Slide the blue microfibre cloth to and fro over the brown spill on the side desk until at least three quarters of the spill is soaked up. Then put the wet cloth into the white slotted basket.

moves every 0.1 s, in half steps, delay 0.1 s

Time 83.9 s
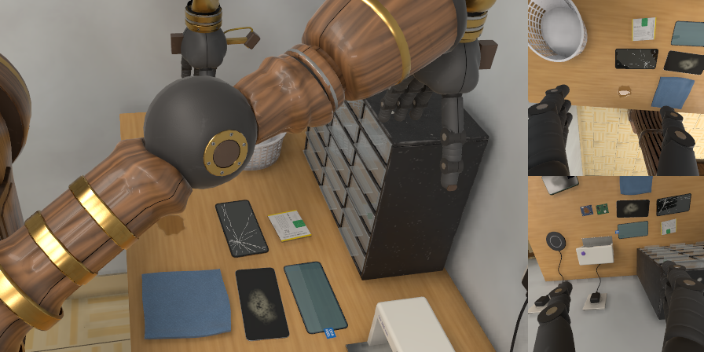C537 R555602407500600500481500598126t500425645i523574647m500574647r477574647e488573363 L481637483500600500519500402126t500576645i523426647m500426647r477426647e404542489

hold
Li500498499r500498499
Li500490495r500490495
Li500486493r500486493
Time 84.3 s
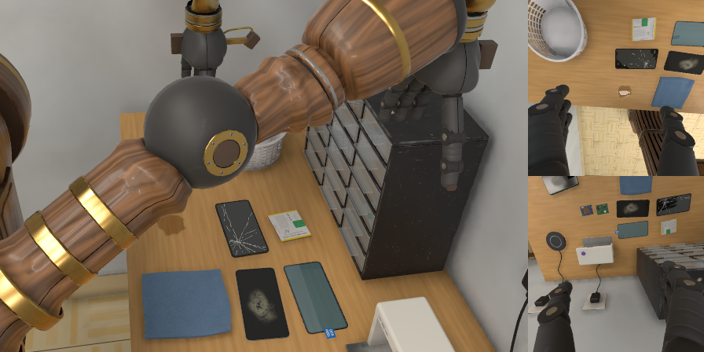C537 R555602407500600500481500598126t500425645i523574647m500574647r477574647e488573363 L481637483500600500519500402126t500576645i523425646m500426647r477425646e404542489

Li500480489r500480489
Li500485491r500485491
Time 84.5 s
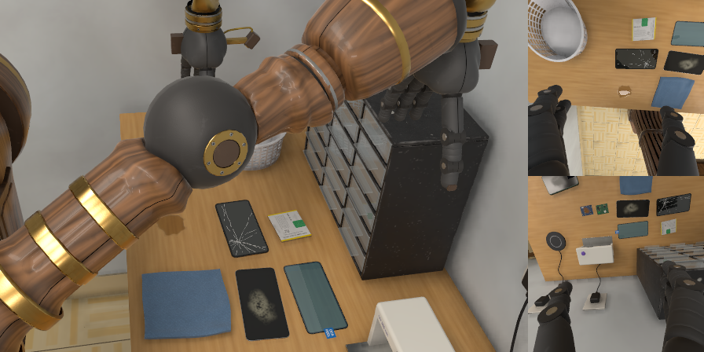C537 R555602407500600500481500598126t500425645i523574647m500574647r477574647e488573363 L481637483500600500519500402126t500576645i523415642m500426647r477415642e404542489

Li500487491r500487491
Li500491493r500491493
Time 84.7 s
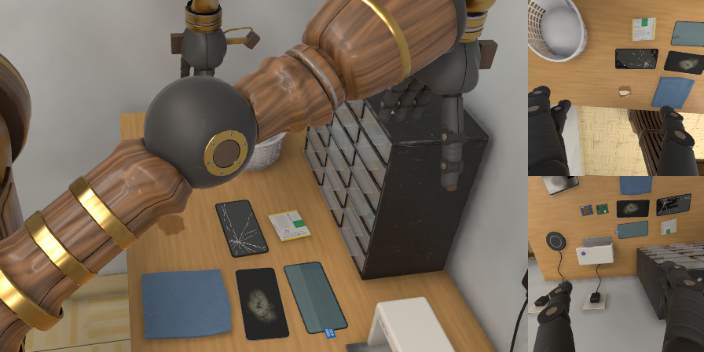C537 R555602407500600500481500598126t500425645i523574647m500574647r477574647e488573363 L481637483500600500519500402126t500576645i523405635m500426647r477405635e404542489

hold
hold
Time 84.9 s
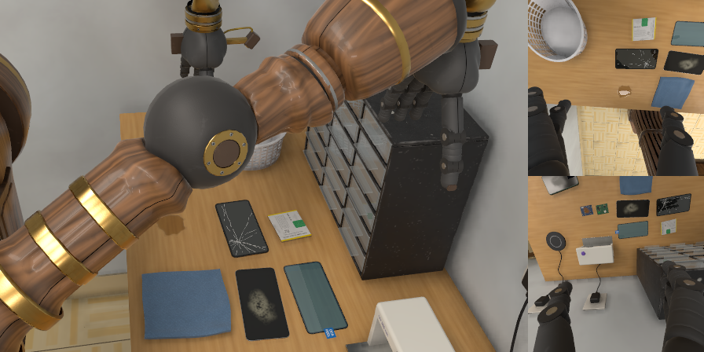C537 R555602407500600500481500598126t500425645i523574647m500574647r477574647e488573363 L481637483500600500519500402126t500576645i523399631m500426647r477399631e404542489

hold
L499500501
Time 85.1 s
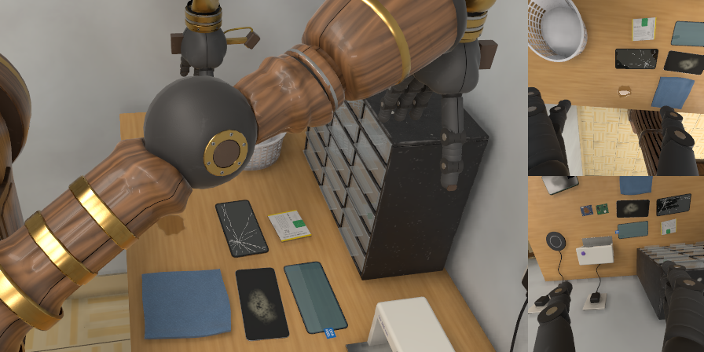C537 R555602407500600500481500598126t500425645i523574647m500574647r477574647e488573363 L481637483500600500519500402126t500576645i523398630m500426647r477398630e404542489

L497502500499502499500
L496504501499504499500
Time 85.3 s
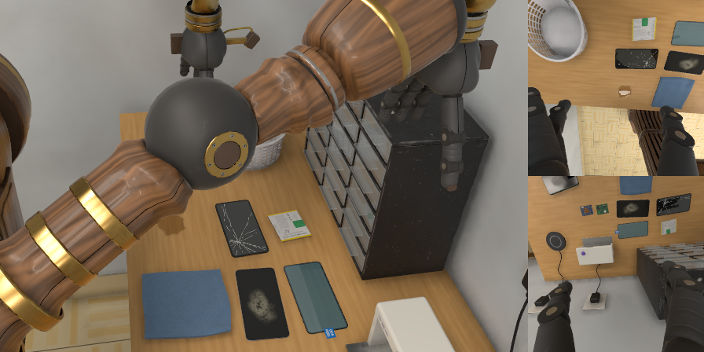C537 R555602407500600500481500598126t500425645i523574647m500574647r477574647e488574363 L481637483500600500519499402126t500576645i523398630m500426647r477398630e404542490

L494506503497506500500
L494508503496506499500
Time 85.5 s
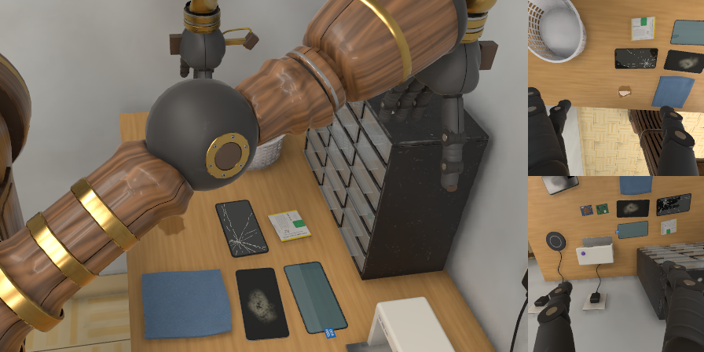C537 R555602407500600500481500598126t500425645i523574647m500574647r477574647e488574363 L481638483500600499517499401126t500576645i523398630m500426647r477398630e403544491

R499498499 L494510503496508499500
L492510503497510497500
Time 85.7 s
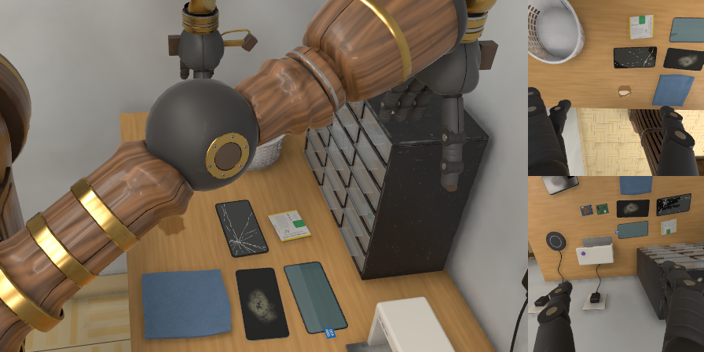C537 R555602407500600500481500598126t500425645i523574647m500574647r477574647e488574363 L480639483501600497515497401126t500576645i523398630m500426647r477398630e402545493

L492512503496510496500
L492514503494512494500
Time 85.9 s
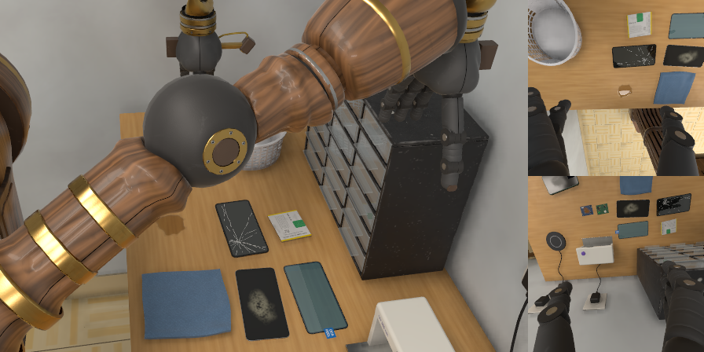C537 R555602407500600500481500598126t500425645i523574647m500574647r477574647e488573363 L479640484502600496511496401126t500576645i523398630m500426647r477398630e400548496

L493518502493514496500
L493520499493514496500
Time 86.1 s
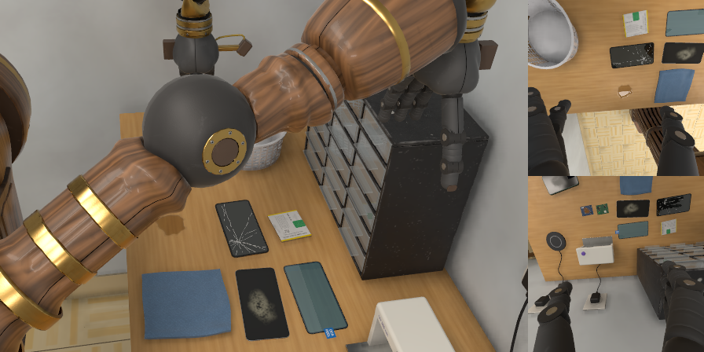C537 R555602407500600500481500598126t500425645i523574647m500574647r477574647e488573363 L479642484504600493506493400126t500576645i523398630m500426647r477398630e398552500

L494520497494516494500
L496520496494516492500
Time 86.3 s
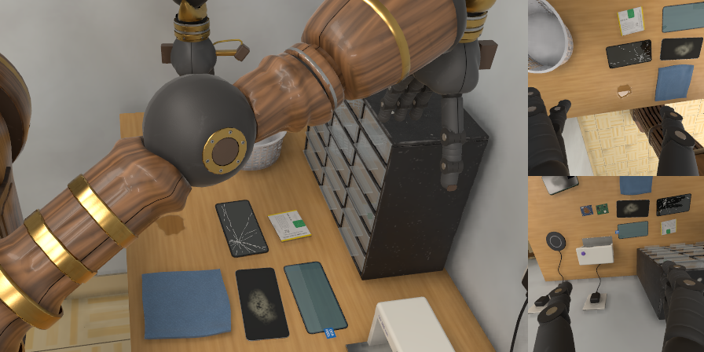C537 R555602407500600500481500598126t500425645i523574647m500574647r477574647e488573363 L478645484505599490500490401126t500576645i523398630m500426647r477398630e396557504

L497522494493516490500
L498524493493518490500
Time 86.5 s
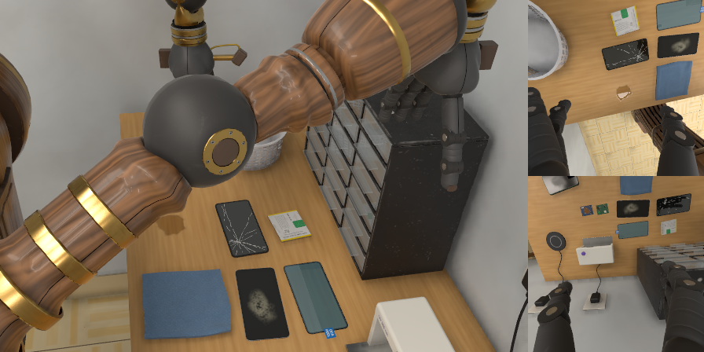C537 R555602407500600500481500598126t500425645i523574647m500574647r477574647e488573363 L478647483508599487493488401126t500576645i523398630m500426647r477398630e393564509

L501524490494518489500
L504524487496518487500
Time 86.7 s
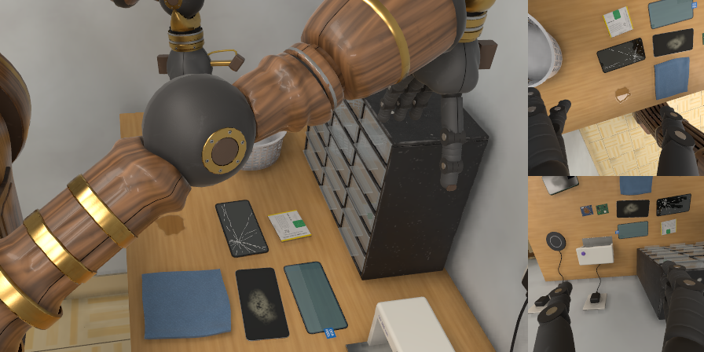C537 R555602407500600500481500598126t500425645i523574647m500574647r477574647e488573362 L478650482511598484486485402126t500576645i523398630m500426647r477398630e391572513

L507522484496520487500
L508522483496520487500
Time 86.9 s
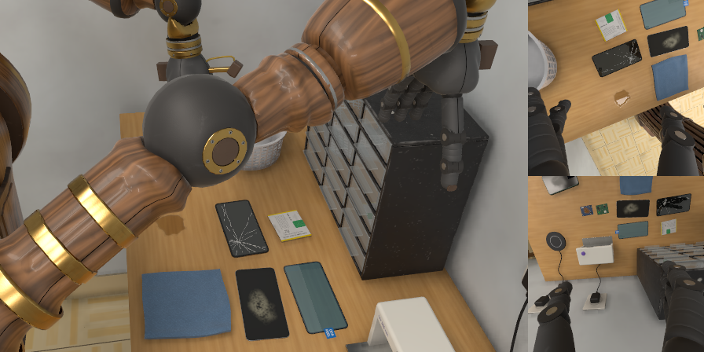C537 R555602407500600500481500598126t500425645i523574647m500574647r477574647e488573362 L479653480515597480476484404126t500576645i523398630m500426647r477398630e389584518

L510522481494518486500
L512520479494516483500
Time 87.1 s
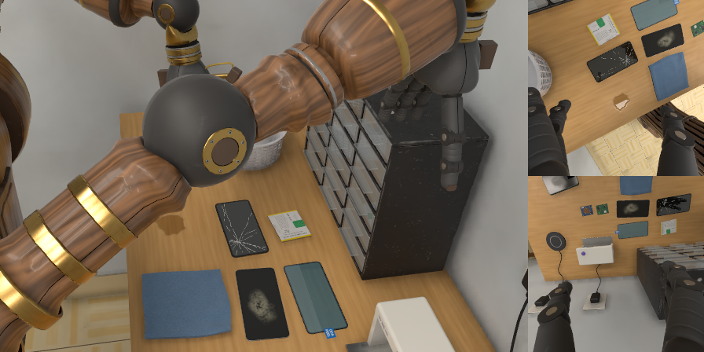C537 R555602407500600500481500598126t500425645i523574647m500574647r477574647e488572363 L480655479518596478470484406126t500576645i523398630m500426647r477398630e389587519

L515518476497516483500
L516516474497516483500e503564506
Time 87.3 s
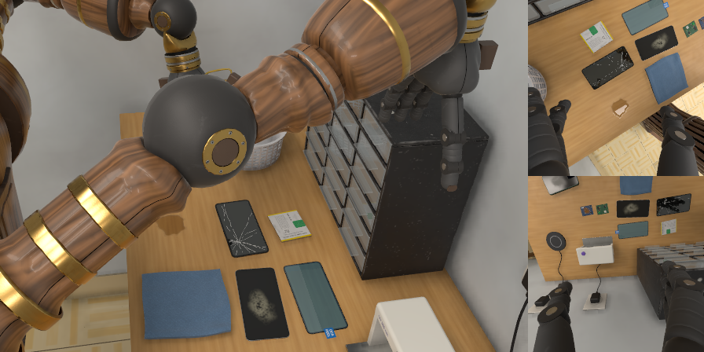C537 R555602407500600500481500598126t500425645i523574647m500574647r477574647e488573362 L481657476523594474463484409126t500576645i523398630m500426647r477398630e388601521

L516512471497516483500e506578503
Re500502500 L518510470497516483500e508584500
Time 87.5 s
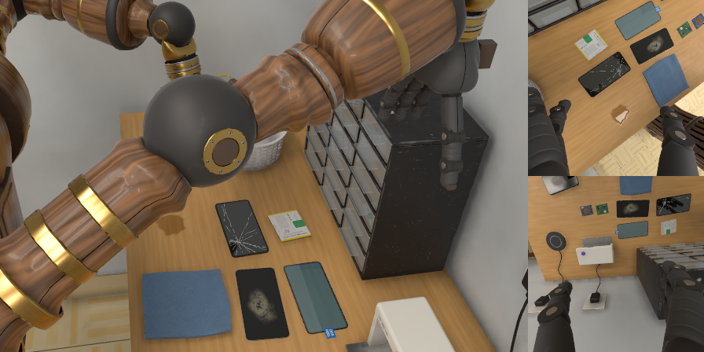C537 R555602407500600500481500598126t500425645i523574647m500574647r477574647e488573363 L483659473527592472456485411126t500576645i523398630m500426647r477398630e388608522

L518508473497514483500e511574494
L519506471497512483500
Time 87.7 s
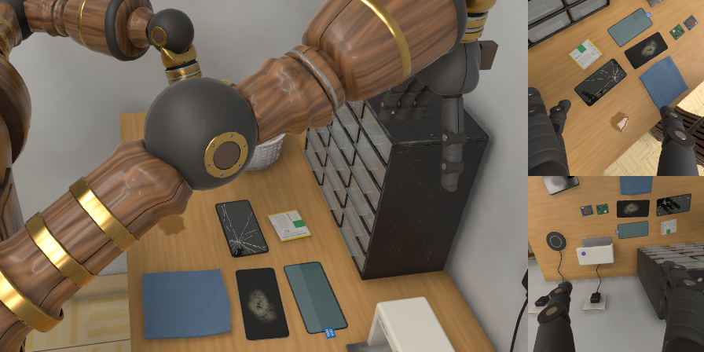C537 R555602407500600500481500598126t500425645i523574647m500574647r477574647e488573363 L486660470531590469450488414126t500576645i523398630m500426647r477398630e389617522

L519504471498510484500
L519500471498510484500
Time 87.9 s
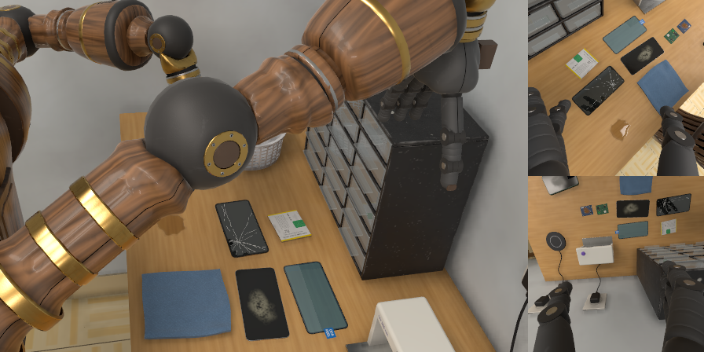C537 R555602407500600500481500598126t500425645i523574647m500574647r477574647e488573363 L488660467535588467445490417126t500576645i523398630m500426647r477398630e390625521

L518500476497508486500
L517498477498508487500
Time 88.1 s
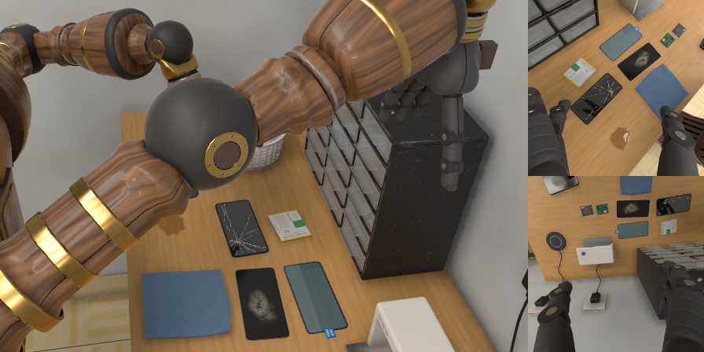C537 R555602407500600500481500598126t500425645i523574647m500574647r477574647e488573363 L490660464539585465442493419126t500576645i523398630m500426647r477398630e392634520

L514498477498506487500
L514498480498506487500
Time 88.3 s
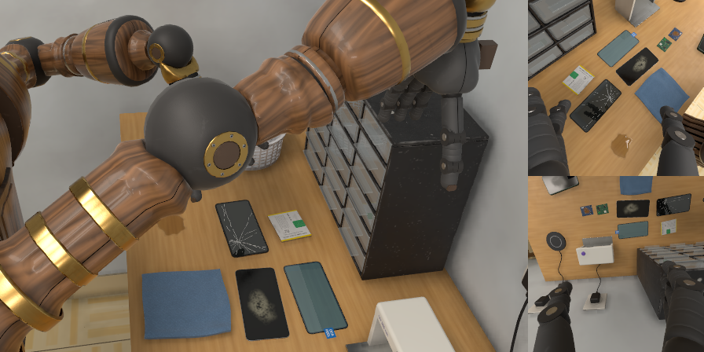C537 R555602407500600500481500598126t500425645i523574647m500574647r477574647e488573363 L492660461542583463439495421126t500576645i523398630m500426647r477398630e394640518

L511496483498506490500
L510496484500504492500
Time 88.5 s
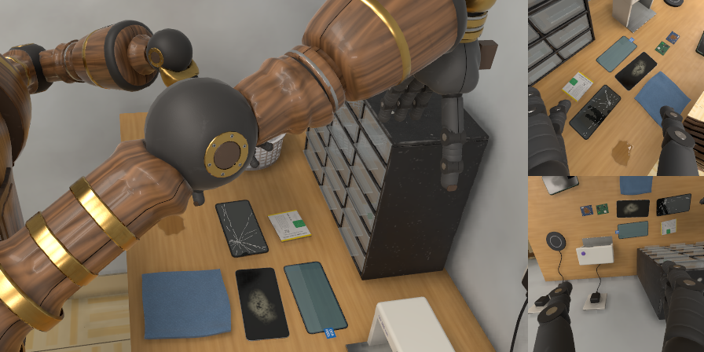C537 R555602407500600500481500598126t500425645i523574647m500574647r477574647e488573363 L493660459544581461437497422126t500576645i523398630m500426647r477398630e395643517

L508496489500502494500
L505498491499502496500
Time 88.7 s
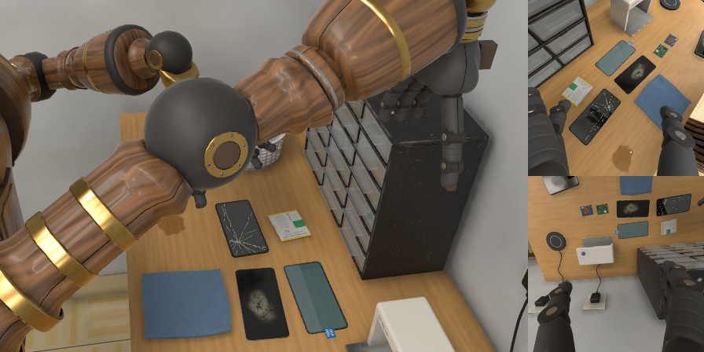C537 R555602407500600500481500598126t500425645i523574647m500574647r477574647e488573363 L494660458546579461436499423126t500576645i523398630m500426647r477398630e396646516

L504498493
hold
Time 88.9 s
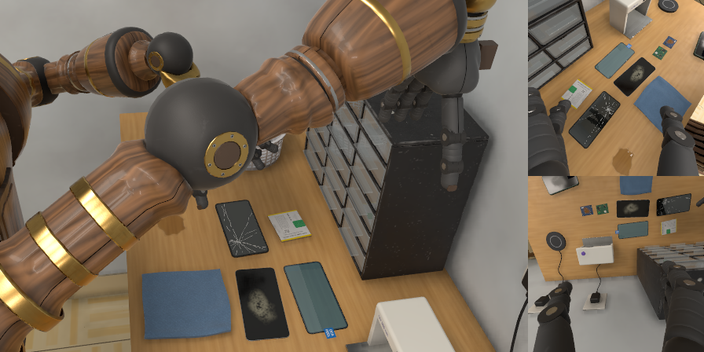C537 R555602407500600500481500598126t500425645i523574647m500574647r477574647e488573363 L495659457547579460436499423126t500576645i523398630m500426647r477398630e398649514

L500498500501500499500
hold
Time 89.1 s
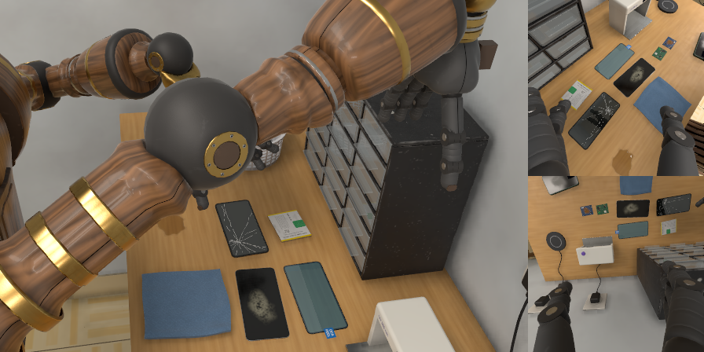C537 R555602407500600500481500598126t500425645i523574647m500574647r477574647e488573363 L495659457547579460436500423126t500576645i523398630m500426647r477398630e398650514

hold
hold
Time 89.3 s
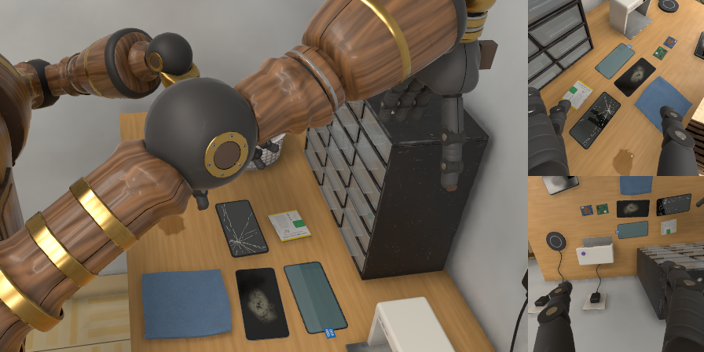C537 R555602407500600500481500598126t500425645i523574647m500574647r477574647e488573363 L495659457547579460436500423126t500576645i523398630m500426647r477398630e398649514

hold
R500498500e500496500
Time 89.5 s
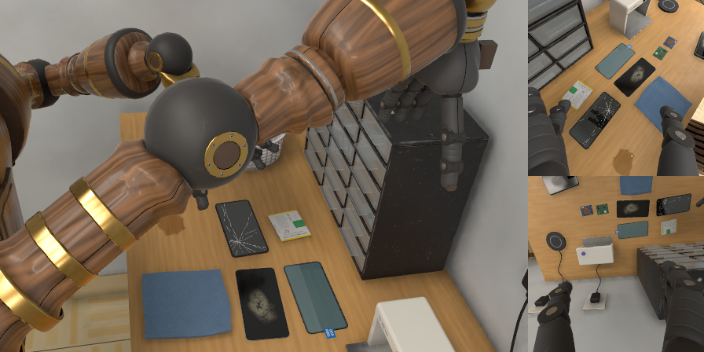C537 R555602407500600500481500598126t500425645i523574647m500574647r477574647e488573363 L495659457547579460436500423126t500576645i523398630m500426647r477398630e398649514

R500496500e500494500 L499500499
R500492500e499494499
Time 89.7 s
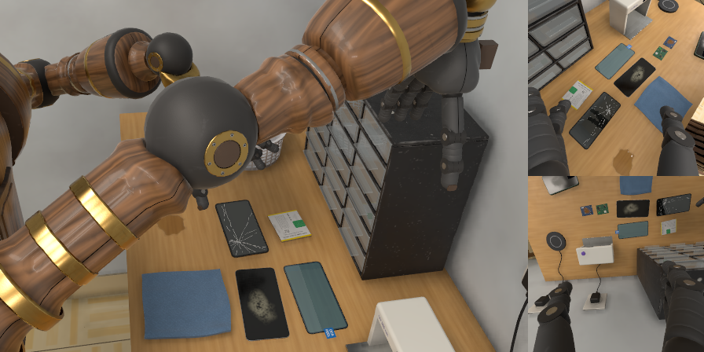C537 R555602407500600500481500598126t500425645i523574647m500574647r477574647e488573363 L495659457547579460436500423126t500576645i523398630m500426647r477398630e398649514

R499490499e500490500 L500500500
R500486500e500484500 Le494492497
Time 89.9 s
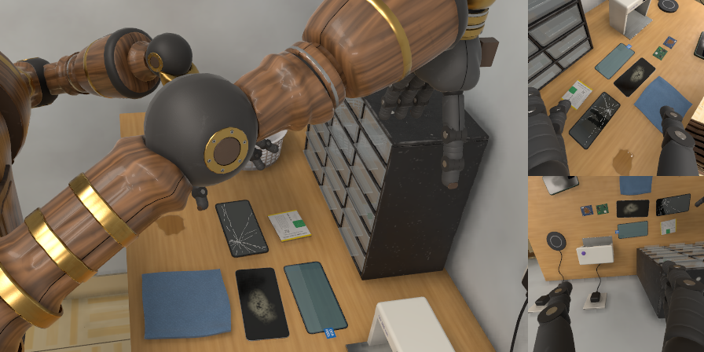C537 R555601407500600500481500598126t500425645i523574647m500574647r477574647e488572363 L495659457547579460436500423126t500576645i523398630m500426647r477398630e397649514

R500482500e500482500 Le491488497
R499478501e500478500 Le490488496
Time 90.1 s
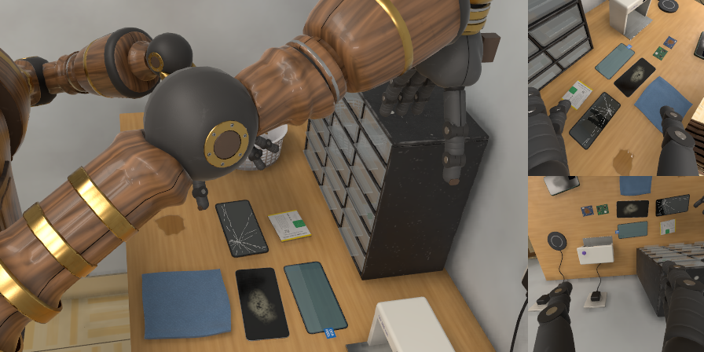C537 R555599407500600500481500598126t500425645i523574647m500574647r477574647e488571363 L495659457547579460436500423126t500576645i523398630m500426647r477398630e397648514

R497474500e500476500 Le491488495
R499470499e500472500 Le490486493
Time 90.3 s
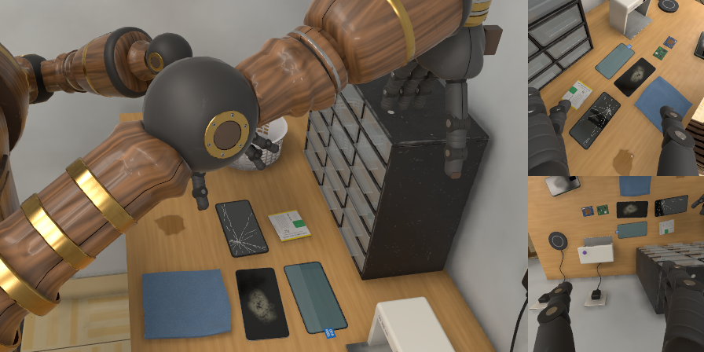C537 R555596408500600500481500598126t500425645i523574647m500574647r477574647e488567363 L495659457547579460436500423126t500576645i523398630m500426647r477398630e395646513

R500470500e500470500 L500502500e489486492
R500468500e500466500 Le490486487
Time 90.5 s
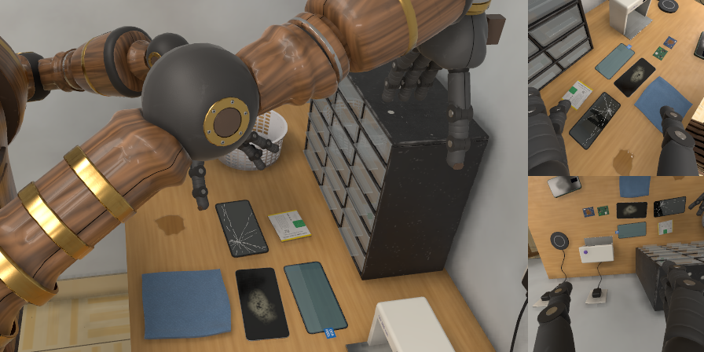C537 R555592407500600500481500598126t500425645i523574647m500574647r477574647e488564363 L495660457547579460436500423126t500576645i523398630m500426647r477398630e394644512

R500464500e500464500 Le488488486
R500460500e500462500 Le488488486
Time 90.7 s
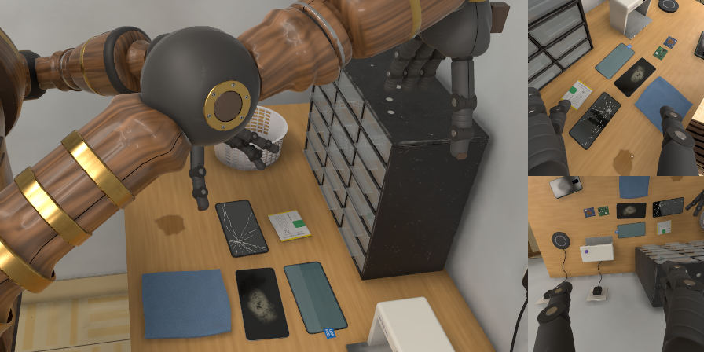C537 R555588408500600500481500598126t500425645i523574647m500574647r477574647e488560363 L495660457547579460436500423126t500576645i523398630m500426647r477398630e393643510

R500460500e500460500 L499500499500500500500e488488483
R499460499e500458500 L499500499e488488480
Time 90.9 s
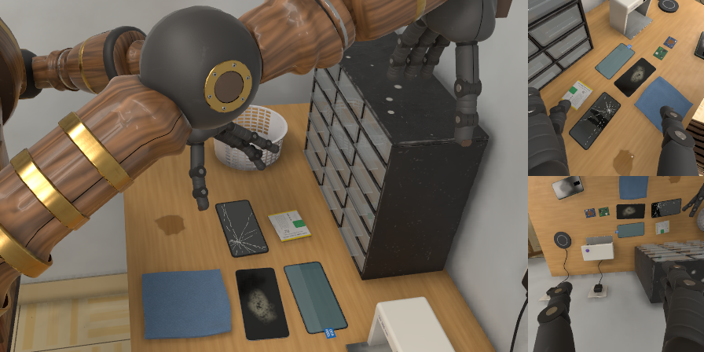C537 R555584408500600500481500598126t500425645i523574647m500574647r477574647e488555363 L495660457548578460436500423126t500576645i523398630m500426647r477398630e392641509

R499458499e503466500 Le488488480
R500456500e504470501 Le490490479
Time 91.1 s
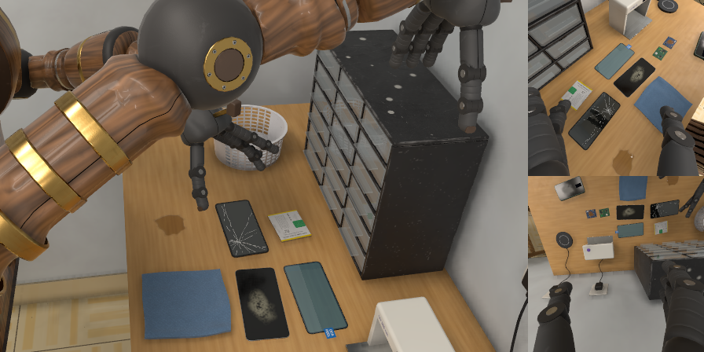C537 R555581407500600500481500598126t500425645i523574647m500574647r477574647e488553363 L495660457547578460436500423126t500576645i523398630m500426647r477398630e391641507

R500454500e503464500 Le490490476
R500454500e500458500 Le488488475
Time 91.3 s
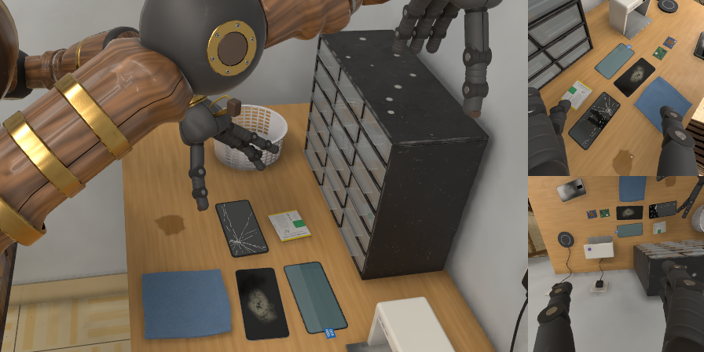C537 R555576408500600500481500598126t500425645i523574647m500574647r477574647e489550363 L495660457547578460436500423126t500576645i523398630m500426647r477398630e390639505

R499454499e500456500 Le490488473
R499454499e500456500 Le490488473
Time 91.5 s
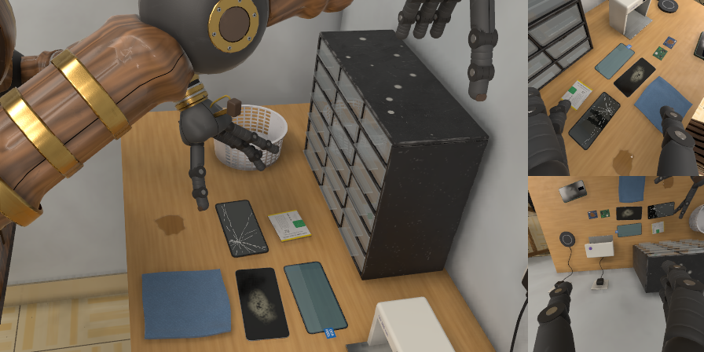C537 R555571407500600500481500598126t500425645i523574647m500574647r477574647e489545363 L495660457547578460436500423126t500576645i523398630m500426647r477398630e388638502

R500454500e500456500 Le490486473
R500456500e500458500 Le491486472
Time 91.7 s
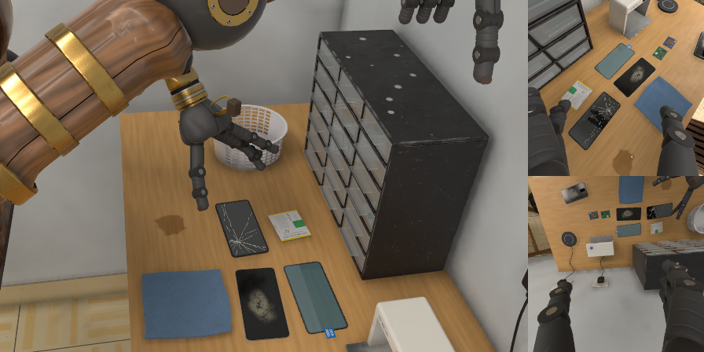C537 R555566407500600500481500598126t500425645i523574647m500574647r477574647e489540363 L495660457547578460436500424126t500576645i523398630m500426647r477398630e387637499

R500456500e500458500 Le491484472
R500458500e500458500 Le491484472
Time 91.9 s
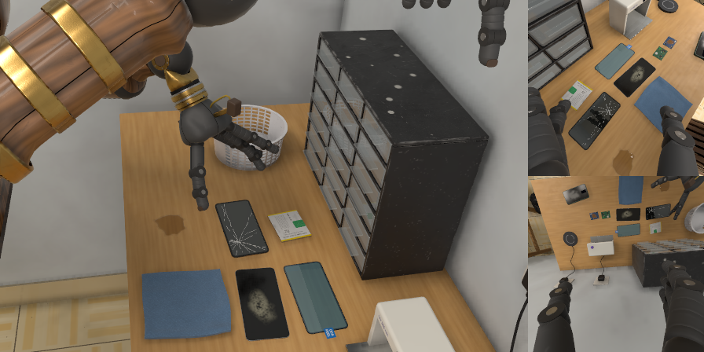C537 R555561407500600500481500598126t500425645i523574647m500574647r477574647e489535363 L495660457547578460436500424126t500576645i523398630m500426647r477398630e386635496

R500460500e500460500 Le491482472
R500462500e497452500 L499498499e492482473
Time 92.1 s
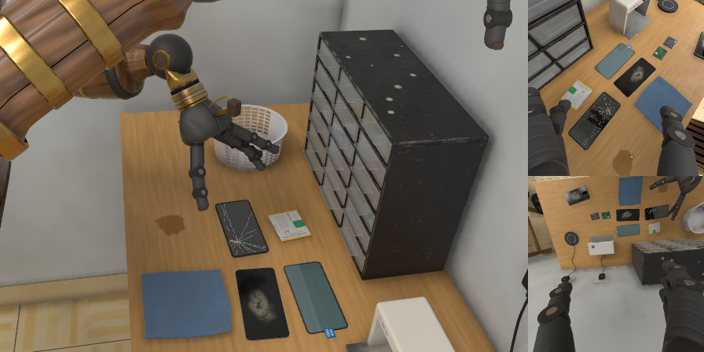C537 R555556407500600500481500598126t500425645i523574647m500574647r477574647e489530363 L495660457547578460436500424126t500576645i523398630m500426647r477398630e385633493

R500464500e496452499 Le494482475
R500466500e497462500 Le494482477
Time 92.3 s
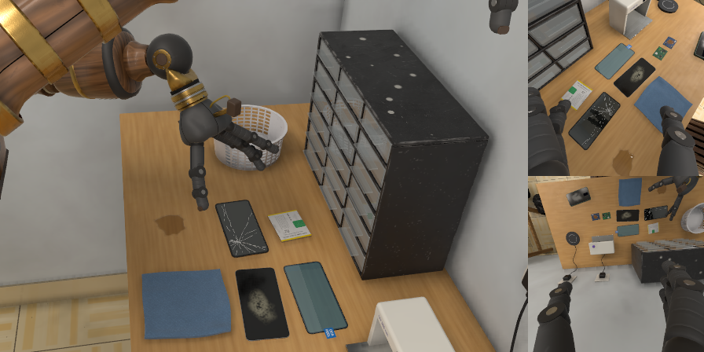C537 R555552407500600500481500598126t500425645i523574647m500574647r477574647e488525363 L495660457547578460436500424126t500576645i523398630m500426647r477398630e384631489

R500470500e500470500 Le495484482
R500472500e500472500 L500498500e497486483
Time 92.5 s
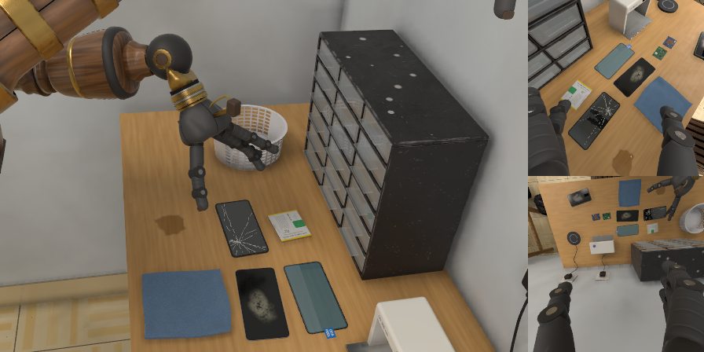C537 R555549407500600500481500598126t500425645i523574647m500574647r477574647e488521363 L495660457547578460436500424126t500576645i523398630m500426647r477398630e383629487

R500476500e500476500 L500498500e497488486
R499478499e500480500 Le497488489
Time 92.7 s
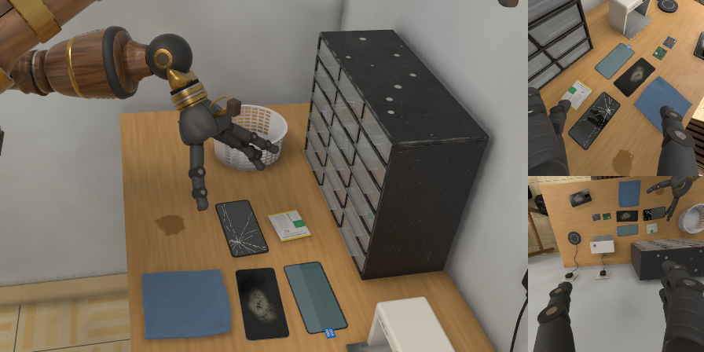C537 R555545407500600500481500598126t500425645i523574647m500574647r477574647e488516363 L495660457547578460436500423126t500576645i523398630m500426647r477398630e383627484

R499482499e500484500 Le498490490
R500486500e499488499
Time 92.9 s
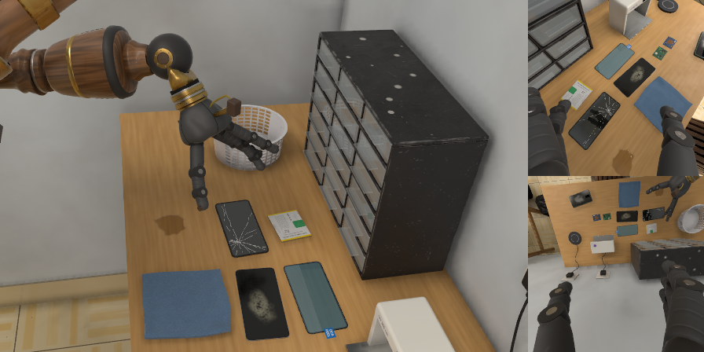C537 R555544407500600500481500598126t500425645i523574647m500574647r477574647e488515363 L495659457547578460436500423126t500576645i523398630m500426647r477398630e383626483

R500490500e500490500
R499494499
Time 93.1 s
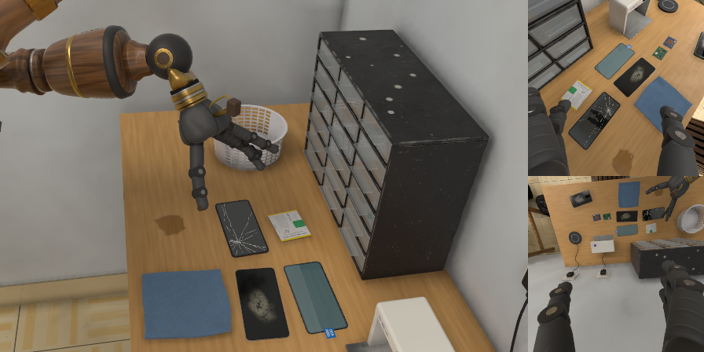C537 R555542407500600500481500598126t500425645i523574647m500574647r477574647e488514363 L495660457547578460436500423126t500576645i523398630m500426647r477398630e383625482

hold
hold
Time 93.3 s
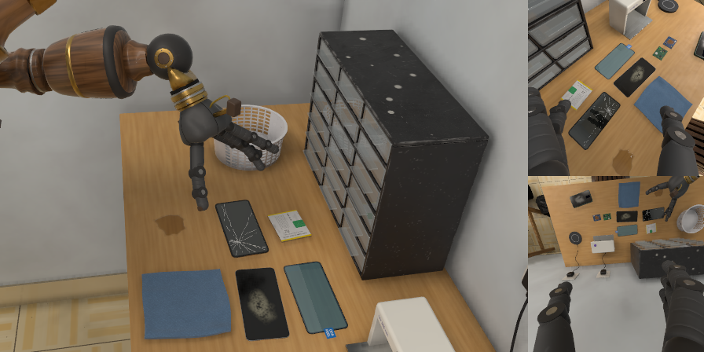C537 R555542407500600500481500598126t500425645i523574647m500574647r477574647e488513363 L495660457547578460436500423126t500576645i523398630m500426647r477398630e382625482

R499496501 L499498499t500499500m500501500
L494508486t500491500m500509500
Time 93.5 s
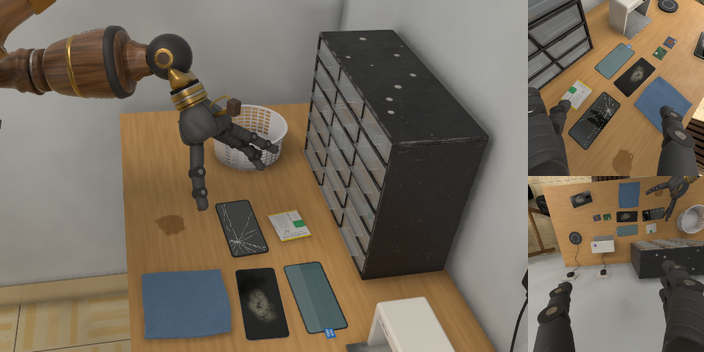C537 R555542407500600500481500598126t500425645i523574647m500574647r477574647e488513363 L495660457547578460436500423126t500576645i523398630m500426647r477398630e382625482

L488520469501502501500t500488500m500512500
L478534448501504501500t500489500m500511500
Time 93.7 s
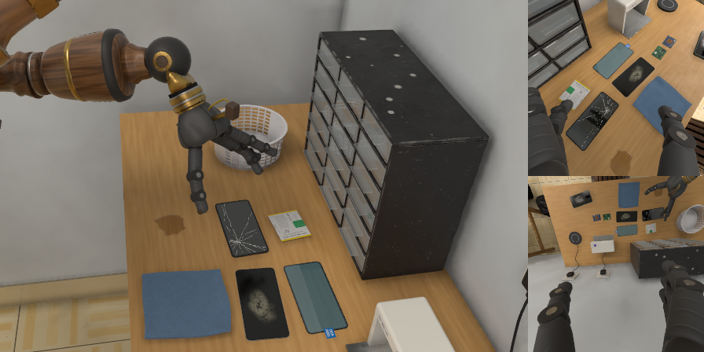C537 R555542408500600500481500598126t500425645i523574647m500574647r477574647e488514363 L494661455547579460436500424121t500571646i523398630m500432647r477398630e382626481

L470544433503506503500t500491499m500511499
L468546427503506503500t500493500m500511500
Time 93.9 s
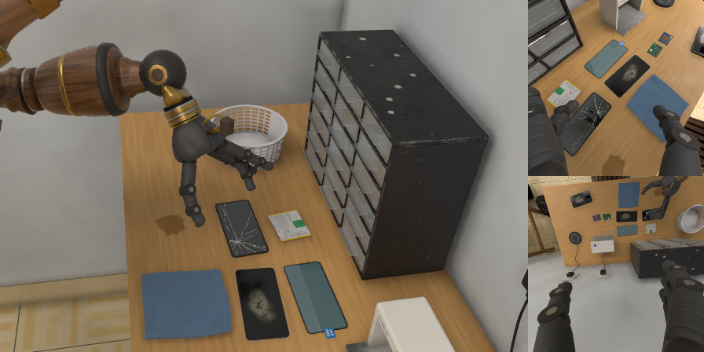C537 R555542408500600500481500598126t500425645i523574647m500574647r477574647e488514363 L491666448546579460434500425107t500564646i523398630m500439647r477398630e380630473

L469542428503506503500t500494500m500511500
L472540437t500494500m500511500
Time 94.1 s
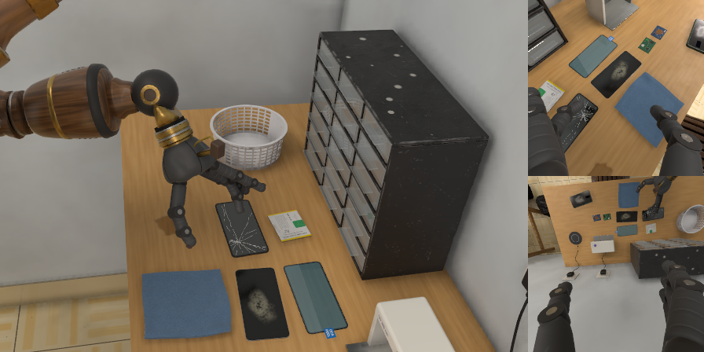C537 R555542407500600500481500598126t500425645i523574647m500574647r477574647e488514363 L488671440544580460432500426096t500560645i523398630m500446647r477398630e378634462

L473538444500504503500t500493499m500505500
L478534451503504503500t500492499m500504500
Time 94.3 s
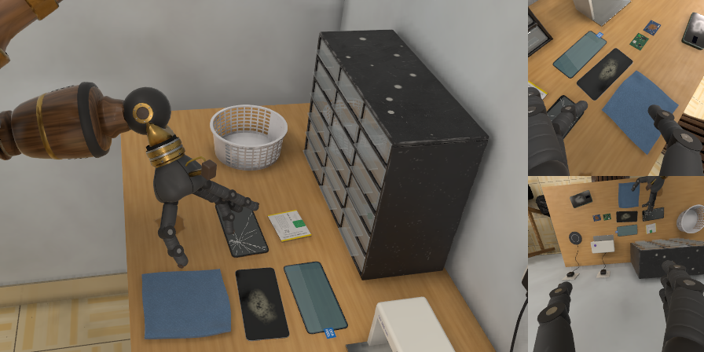C537 R555542407500600500481500598126t500425645i523574647m500574647r477574647e488514363 L485675433543581459431500427087t500557646i523398630m500452647r477398630e375637451

L481532454503504503500t500492499m500502500
L482532458501504501500t500501500m500506500
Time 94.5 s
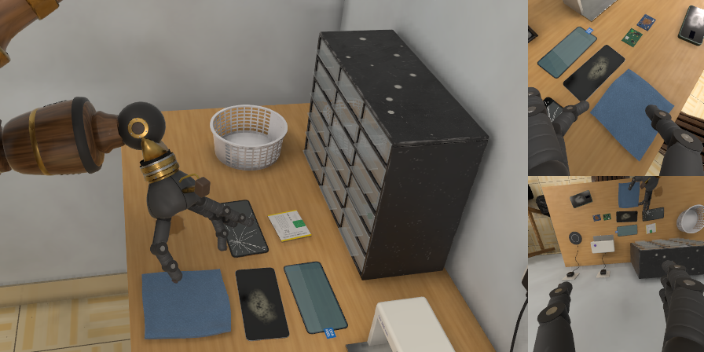C537 R555542408500600500481500598126t500425645i523574647m500574647r477574647e488514363 L483679428542581460430500428081t500552645i523398630m500453647r477398630e374638441

L484532462t500491501i500502502m500521498r500502502
L487532471t500497500i500500499m500500499r500500499
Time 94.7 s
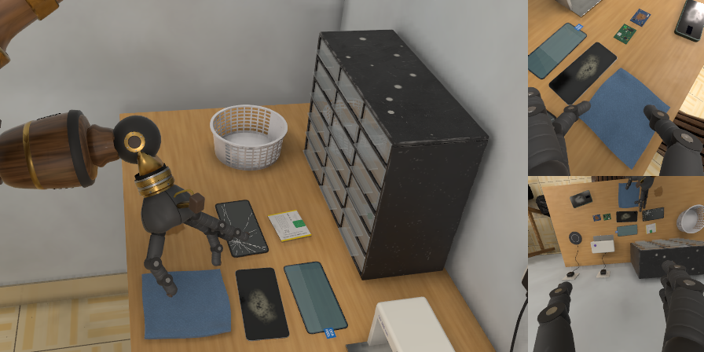C537 R555542407500600500481500598126t500425645i523574647m500574647r477574647e488514363 L480684422541582459429500429073t500551645i523398630m500460646r477398630e372638431

L490528479t500496500m500499500
L494516489i500498498m500489501r500498498
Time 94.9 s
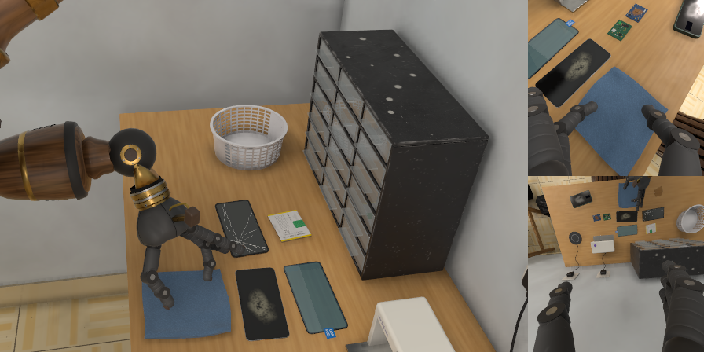C537 R555542407500600500481500598126t500425645i523574647m500574647r477574647e488514363 L480686420541582459429500429067t500547645i523400631m500463646r477400631e372637428

Li500498498r500498498
Lm500496500
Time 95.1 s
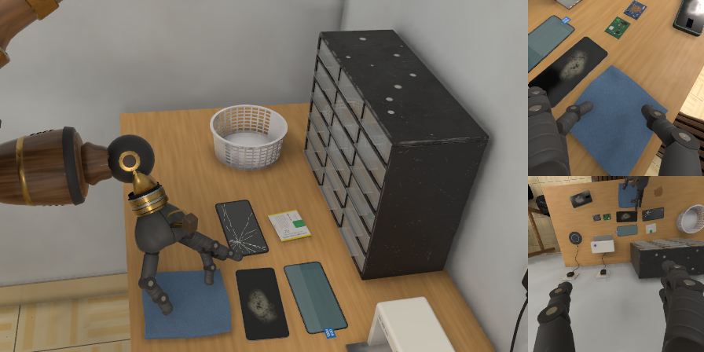C537 R555542408500600500481500598126t500425645i523574647m500574647r477574647e488514363 L479688419541582459429500429072t500547645i523401632m500457647r477401632e371637426

hold
L499500501
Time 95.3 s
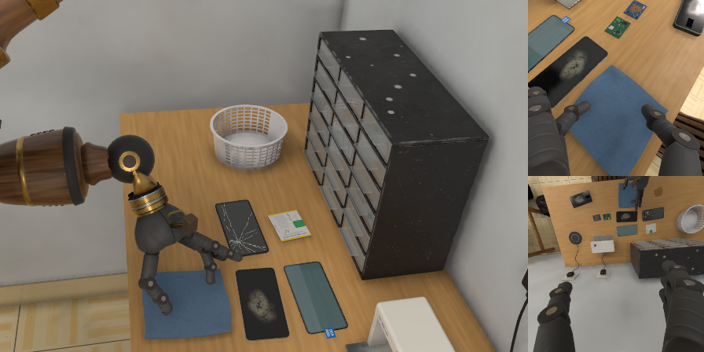C537 R555542408500600500481500598126t500425645i523574647m500574647r477574647e488514363 L479688419541582459429500429074t500547645i523401633m500455647r477401633e371637426

L496510501i500497498r500497498
L493522502
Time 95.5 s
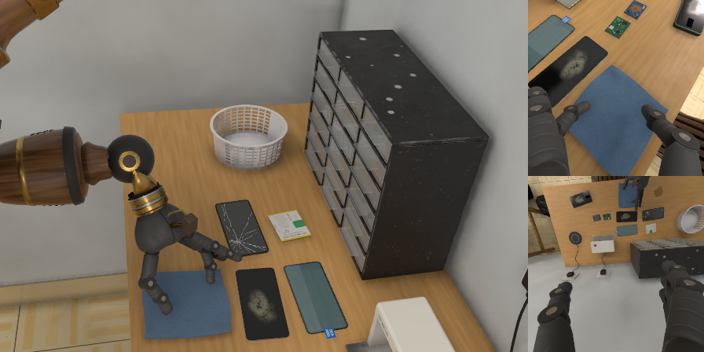C537 R555542408500600500481500598126t500425645i523574647m500574647r477574647e488514363 L479688420541582459429500429074t500547645i523402633m500455647r477402633e371637426

L493522502i500496496r500496496
L494518503
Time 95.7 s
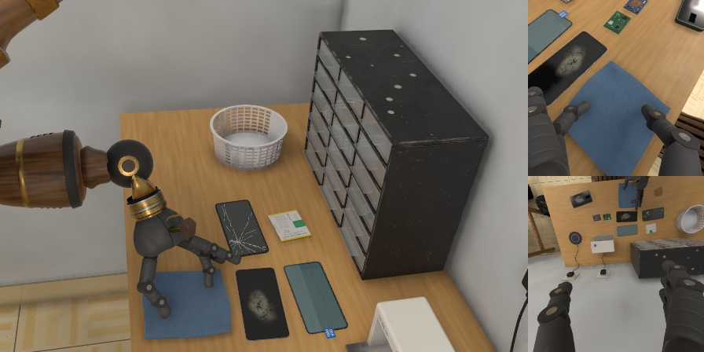C537 R555542408500600500481500598126t500425645i523574647m500574647r477574647e488514363 L478691420541582459429500429074t500547645i523400631m500455646r477400631e371637427

L497514503i500498498r500498498
L500508500
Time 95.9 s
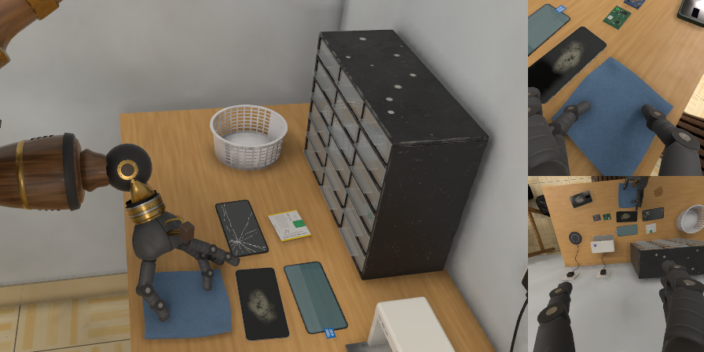C537 R555542408500600500481500598126t500425645i523574647m500574647r477574647e488514363 L478693420541582459429500429074t500547645i523398629m500455646r477398629e370637427

hold
hold
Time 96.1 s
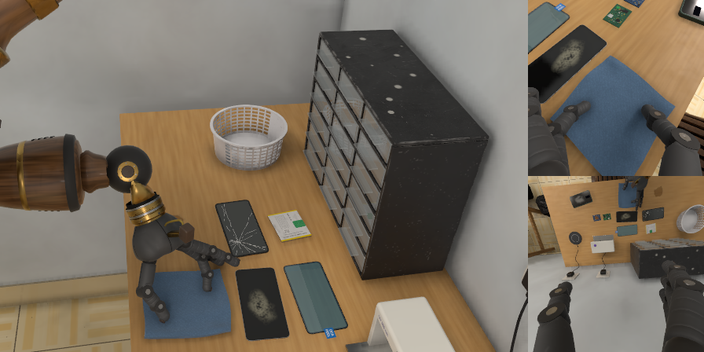C537 R555542408500600500481500598126t500425645i523574647m500574647r477574647e488514363 L478693420541582459429500429074t500547645i523397629m500455646r477397629e370637427

L500502500
L500506500
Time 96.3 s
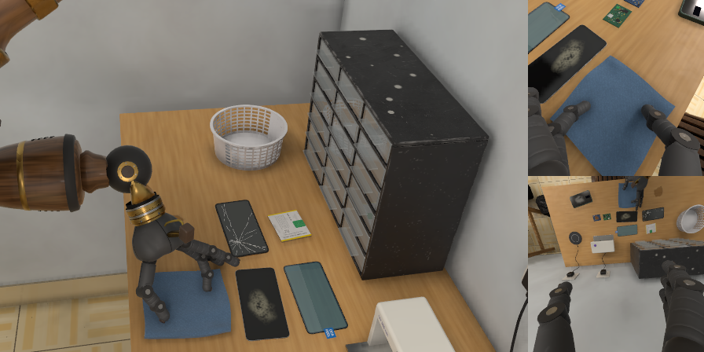C537 R555542408500600500481500598126t500425645i523574647m500574647r477574647e488514363 L478693420541582459429500429074t500547645i523397629m500455646r477397629e370637427

L500508500
hold
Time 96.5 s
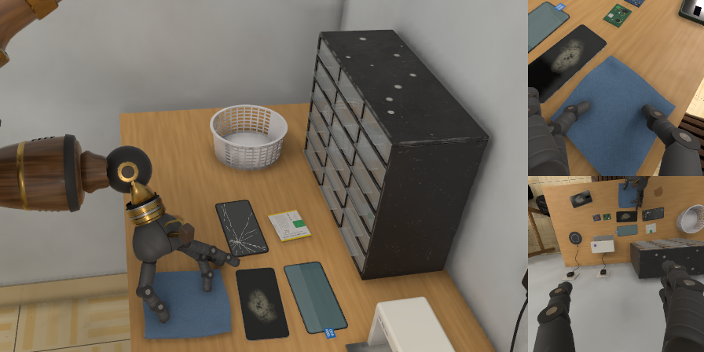C537 R555542408500600500481500598126t500425645i523574647m500574647r477574647e488514363 L478694420541582459429500429074t500547645i523397629m500455646r477397629e370637428

L499506499501502501500t500499500
Lm500500501
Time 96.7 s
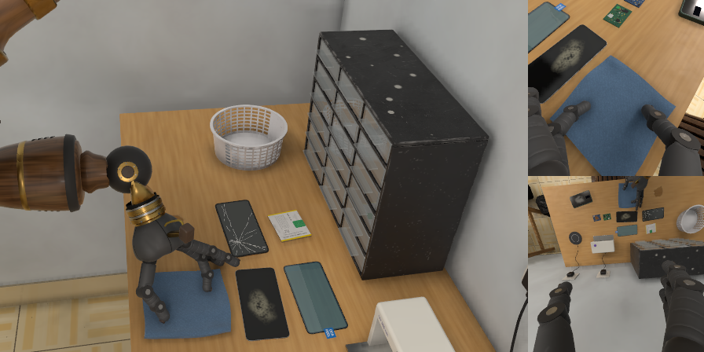C537 R555542407500600500481500598126t500425645i523574647m500574647r477574647e488514363 L478694420541582459429500429074t500547645i523397629m500455646r477397629e370637428

hold
hold
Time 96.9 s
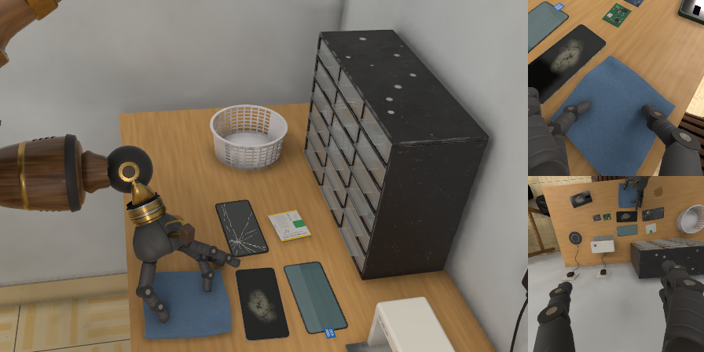C537 R555542407500600500481500598126t500425645i523574647m500574647r477574647e488514363 L478694420540582459429500430074t500547645i523397629m500455647r477397629e370637428

Lt500496500m500504500
Lt500495500m500505500
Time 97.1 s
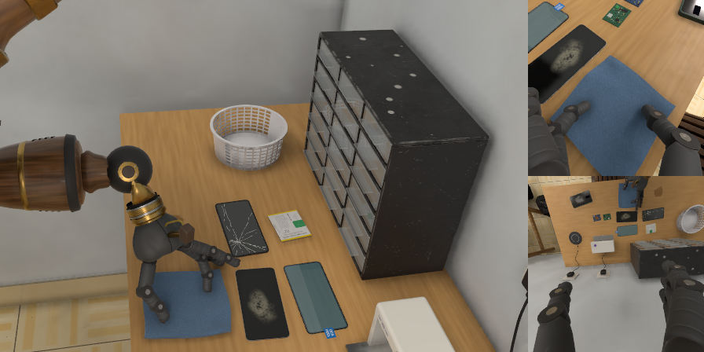C537 R555542407500600500481500598126t500425645i523574647m500574647r477574647e488514363 L478694420541582459429500430074t500547645i523397629m500455647r477397629e370637428

L500506500
Lt500495500m500505500
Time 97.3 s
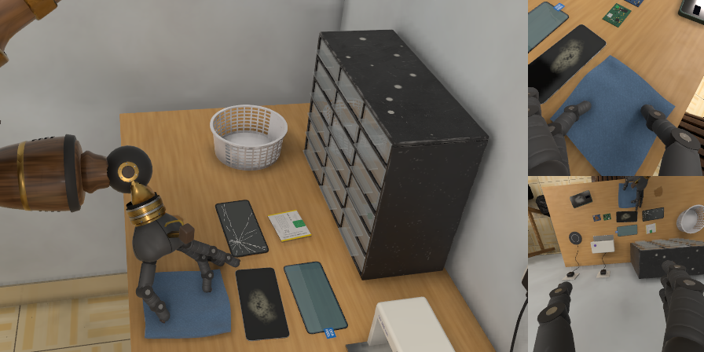C537 R555542407500600500481500598126t500425645i523574647m500574647r477574647e488514363 L478694420541582459429500430072t500546645i523397629m500456646r477397629e370637428

Lt500495500m500505500
Lt500495500m500505500
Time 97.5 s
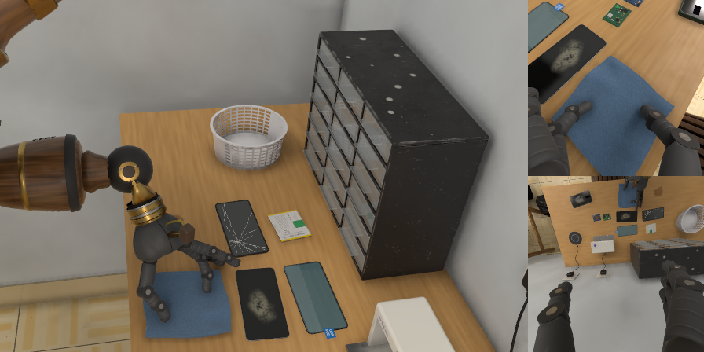C537 R555542407500600500481500598126t500425645i523574647m500574647r477574647e488514363 L478694420541582459429500430070t500545645i523397629m500457646r477397629e371637428

Lt500495500m500505500
Lt500495500m500505500
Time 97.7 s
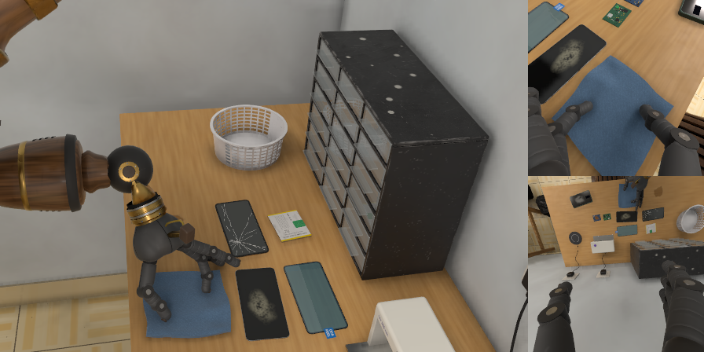C537 R555542407500600500481500598126t500425645i523574647m500574647r477574647e488514363 L478694420540582459429500430067t500543645i523397629m500458646r477397629e371637428

Lt500495500m500505500
Lt500495500m500500501
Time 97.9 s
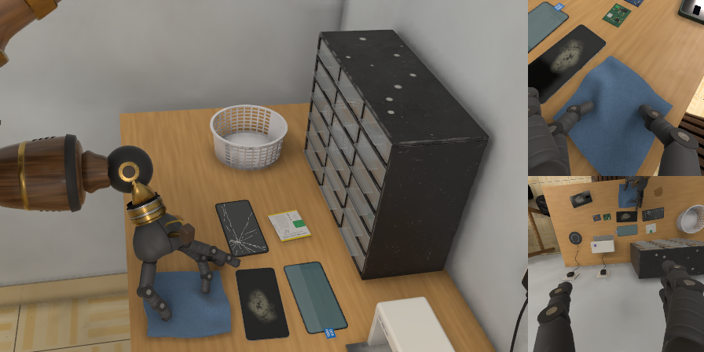C537 R555542407500600500481500598126t500425645i523574647m500574647r477574647e488514363 L478694420540582459429500430065t500542645i523397629m500460646r477397629e371637428

Lm500507500
Lt500484498i500504504m500524496r500504504
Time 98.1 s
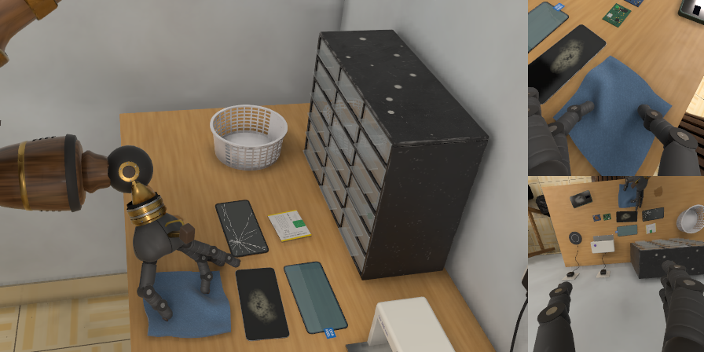C537 R555542407500600500481500598126t500425645i523574647m500574647r477574647e488514363 L478694420540582459429500430063t500541645i523397629m500460646r477397629e371637428

Lt500474494i500506505m500539488r500506505
Lt500469491i500506505m500541484r500506505
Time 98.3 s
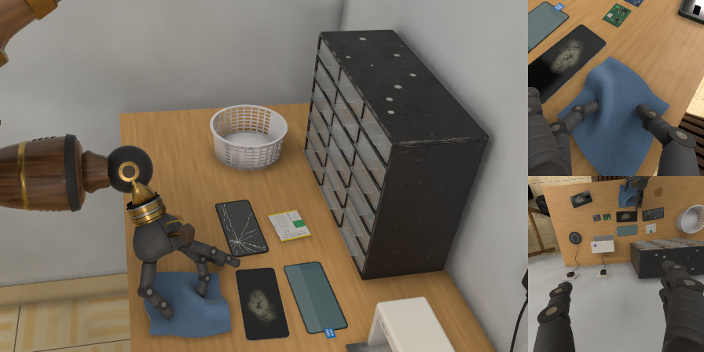C537 R555542407500600500481500598126t500425645i523574647m500574647r477574647e488514363 L478694420540582459429500430045t500535644i523399630m500473645r477399630e371637428

Lt500471491i500506505m500530486r500506505
L500502500503504497500t500478493i500506505m500518493r500506505
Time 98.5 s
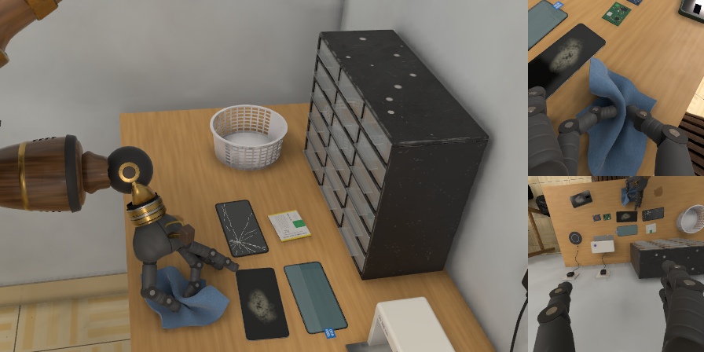C537 R555542407500600500481500598126t500425645i523574647m500574647r477574647e488514363 L478694420540582459429500430004t500518640i523403634m500496636r477402633e371637428

L499498499504508496500t500481494i500507505m500517494
L499484499t500481493i500506504r500507505
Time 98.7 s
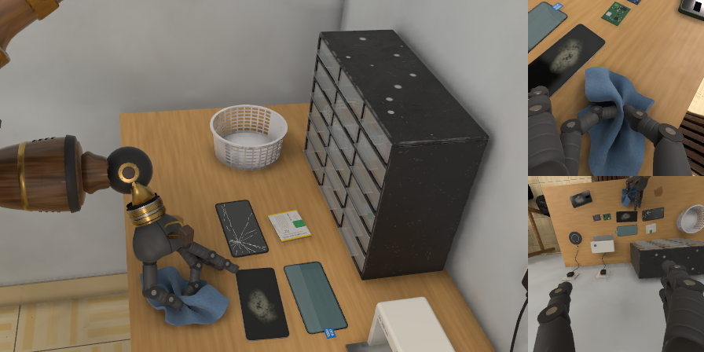C537 R555542408500600500481500598126t500425645i523574647m500574647r477574647e488514363 L478694420541582460427502431003t500516641i523406636m500496638r477404635e370637427

L500468500501502499500t500480492m500520491r500506504
L499446507504496496500t500483494i500506503m500515494r500505503
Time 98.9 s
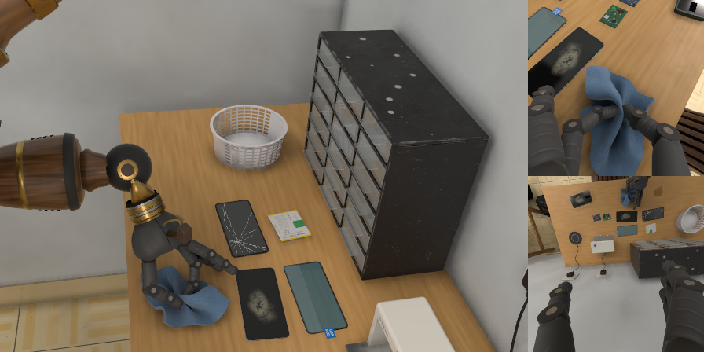C537 R555542408500600500481500598126t500425645i523574647m500574647r477574647e488514363 L478692420540582460426503432002t500516642i523410639m500496639r477408638e370637427

L496432516508488494500t500488496i500507504m500508498r500506504
L489430537510484493500t500491497i500507504m500505499r500506504
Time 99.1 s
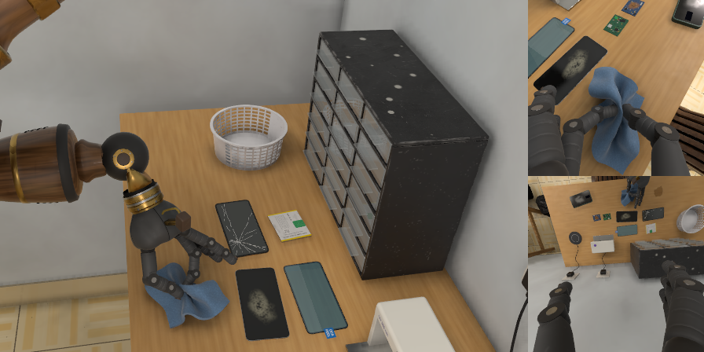C537 R555542408500600500481500598126t500425645i523574647m500574647r477574647e488514363 L478685421543582462428506431002t500515643i523413641m500495641r477411640e369636427

L483440561511484494500t500490497i500506503m500507499r500504502
L479464582513484496500t500489496m500509497r500500499
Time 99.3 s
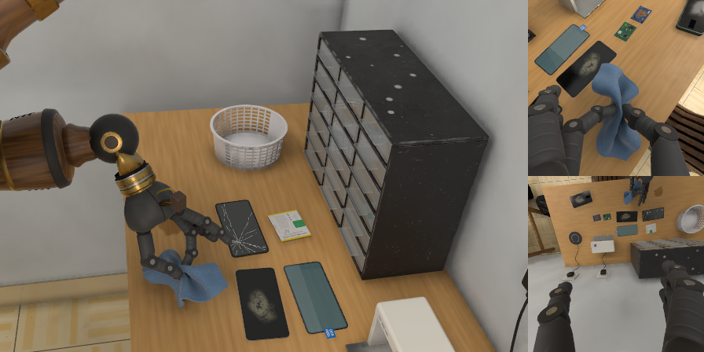C537 R555542407500600500481500598126t500425645i523574647m500574647r477574647e488514363 L476677426547582469433511427003t500515644i523417643m500494642r477415642e365635428

R500500503 L478488592513484496500t500486494m500514494r500499499
L479510588513484496500t500483492i500502501m500519490r500502501
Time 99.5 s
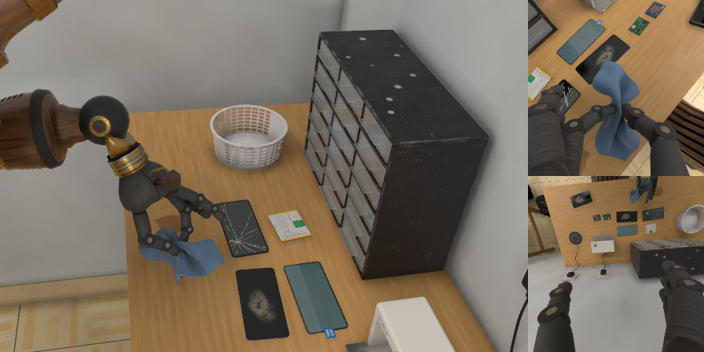C537 R555542407500600500481500598126t500425645i523574647m500574647r477574647e488514363 L474675436550583476438515423003t500515644i523420644m500494642r477416642e360633440

L482522580513484496500t500488495i500503501m500511495r500506503
L487524557510488496500t500487494i500502501m500513494r500504502
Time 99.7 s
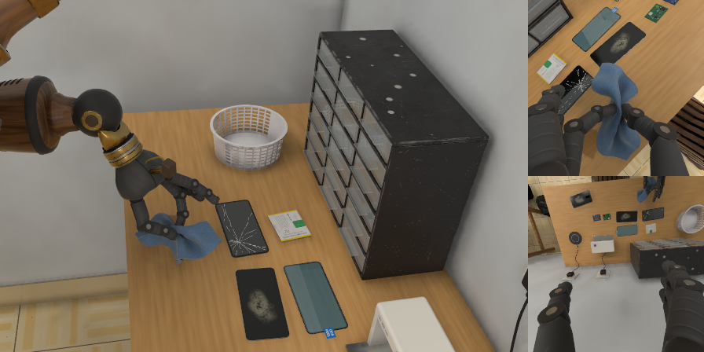C537 R555542408500600500481500598126t500425645i523574647m500574647r477574647e488514363 L472676446553583483443520420002t500514644i523421645m500494642r477416643e356628453

L489518534506492497500t500484493m500517492r500503501
L495510517503496500500t500485494i500501500m500516493r500503501
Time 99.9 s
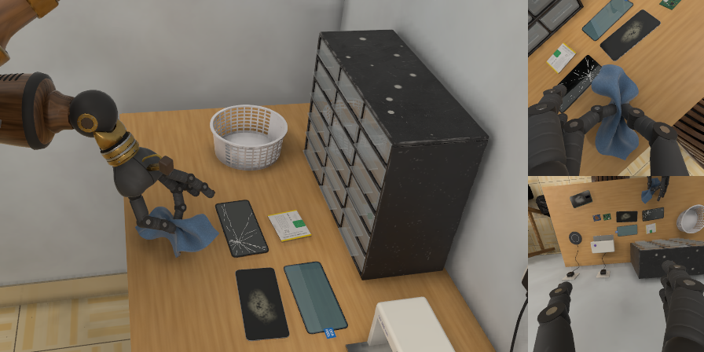C537 R555542407500600500481500598126t500425645i523574647m500574647r477574647e488514363 L470679452555583488447523419002t500514644i523422645m500494643r477420644e353624461

Lt500490496m500510496
Lt500489496r500502501
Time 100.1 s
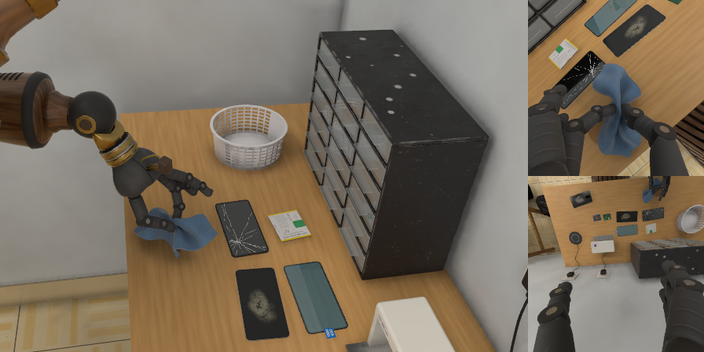C537 R555542407500600500481500598126t500425645i523574647m500574647r477574647e488514363 L470680453554583488447523418003t500514644i523424646m500494643r477422645e353623462

Li500499500m500511496
hold
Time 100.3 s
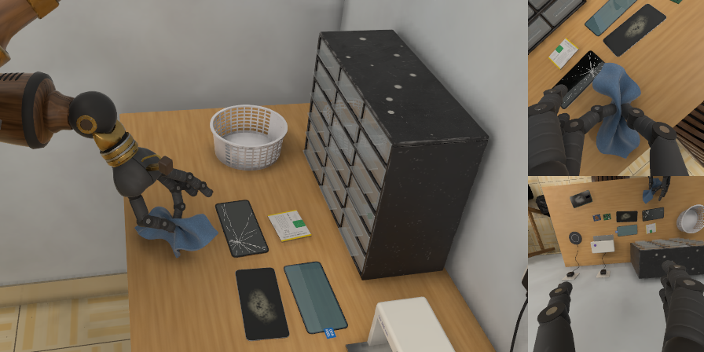C537 R555542408500600500481500598126t500425645i523574647m500574647r477574647e488514363 L470680453554583488447523418003t500514644i523424646m500494643r477422645e353623462

Lm500512495
Lt500488495
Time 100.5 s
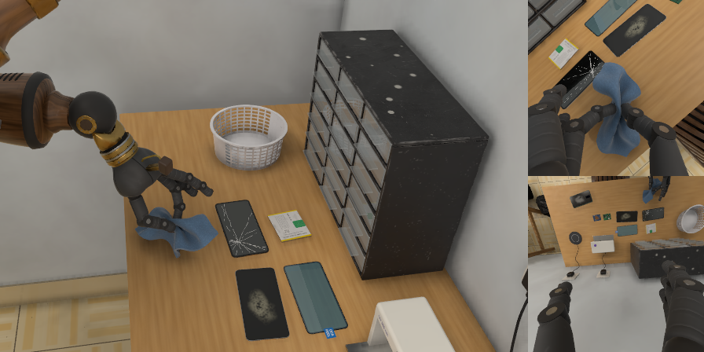C537 R555542407500600500481500598126t500425645i523574647m500574647r477574647e488514363 L470680453554583488447523418003t500514645i523422645m500494644r477423645e353623462

L503504503
L509516508
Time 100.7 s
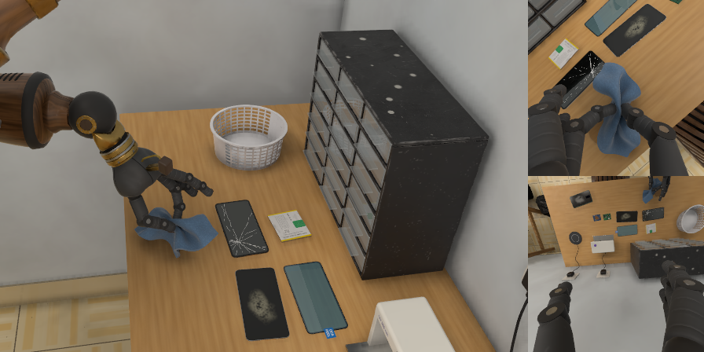C537 R555542407500600500481500598126t500425645i523574647m500574647r477574647e488514363 L470680453554583488447523418003t500514645i523422646m500494644r477423646e353623462

L514530514
L517544519501500499500
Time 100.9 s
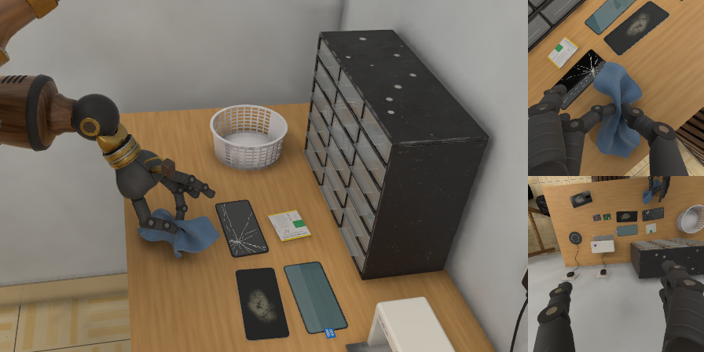C537 R555542407500600500481500598126t500425645i523574647m500574647r477574647e488514363 L472683455554583488447523418003t500514645i523423646m500494644r477423646e355625461

L515548522
L506542523
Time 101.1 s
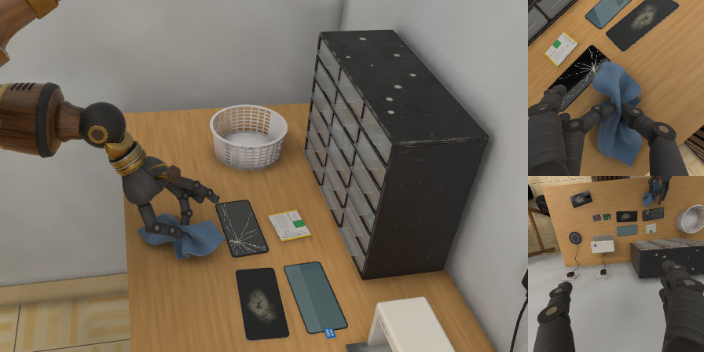C537 R555542407500600500481500598126t500425645i523574647m500574647r477574647e488514363 L474689457555583489447524419003t500514645i523423646m500494644r477423646e357627460

L499530521
L493514524
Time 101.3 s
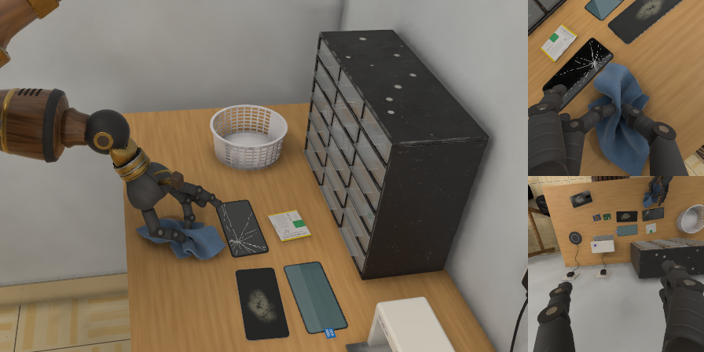C537 R555542407500600500481500598126t500425645i523574647m500574647r477574647e488514363 L474692460555583489447524419003t500514645i523423646m500494644r477423646e358627462

L489504534t500487495m500514494
L487504551t500484493m500518491
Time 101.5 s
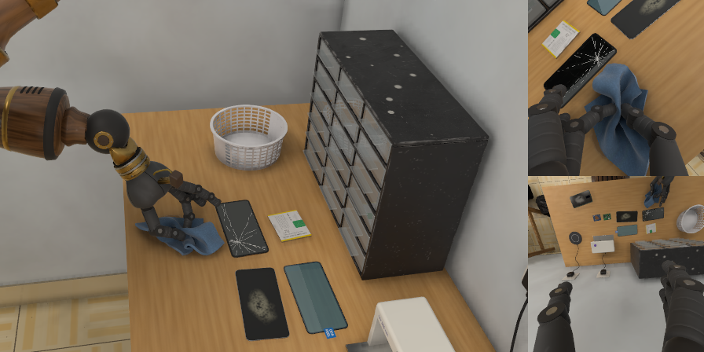C537 R555542407500600500481500598126t500425645i523574647m500574647r477574647e488514363 L473692462555583489447524419003t500514645i523423646m500494644r477423646e358626463

L484504565t500482491m500521488
L483504570t500479490m500525486
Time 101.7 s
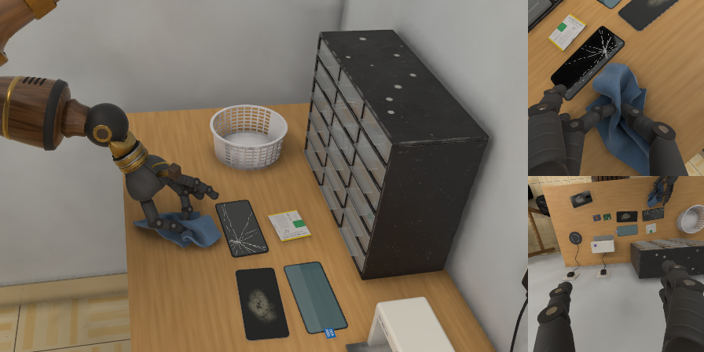C537 R555542407500600500481500598126t500425645i523574647m500574647r477574647e488514363 L471692470555583489447524419002t500513644i523423646m500494643r477423646e357620474

L481504563t500477488m500528483
L482504547t500475486m500531480
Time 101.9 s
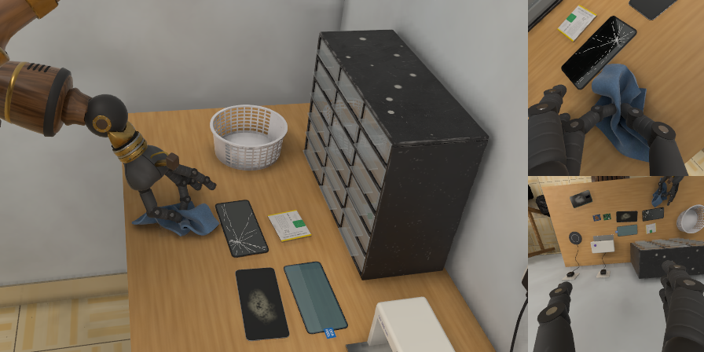C537 R555542408500600500481500598126t500425645i523574647m500574647r477574647e488514363 L470692477555583489447524419001t500513644i523423646m500494643r477423646e357615482

L488502524
L493502499
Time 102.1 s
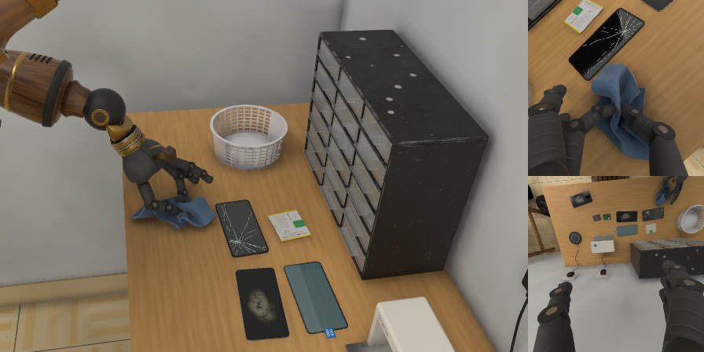C537 R555542407500600500481500598126t500425645i523574647m500574647r477574647e488514363 L469692479555583489447524419001t500513644i523423646m500494643r477423646e357613484

L498504473
L503502448
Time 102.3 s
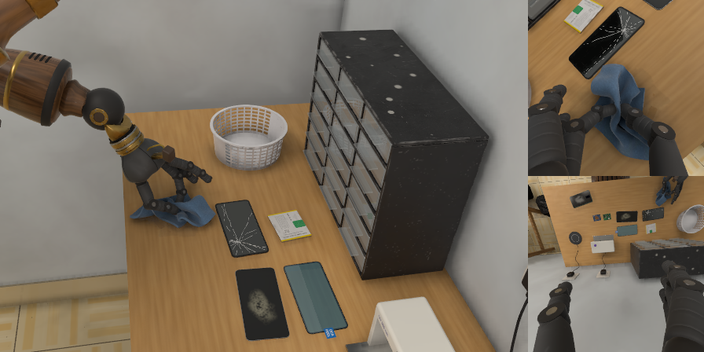C537 R555542407500600500481500598126t500425645i523574647m500574647r477574647e488514363 L468692479555583489447524419001t500513644i523423646m500494643r477423646e357612485

L507502432
L511502428
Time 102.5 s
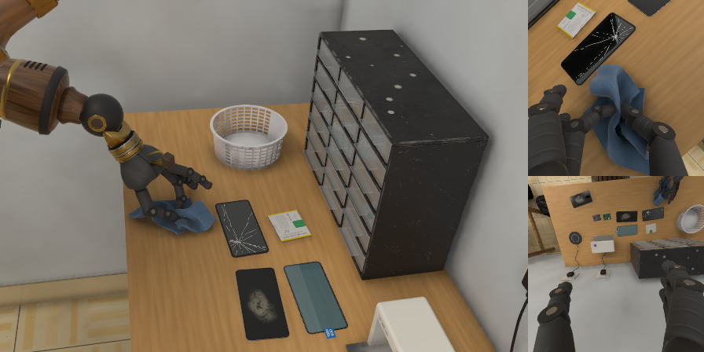C537 R555542408500600500481500598126t500425645i523574647m500574647r477574647e488514363 L469692472555583489447524419001t500513644i523423646m500494643r477423646e356615480

L510502435
L505502452
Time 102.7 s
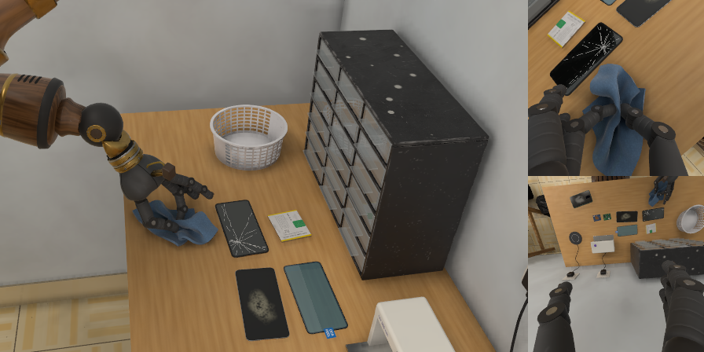C537 R555542407500600500481500598126t500425645i523574647m500574647r477574647e488514363 L470692465555583489447524419001t500513644i523423646m500494643r477423646e355621471

L498504473
L493502499
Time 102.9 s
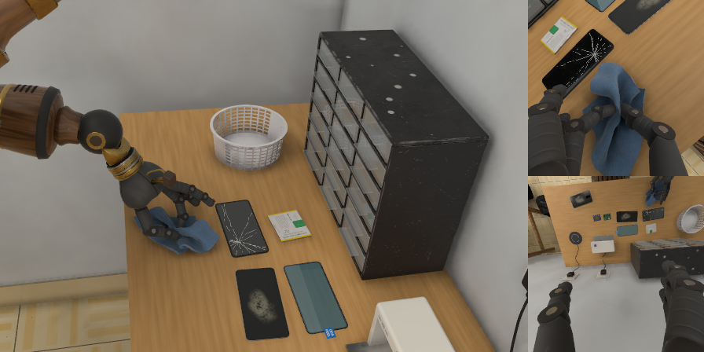C537 R555542407500600500481500598126t500425645i523574647m500574647r477574647e488514363 L471692460555583489447524419001t500513644i523423646m500494643r477423646e355624464

L486502523
L481504548
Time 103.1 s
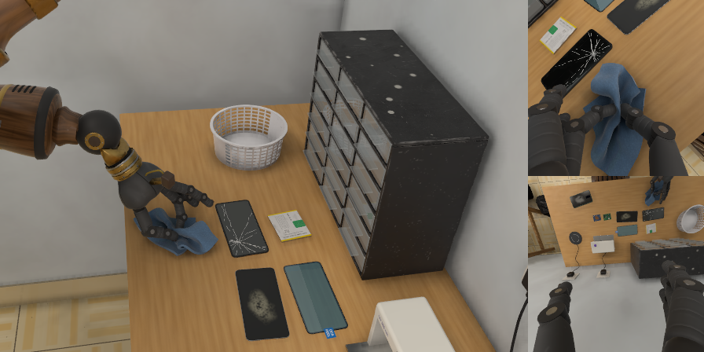C537 R555542407500600500481500598126t500425645i523574647m500574647r477574647e488514363 L469692462555583489447524419001t500513644i523423646m500494643r477423646e354622466

L477502564
L476502568
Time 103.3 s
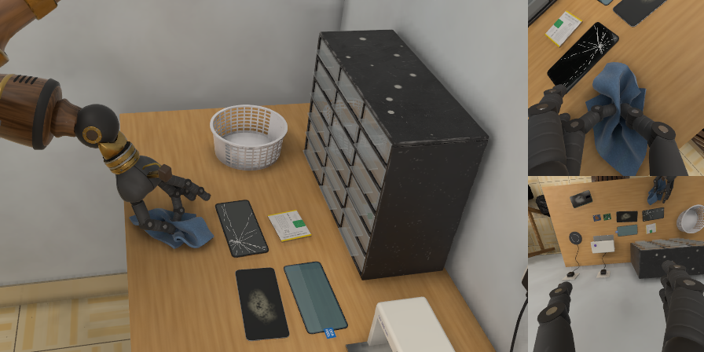C537 R555542407500600500481500598126t500425645i523574647m500574647r477574647e488514363 L468692467555583489447524419001t500513644i523423646m500494643r477423646e354620471

L479502563
L482502547
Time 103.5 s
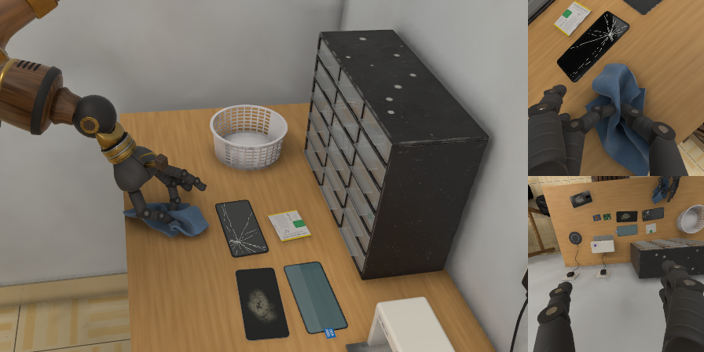C537 R555542408500600500481500598126t500425645i523574647m500574647r477574647e488514363 L465692474555583489447524419001t500513644i523423646m500494643r477423646e354614480

L486502523
L493502496
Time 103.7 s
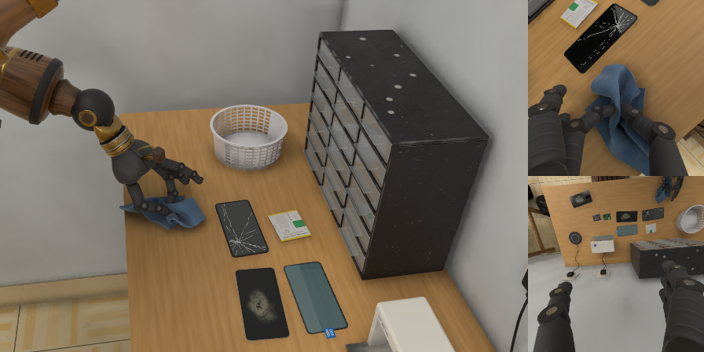C537 R555542408500600500481500598126t500425645i523574647m500574647r477574647e488514363 L464692479555583489447524419001t500513644i523423646m500494643r477423646e354609486

L499502472
L505502449
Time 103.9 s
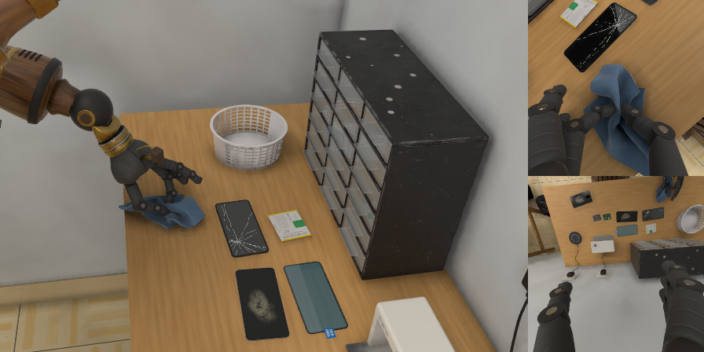C537 R555542407500600500481500598126t500425645i523574647m500574647r477574647e488514363 L463692477555583489447524419001t500513644i523423646m500494643r477423646e353608486

L509502433
L509502428
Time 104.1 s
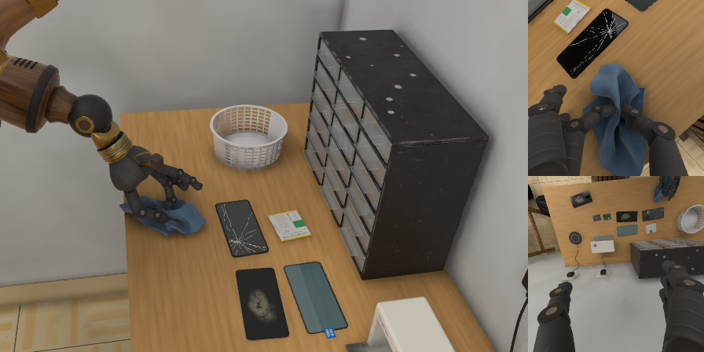C537 R555542408500600500481500598126t500425645i523574647m500574647r477574647e488514363 L464692471555583489447524419001t500513644i523423646m500494643r477423646e352612481

L509502433
L506502450
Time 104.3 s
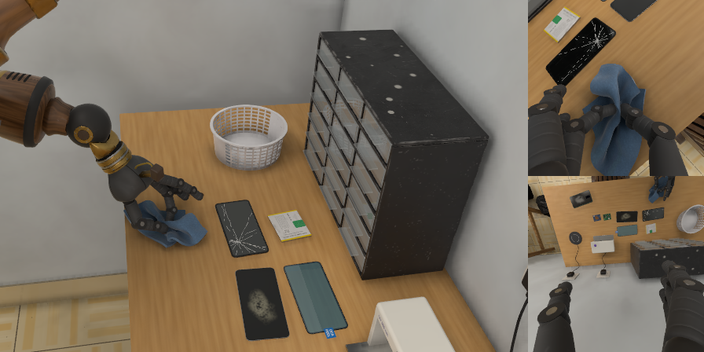C537 R555542407500600500481500598126t500425645i523574647m500574647r477574647e488514363 L465692464555583489447524419001t500513644i523423646m500494643r477423646e351617472

L501502473
L492502500
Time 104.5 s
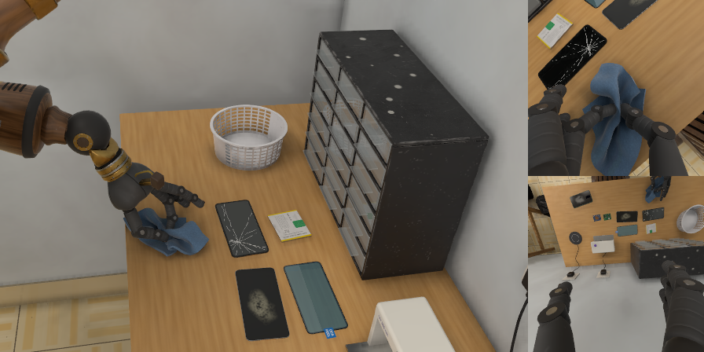C537 R555542407500600500481500598126t500425645i523574647m500574647r477574647e488514363 L466692459555583489447524419001t500513644i523423646m500494643r477423646e351621465

L486502526
L484502548
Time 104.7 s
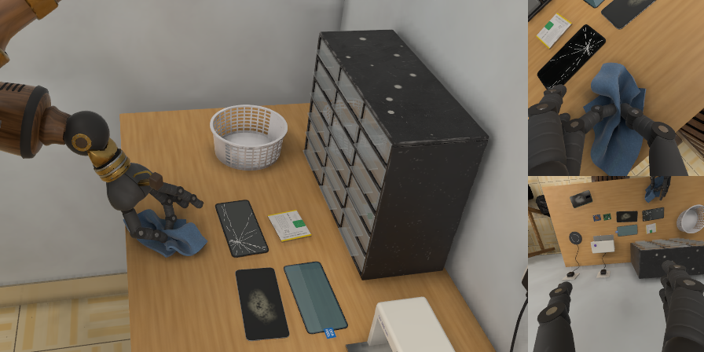C537 R555542407500600500481500598126t500425645i523574647m500574647r477574647e488514363 L465692460555583489447524419001t500513644i523423646m500494643r477423646e350621464

L483502564
L483502570
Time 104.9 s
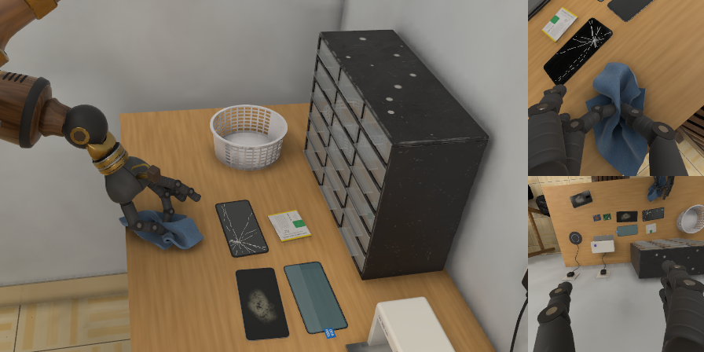C537 R555542407500600500481500598126t500425645i523574647m500574647r477574647e488514363 L463692466555583489447524419001t500513644i523423646m500494643r477423646e350617471

L484502563
L488502547
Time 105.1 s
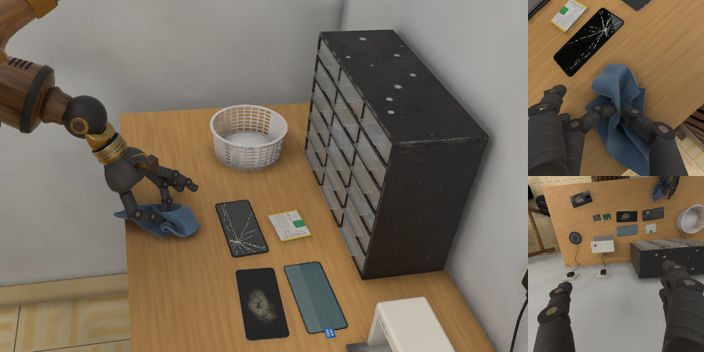C537 R555542407500600500481500598126t500425645i523574647m500574647r477574647e488514363 L461692473555583489447524419001t500513644i523423646m500494643r477423646e351611481

L491494530
L497476517501496499500
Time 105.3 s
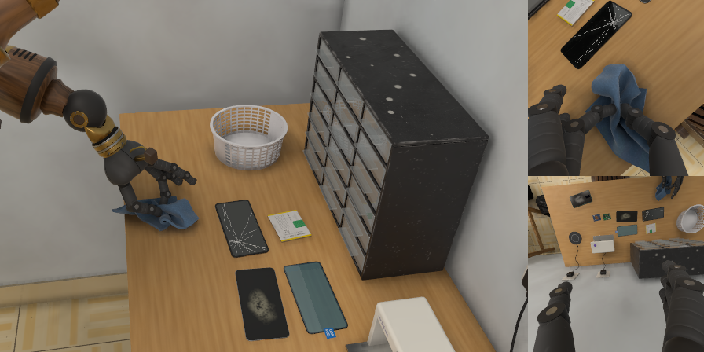C537 R555542408500600500481500598126t500425645i523574647m500574647r477574647e488514363 L460692478555583489447524419001t500513644i523423646m500494643r477423646e352606487

L510452510501494499500t500476487m500529482
L524434518504492499500t500482491i500501500m500522488r500501500
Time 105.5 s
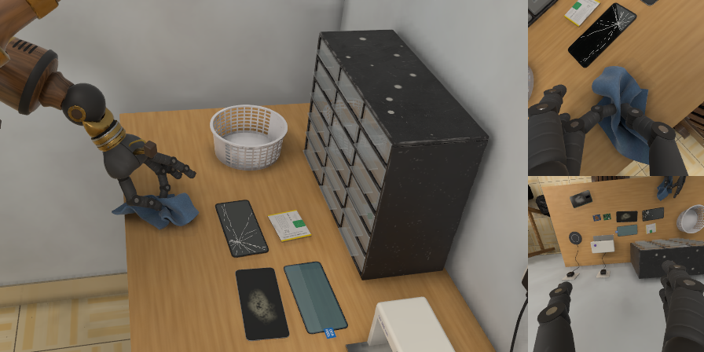C537 R555542407500600500481500598126t500425645i523574647m500574647r477574647e488514363 L461687480556583490449525418001t500513644i523423646m500494643r477423646e353599494

L540426530506490497500t500488495i500502501m500514494r500503501
L553432540503488497500t500489495m500512495r500501500
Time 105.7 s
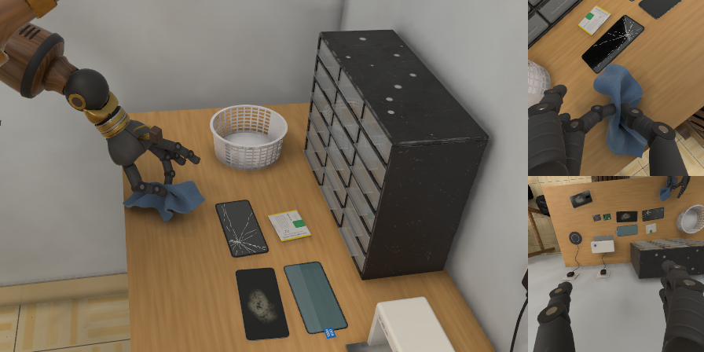C537 R555542407500600500481500598126t500425645i523574647m500574647r477574647e488514363 L464681482556582493452526417001t500513644i523423646m500494643r477424646e355596498

L562442546503488497500i500500499
L565450548504490496500t500488495i500499499r500498499
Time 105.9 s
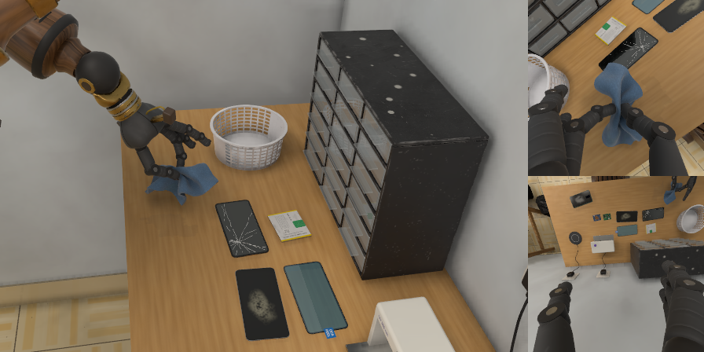C537 R555542408500600500481500598126t500425645i523574647m500574647r477574647e488514363 L472672488558582497457528414002t500514645i523424646m500494644r477425646e364587508

L557460544504490496500
L542474532503492497500
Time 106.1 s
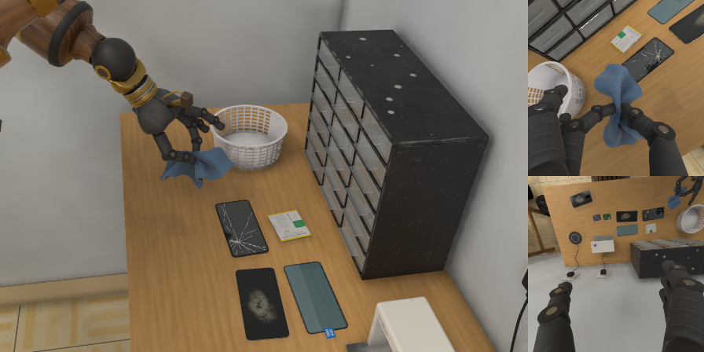C537 R555542408500600500481500598126t500425645i523574647m500574647r477574647e488514363 L477669492559581500459529414002t500514645i523424645m500493644r477424646e366586509

L526484519m500513494
hold
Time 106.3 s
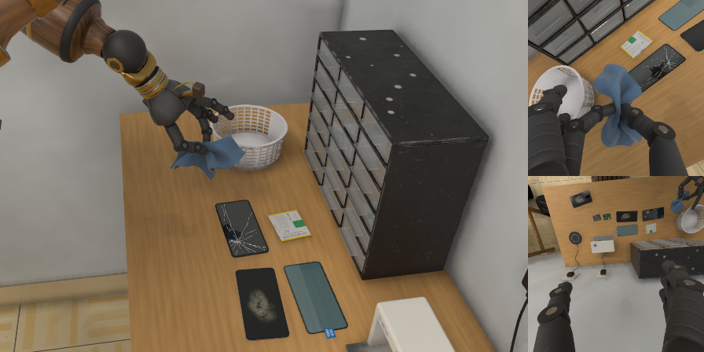C537 R555542407500600500481500598126t500425645i523574647m500574647r477574647e488514363 L481666496559581502462530413002t500514645i523423645m500493644r477423645e368588509

L503498503
Li500499500
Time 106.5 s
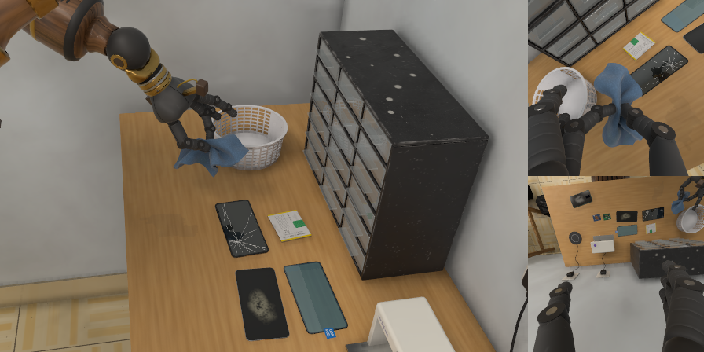C537 R555542408500600500481500598126t500425645i523574647m500574647r477574647e488514363 L482666496559581502462530413002t500514645i523423645m500493644r477423645e369588509

hold
hold
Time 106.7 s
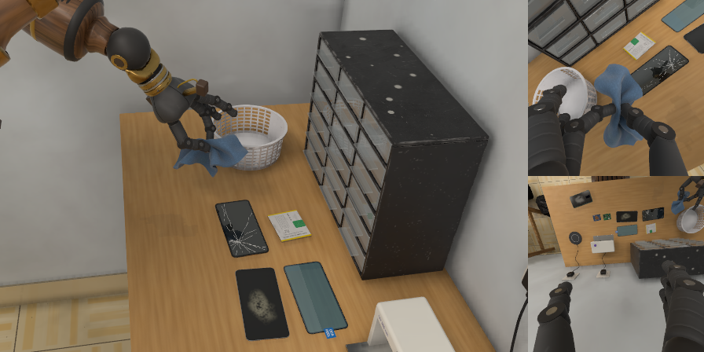C537 R555542407500600500481500598126t500425645i523574647m500574647r477574647e488514363 L482666496559581502462530413002t500514645i523422645m500493644r477423645e369588509

hold
hold
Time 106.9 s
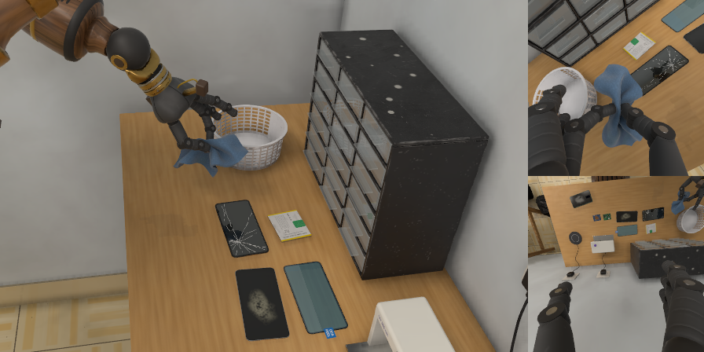C537 R555542407500600500481500598126t500425645i523574647m500574647r477574647e488514363 L482666496559581502462530413002t500514645i523422645m500493644r477423645e369588509

hold
L506490511503496500500
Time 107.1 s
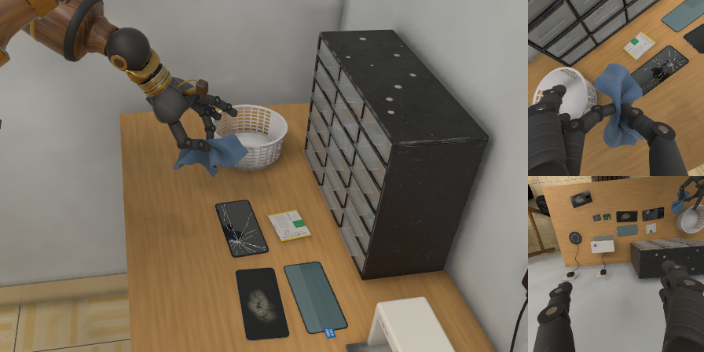C537 R555542407500600500481500598126t500425645i523574647m500574647r477574647e488514363 L482666496559581502462531413002t500514645i523422645m500493644r477423645e369588509

L515480525503494500500
L525472543503492500500
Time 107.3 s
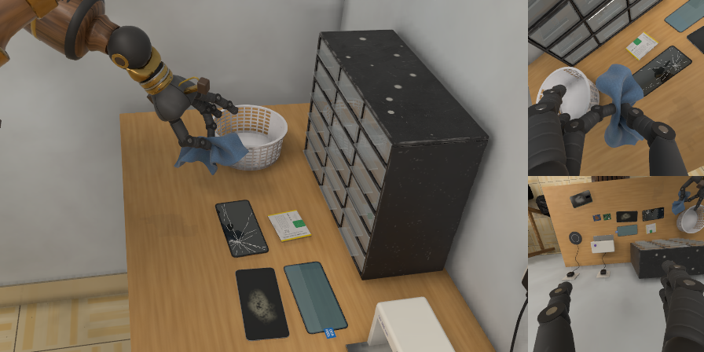C537 R555542407500600500481500598126t500425645i523574647m500574647r477574647e488514363 L484664499559581504464532412002t500514645i523422645m500493644r477423645e370587511

L534466560504488499500
L541466570506486497500
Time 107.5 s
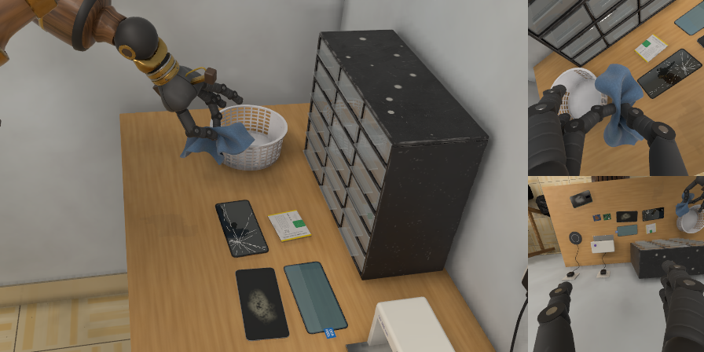C537 R555542407500600500481500598126t500425645i523574647m500574647r477574647e488514363 L486661504559580507466532412002t500514645i523422645m500493644r477423645e372585512

L544472576506486497500
L545482580507486498500
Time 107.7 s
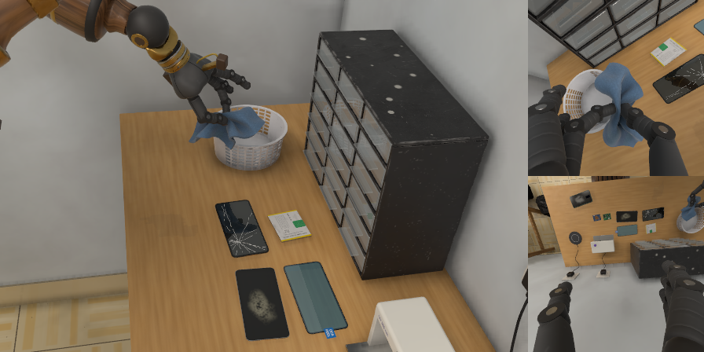C537 R555542407500600500481500598126t500425645i523574647m500574647r477574647e488514363 L492657514559580513473535410002t500513645i523422645m500493644r477423645e376586513

L544494581507486498500
L542512574507486498500t500487494m500515493
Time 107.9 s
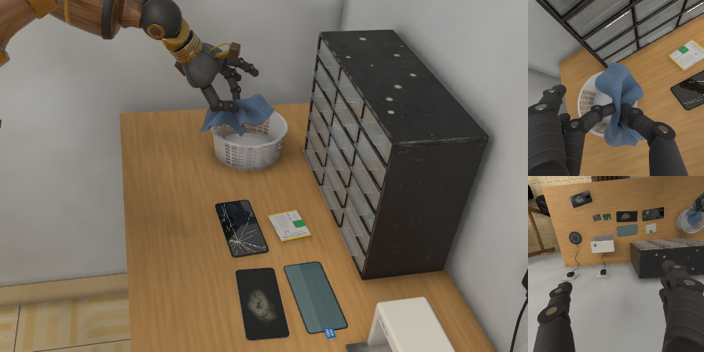C537 R555542407500600500481500598126t500425645i523574647m500574647r477574647e488514363 L496656521559579517476537410002t500513645i523422645m500493644r477423645e377590511

L537528563507486498500t500484492m500519490
L525534541506490497500t500481491m500522488
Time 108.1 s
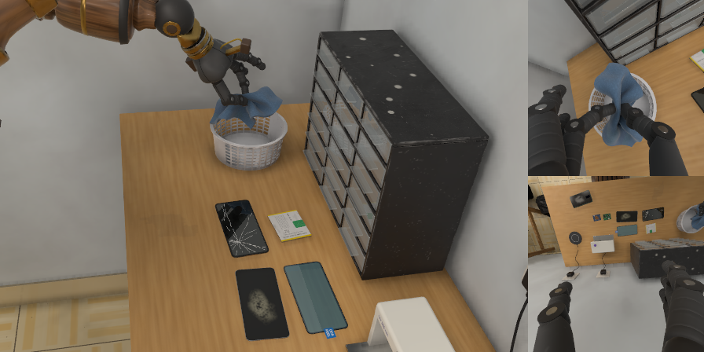C537 R555542408500600500481500598126t500425645i523574647m500574647r477574647e488514363 L501658529558579521481538410002t500513645i523422645m500493644r477423645e381598507

L512528520504494499500t500479490m500526485
L503516508503496500500t500480490i500501500m500524486
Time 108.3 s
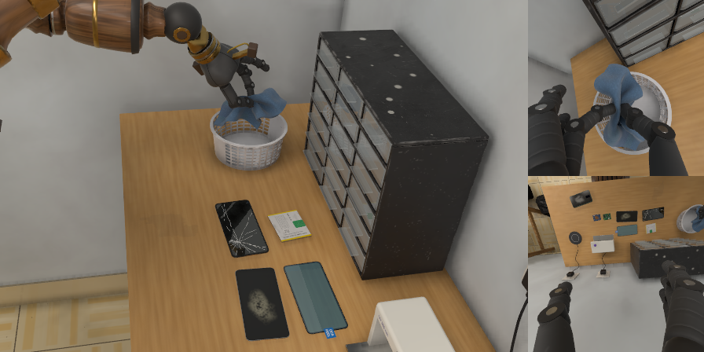C537 R555542408500600500481500598126t500425645i523574647m500574647r477574647e488514363 L503662533558578524484540410002t500513644i523422645m500493644r477423645e385605503

Lt500487494i500502501m500516492r500502501
Lt500489495m500513494r500501501
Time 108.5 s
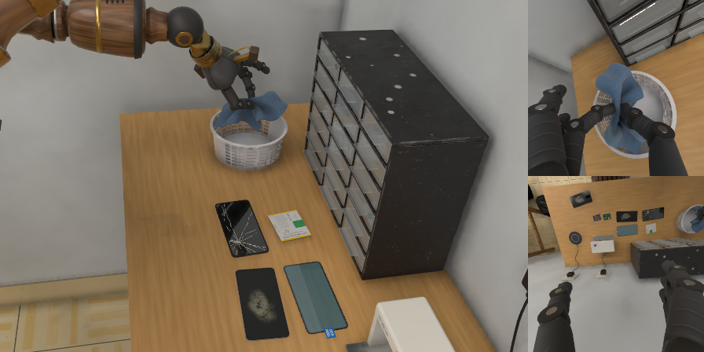C537 R555542407500600500481500598126t500425645i523574647m500574647r477574647e488514363 L503663534557578525485540410002t500513644i523423645m500493644r477423645e386608502

hold
Li500499500m500514494r500499500
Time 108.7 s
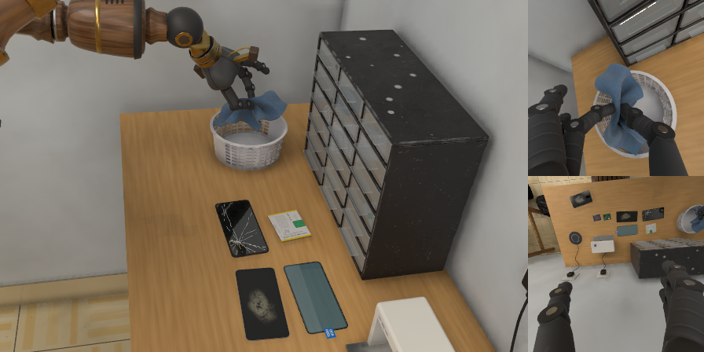C537 R555542407500600500481500598126t500425645i523574647m500574647r477574647e488514363 L503663534558578525485541410002t500513644i523424646m500493644r477424646e386608502

Li500499499
hold
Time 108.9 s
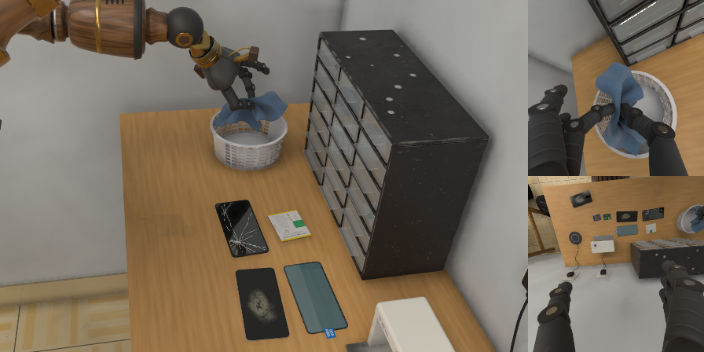C537 R555542407500600500481500598126t500425645i523574647m500574647r477574647e488514363 L503663534558578525485541410002t500513644i523423646m500493644r477423646e386608502

Lt500488495
L500510500
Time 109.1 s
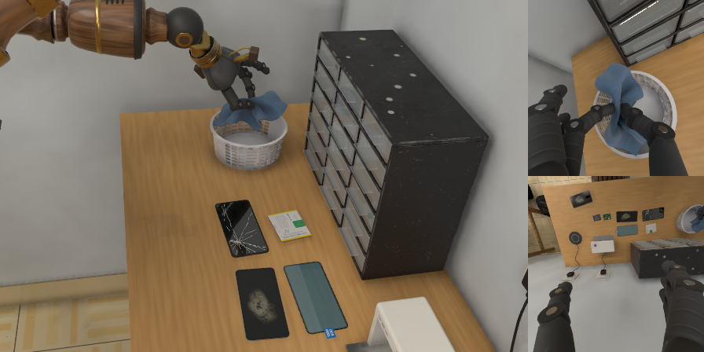C537 R555542407500600500481500598126t500425645i523574647m500574647r477574647e488514363 L503663534558578525485541410002t500513645i523423645m500493644r477423646e386608502

L501524501
L501538501
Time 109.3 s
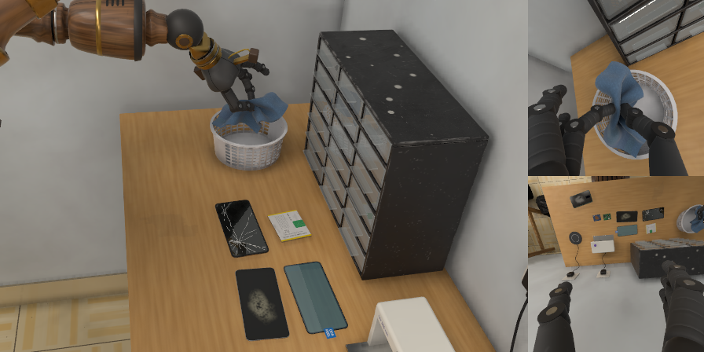C537 R555542407500600500481500598126t500425645i523574647m500574647r477574647e488514363 L503665534557578525485541410002t500513645i523423645m500493644r477423646e386609501

L500546500
L500544500
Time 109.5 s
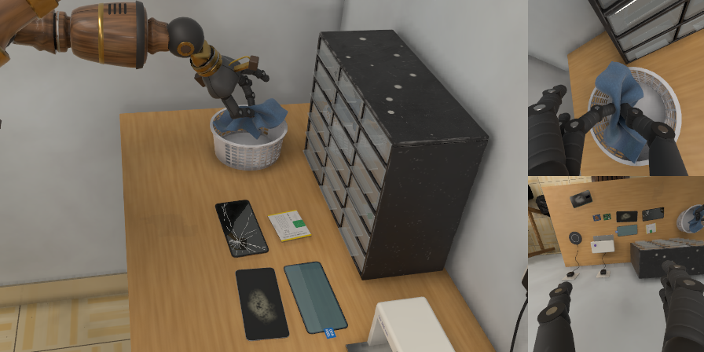C537 R555542407500600500481500598126t500425645i523574647m500574647r477574647e488514363 L504670534557578525485541410002t500513645i523423645m500493644r477423646e387611499

L500534500r500499499
L499518499t500493496i500495498m500508496r500495497
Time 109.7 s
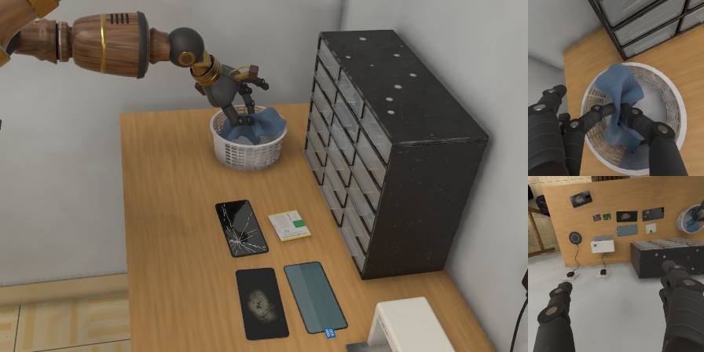C537 R555542407500600500481500598126t500425645i523574647m500574647r477574647e488514363 L504675534558578525485541410002t500513645i523423645m500493644r477423646e389616495

Lt500505499i500484492m500494500r500486492
Lt500514500i500481489m500482502r500482489
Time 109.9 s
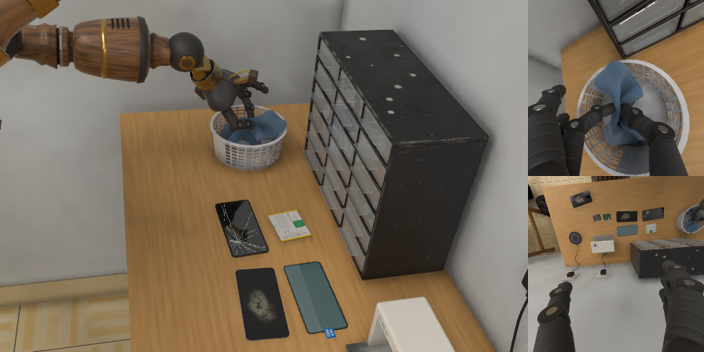C537 R555542407500600500481500598126t500425645i523574647m500574647r477574647e488514363 L504676534558578525485541410004t500514644i523417643m500492644r477418643e389616495

Lt500516500i500484490m500479502r500482488
L500500500t500514501i500489492m500483502r500486490
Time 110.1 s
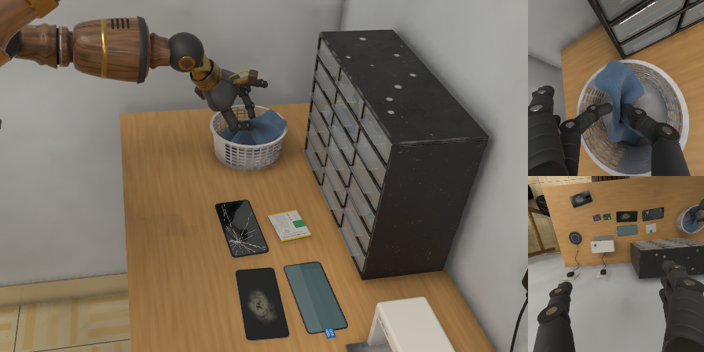C537 R555542407500600500481500598126t500425645i523574647m500574647r477574647e488514363 L504676534558578525485541410019t500520644i523407637m500483645r477409637e389616495

Lt500507501i500492493m500492501
Lt500503500
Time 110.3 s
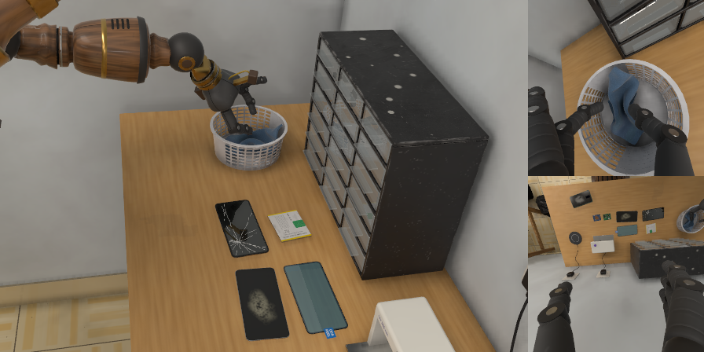C537 R555542407500600500481500598126t500425645i523574647m500574647r477574647e488514363 L504676534557578525485541410037t500528645i523400632m500473646r477400631e389616495

L500496500t500503500i500497497m500498500
L499482499t500505500m500495500
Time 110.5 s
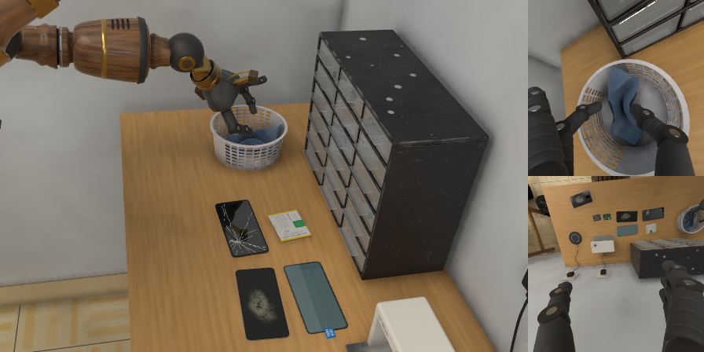C537 R555542407500600500481500598126t500425645i523574647m500574647r477574647e488514363 L504676534558578525485541410040t500529645i523401632m500472647r477397629e389616495

L496464499t500502500m500498500
L489440497496494499500t500509500m500491500
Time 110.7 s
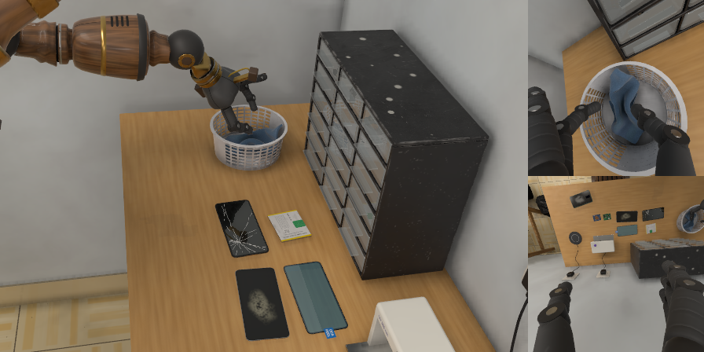C537 R555542408500600500481500598126t500425645i523574647m500574647r477574647e488514363 L504673534558578526485541410045t500532645i523400632m500469647r477397629e389615495

L479420493490486496500t500517500i500496496m500484500
L474418489487482493500t500524500m500477500
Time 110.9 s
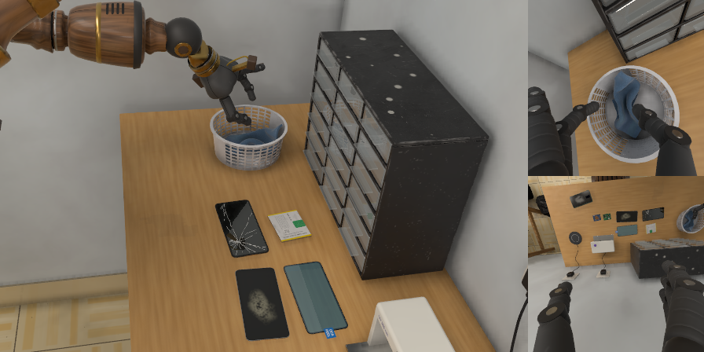C537 R555542408500600500481500598126t500425645i523574647m500574647r477574647e488514363 L502666534558578526489539409052t500535645i523400632m500466647r477397629e386611499

L471428486486482495500t500522500m500479500
L471440486486482495500
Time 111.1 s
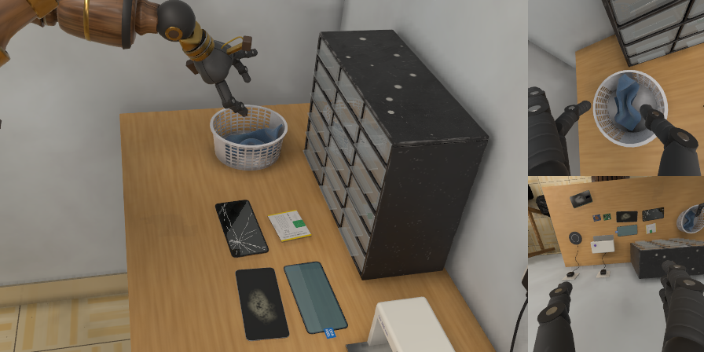C537 R555542407500600500481500598126t500425645i523574647m500574647r477574647e488514363 L498655532557578526498533406086t500552646i523400632m500448647r477397629e380595509

L477454489489486495500
L484470490491490497500
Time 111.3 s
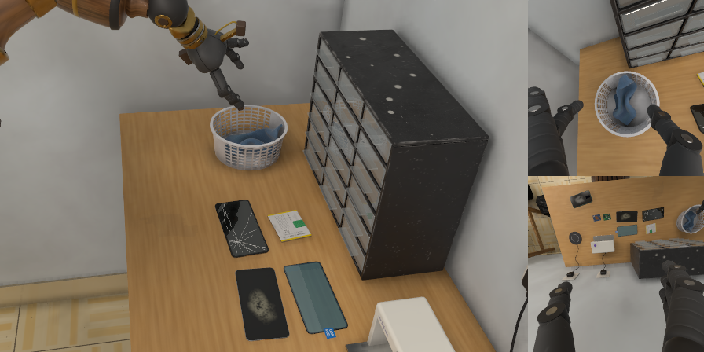C537 R555542407500600500481500598126t500425645i523574647m500574647r477574647e488514363 L496651531558577526503530405097t500557645i523400632m500443647r477397629e379588513

hold
hold
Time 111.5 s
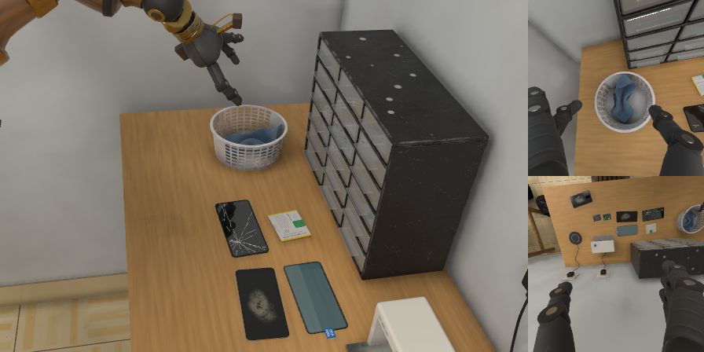C537 R555542407500600500481500598126t500425645i523574647m500574647r477574647e488514363 L495649530557578526507527404099t500559645i523400632m500442647r477397629e380576517

hold
L499498501
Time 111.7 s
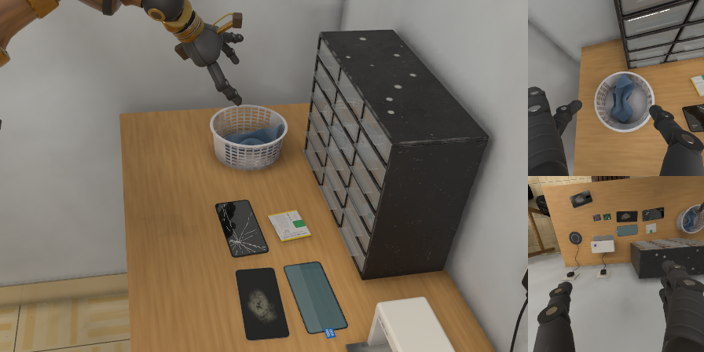C537 R555542407500600500481500598126t500425645i523574647m500574647r477574647e488514363 L495649530557578526506527404099t500559645i523400632m500442647r477397629e380576517

hold
hold
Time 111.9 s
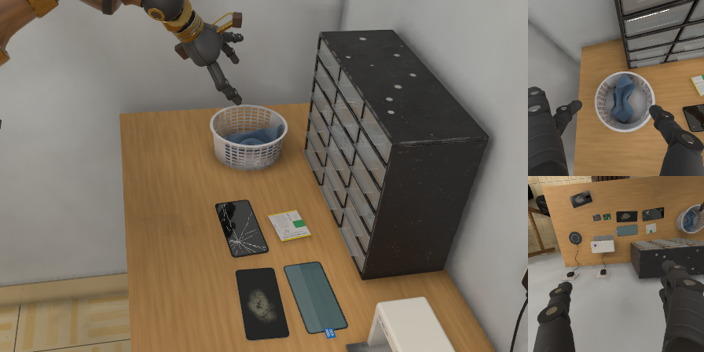C537 R555542408500600500481500598126t500425645i523574647m500574647r477574647e488514363 L494648530557578526506527404099t500559645i523400632m500442647r477397629e380575517

hold
hold
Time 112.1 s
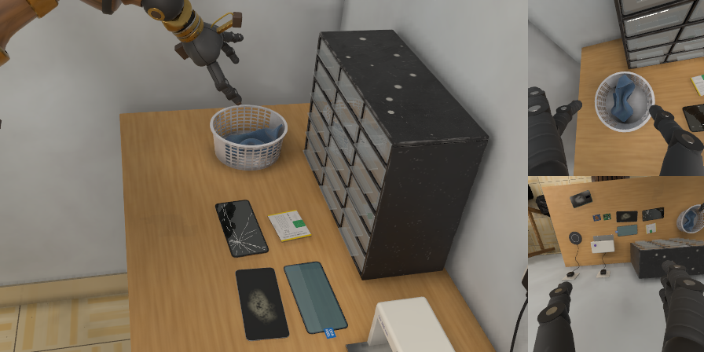C537 R555542407500600500481500598126t500425645i523574647m500574647r477574647e488514363 L495648530557578526506527404100t500559645i523400632m500442647r477397629e380575517

hold
hold
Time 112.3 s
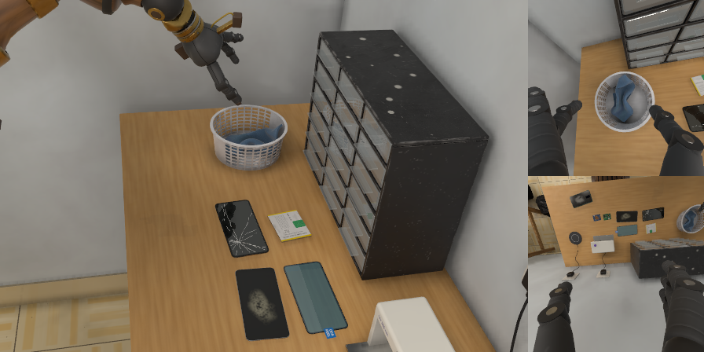C537 R555542407500600500481500598126t500425645i523574647m500574647r477574647e488514363 L495649530557578526506527404100t500559645i523400632m500442647r477397629e380575517

hold
hold
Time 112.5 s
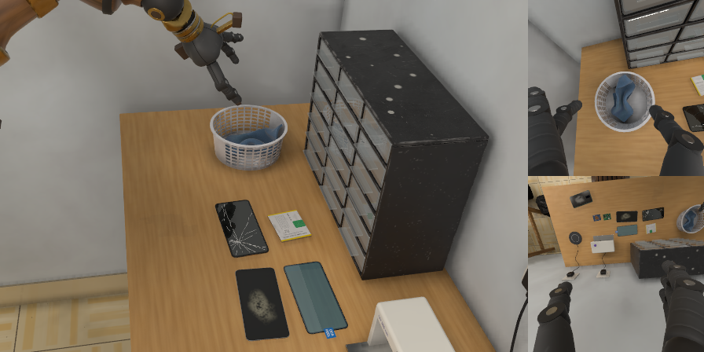C537 R555542408500600500481500598126t500425645i523574647m500574647r477574647e488514363 L494649530557578526506527404100t500559645i523400632m500442647r477397629e380575517

hold
hold
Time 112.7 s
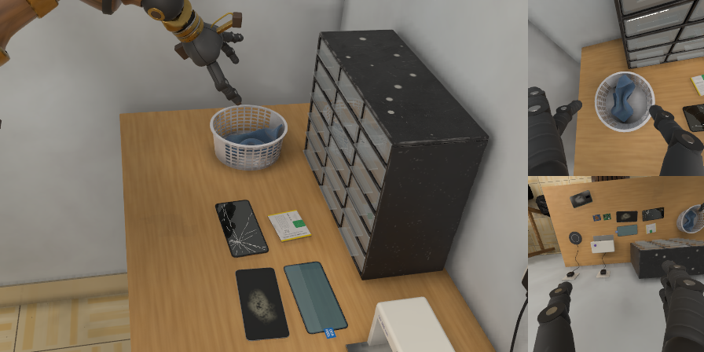C537 R555542407500600500481500598126t500425645i523574647m500574647r477574647e488514363 L494649530557578526506527404100t500559645i523400632m500442647r477397629e380575517

hold
hold
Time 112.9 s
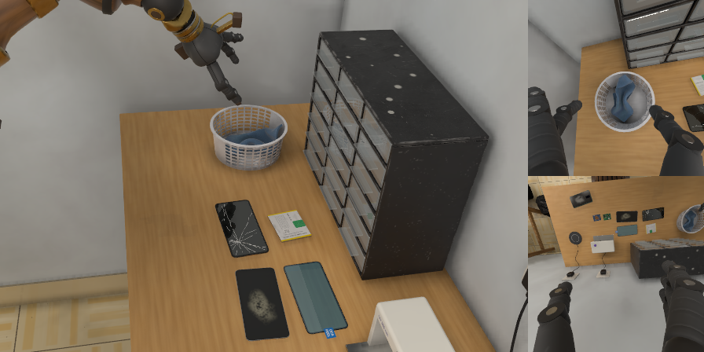C537 R555542407500600500481500598126t500425645i523574647m500574647r477574647e488514363 L494649530557578526506527404100t500559645i523400632m500442647r477397629e380575517

hold
hold
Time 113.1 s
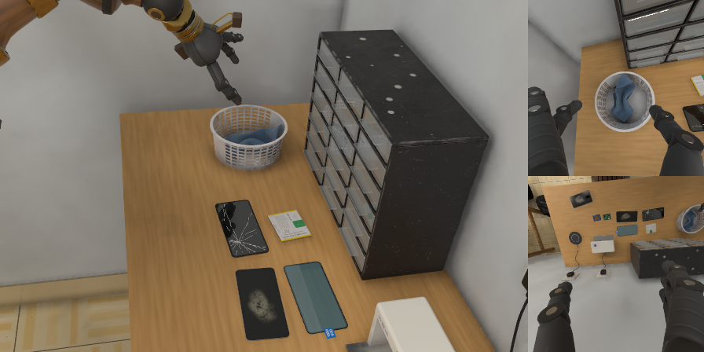C537 R555542408500600500481500598126t500425645i523574647m500574647r477574647e488514363 L494649530557578526506527404100t500559645i523400632m500442647r477397629e380575517

hold
hold
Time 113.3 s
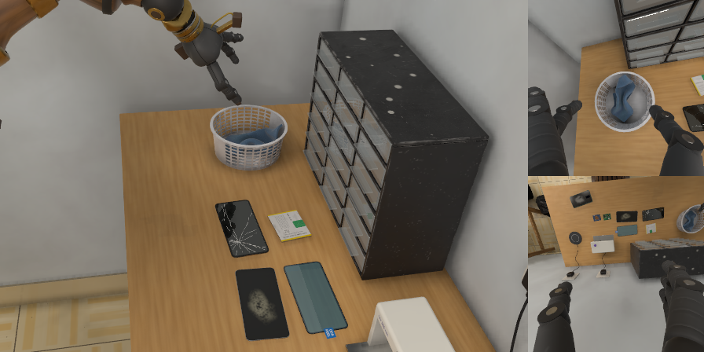C537 R555542407500600500481500598126t500425645i523574647m500574647r477574647e488514363 L494649530557578526506527404100t500559645i523400632m500442647r477397629e380575517

done
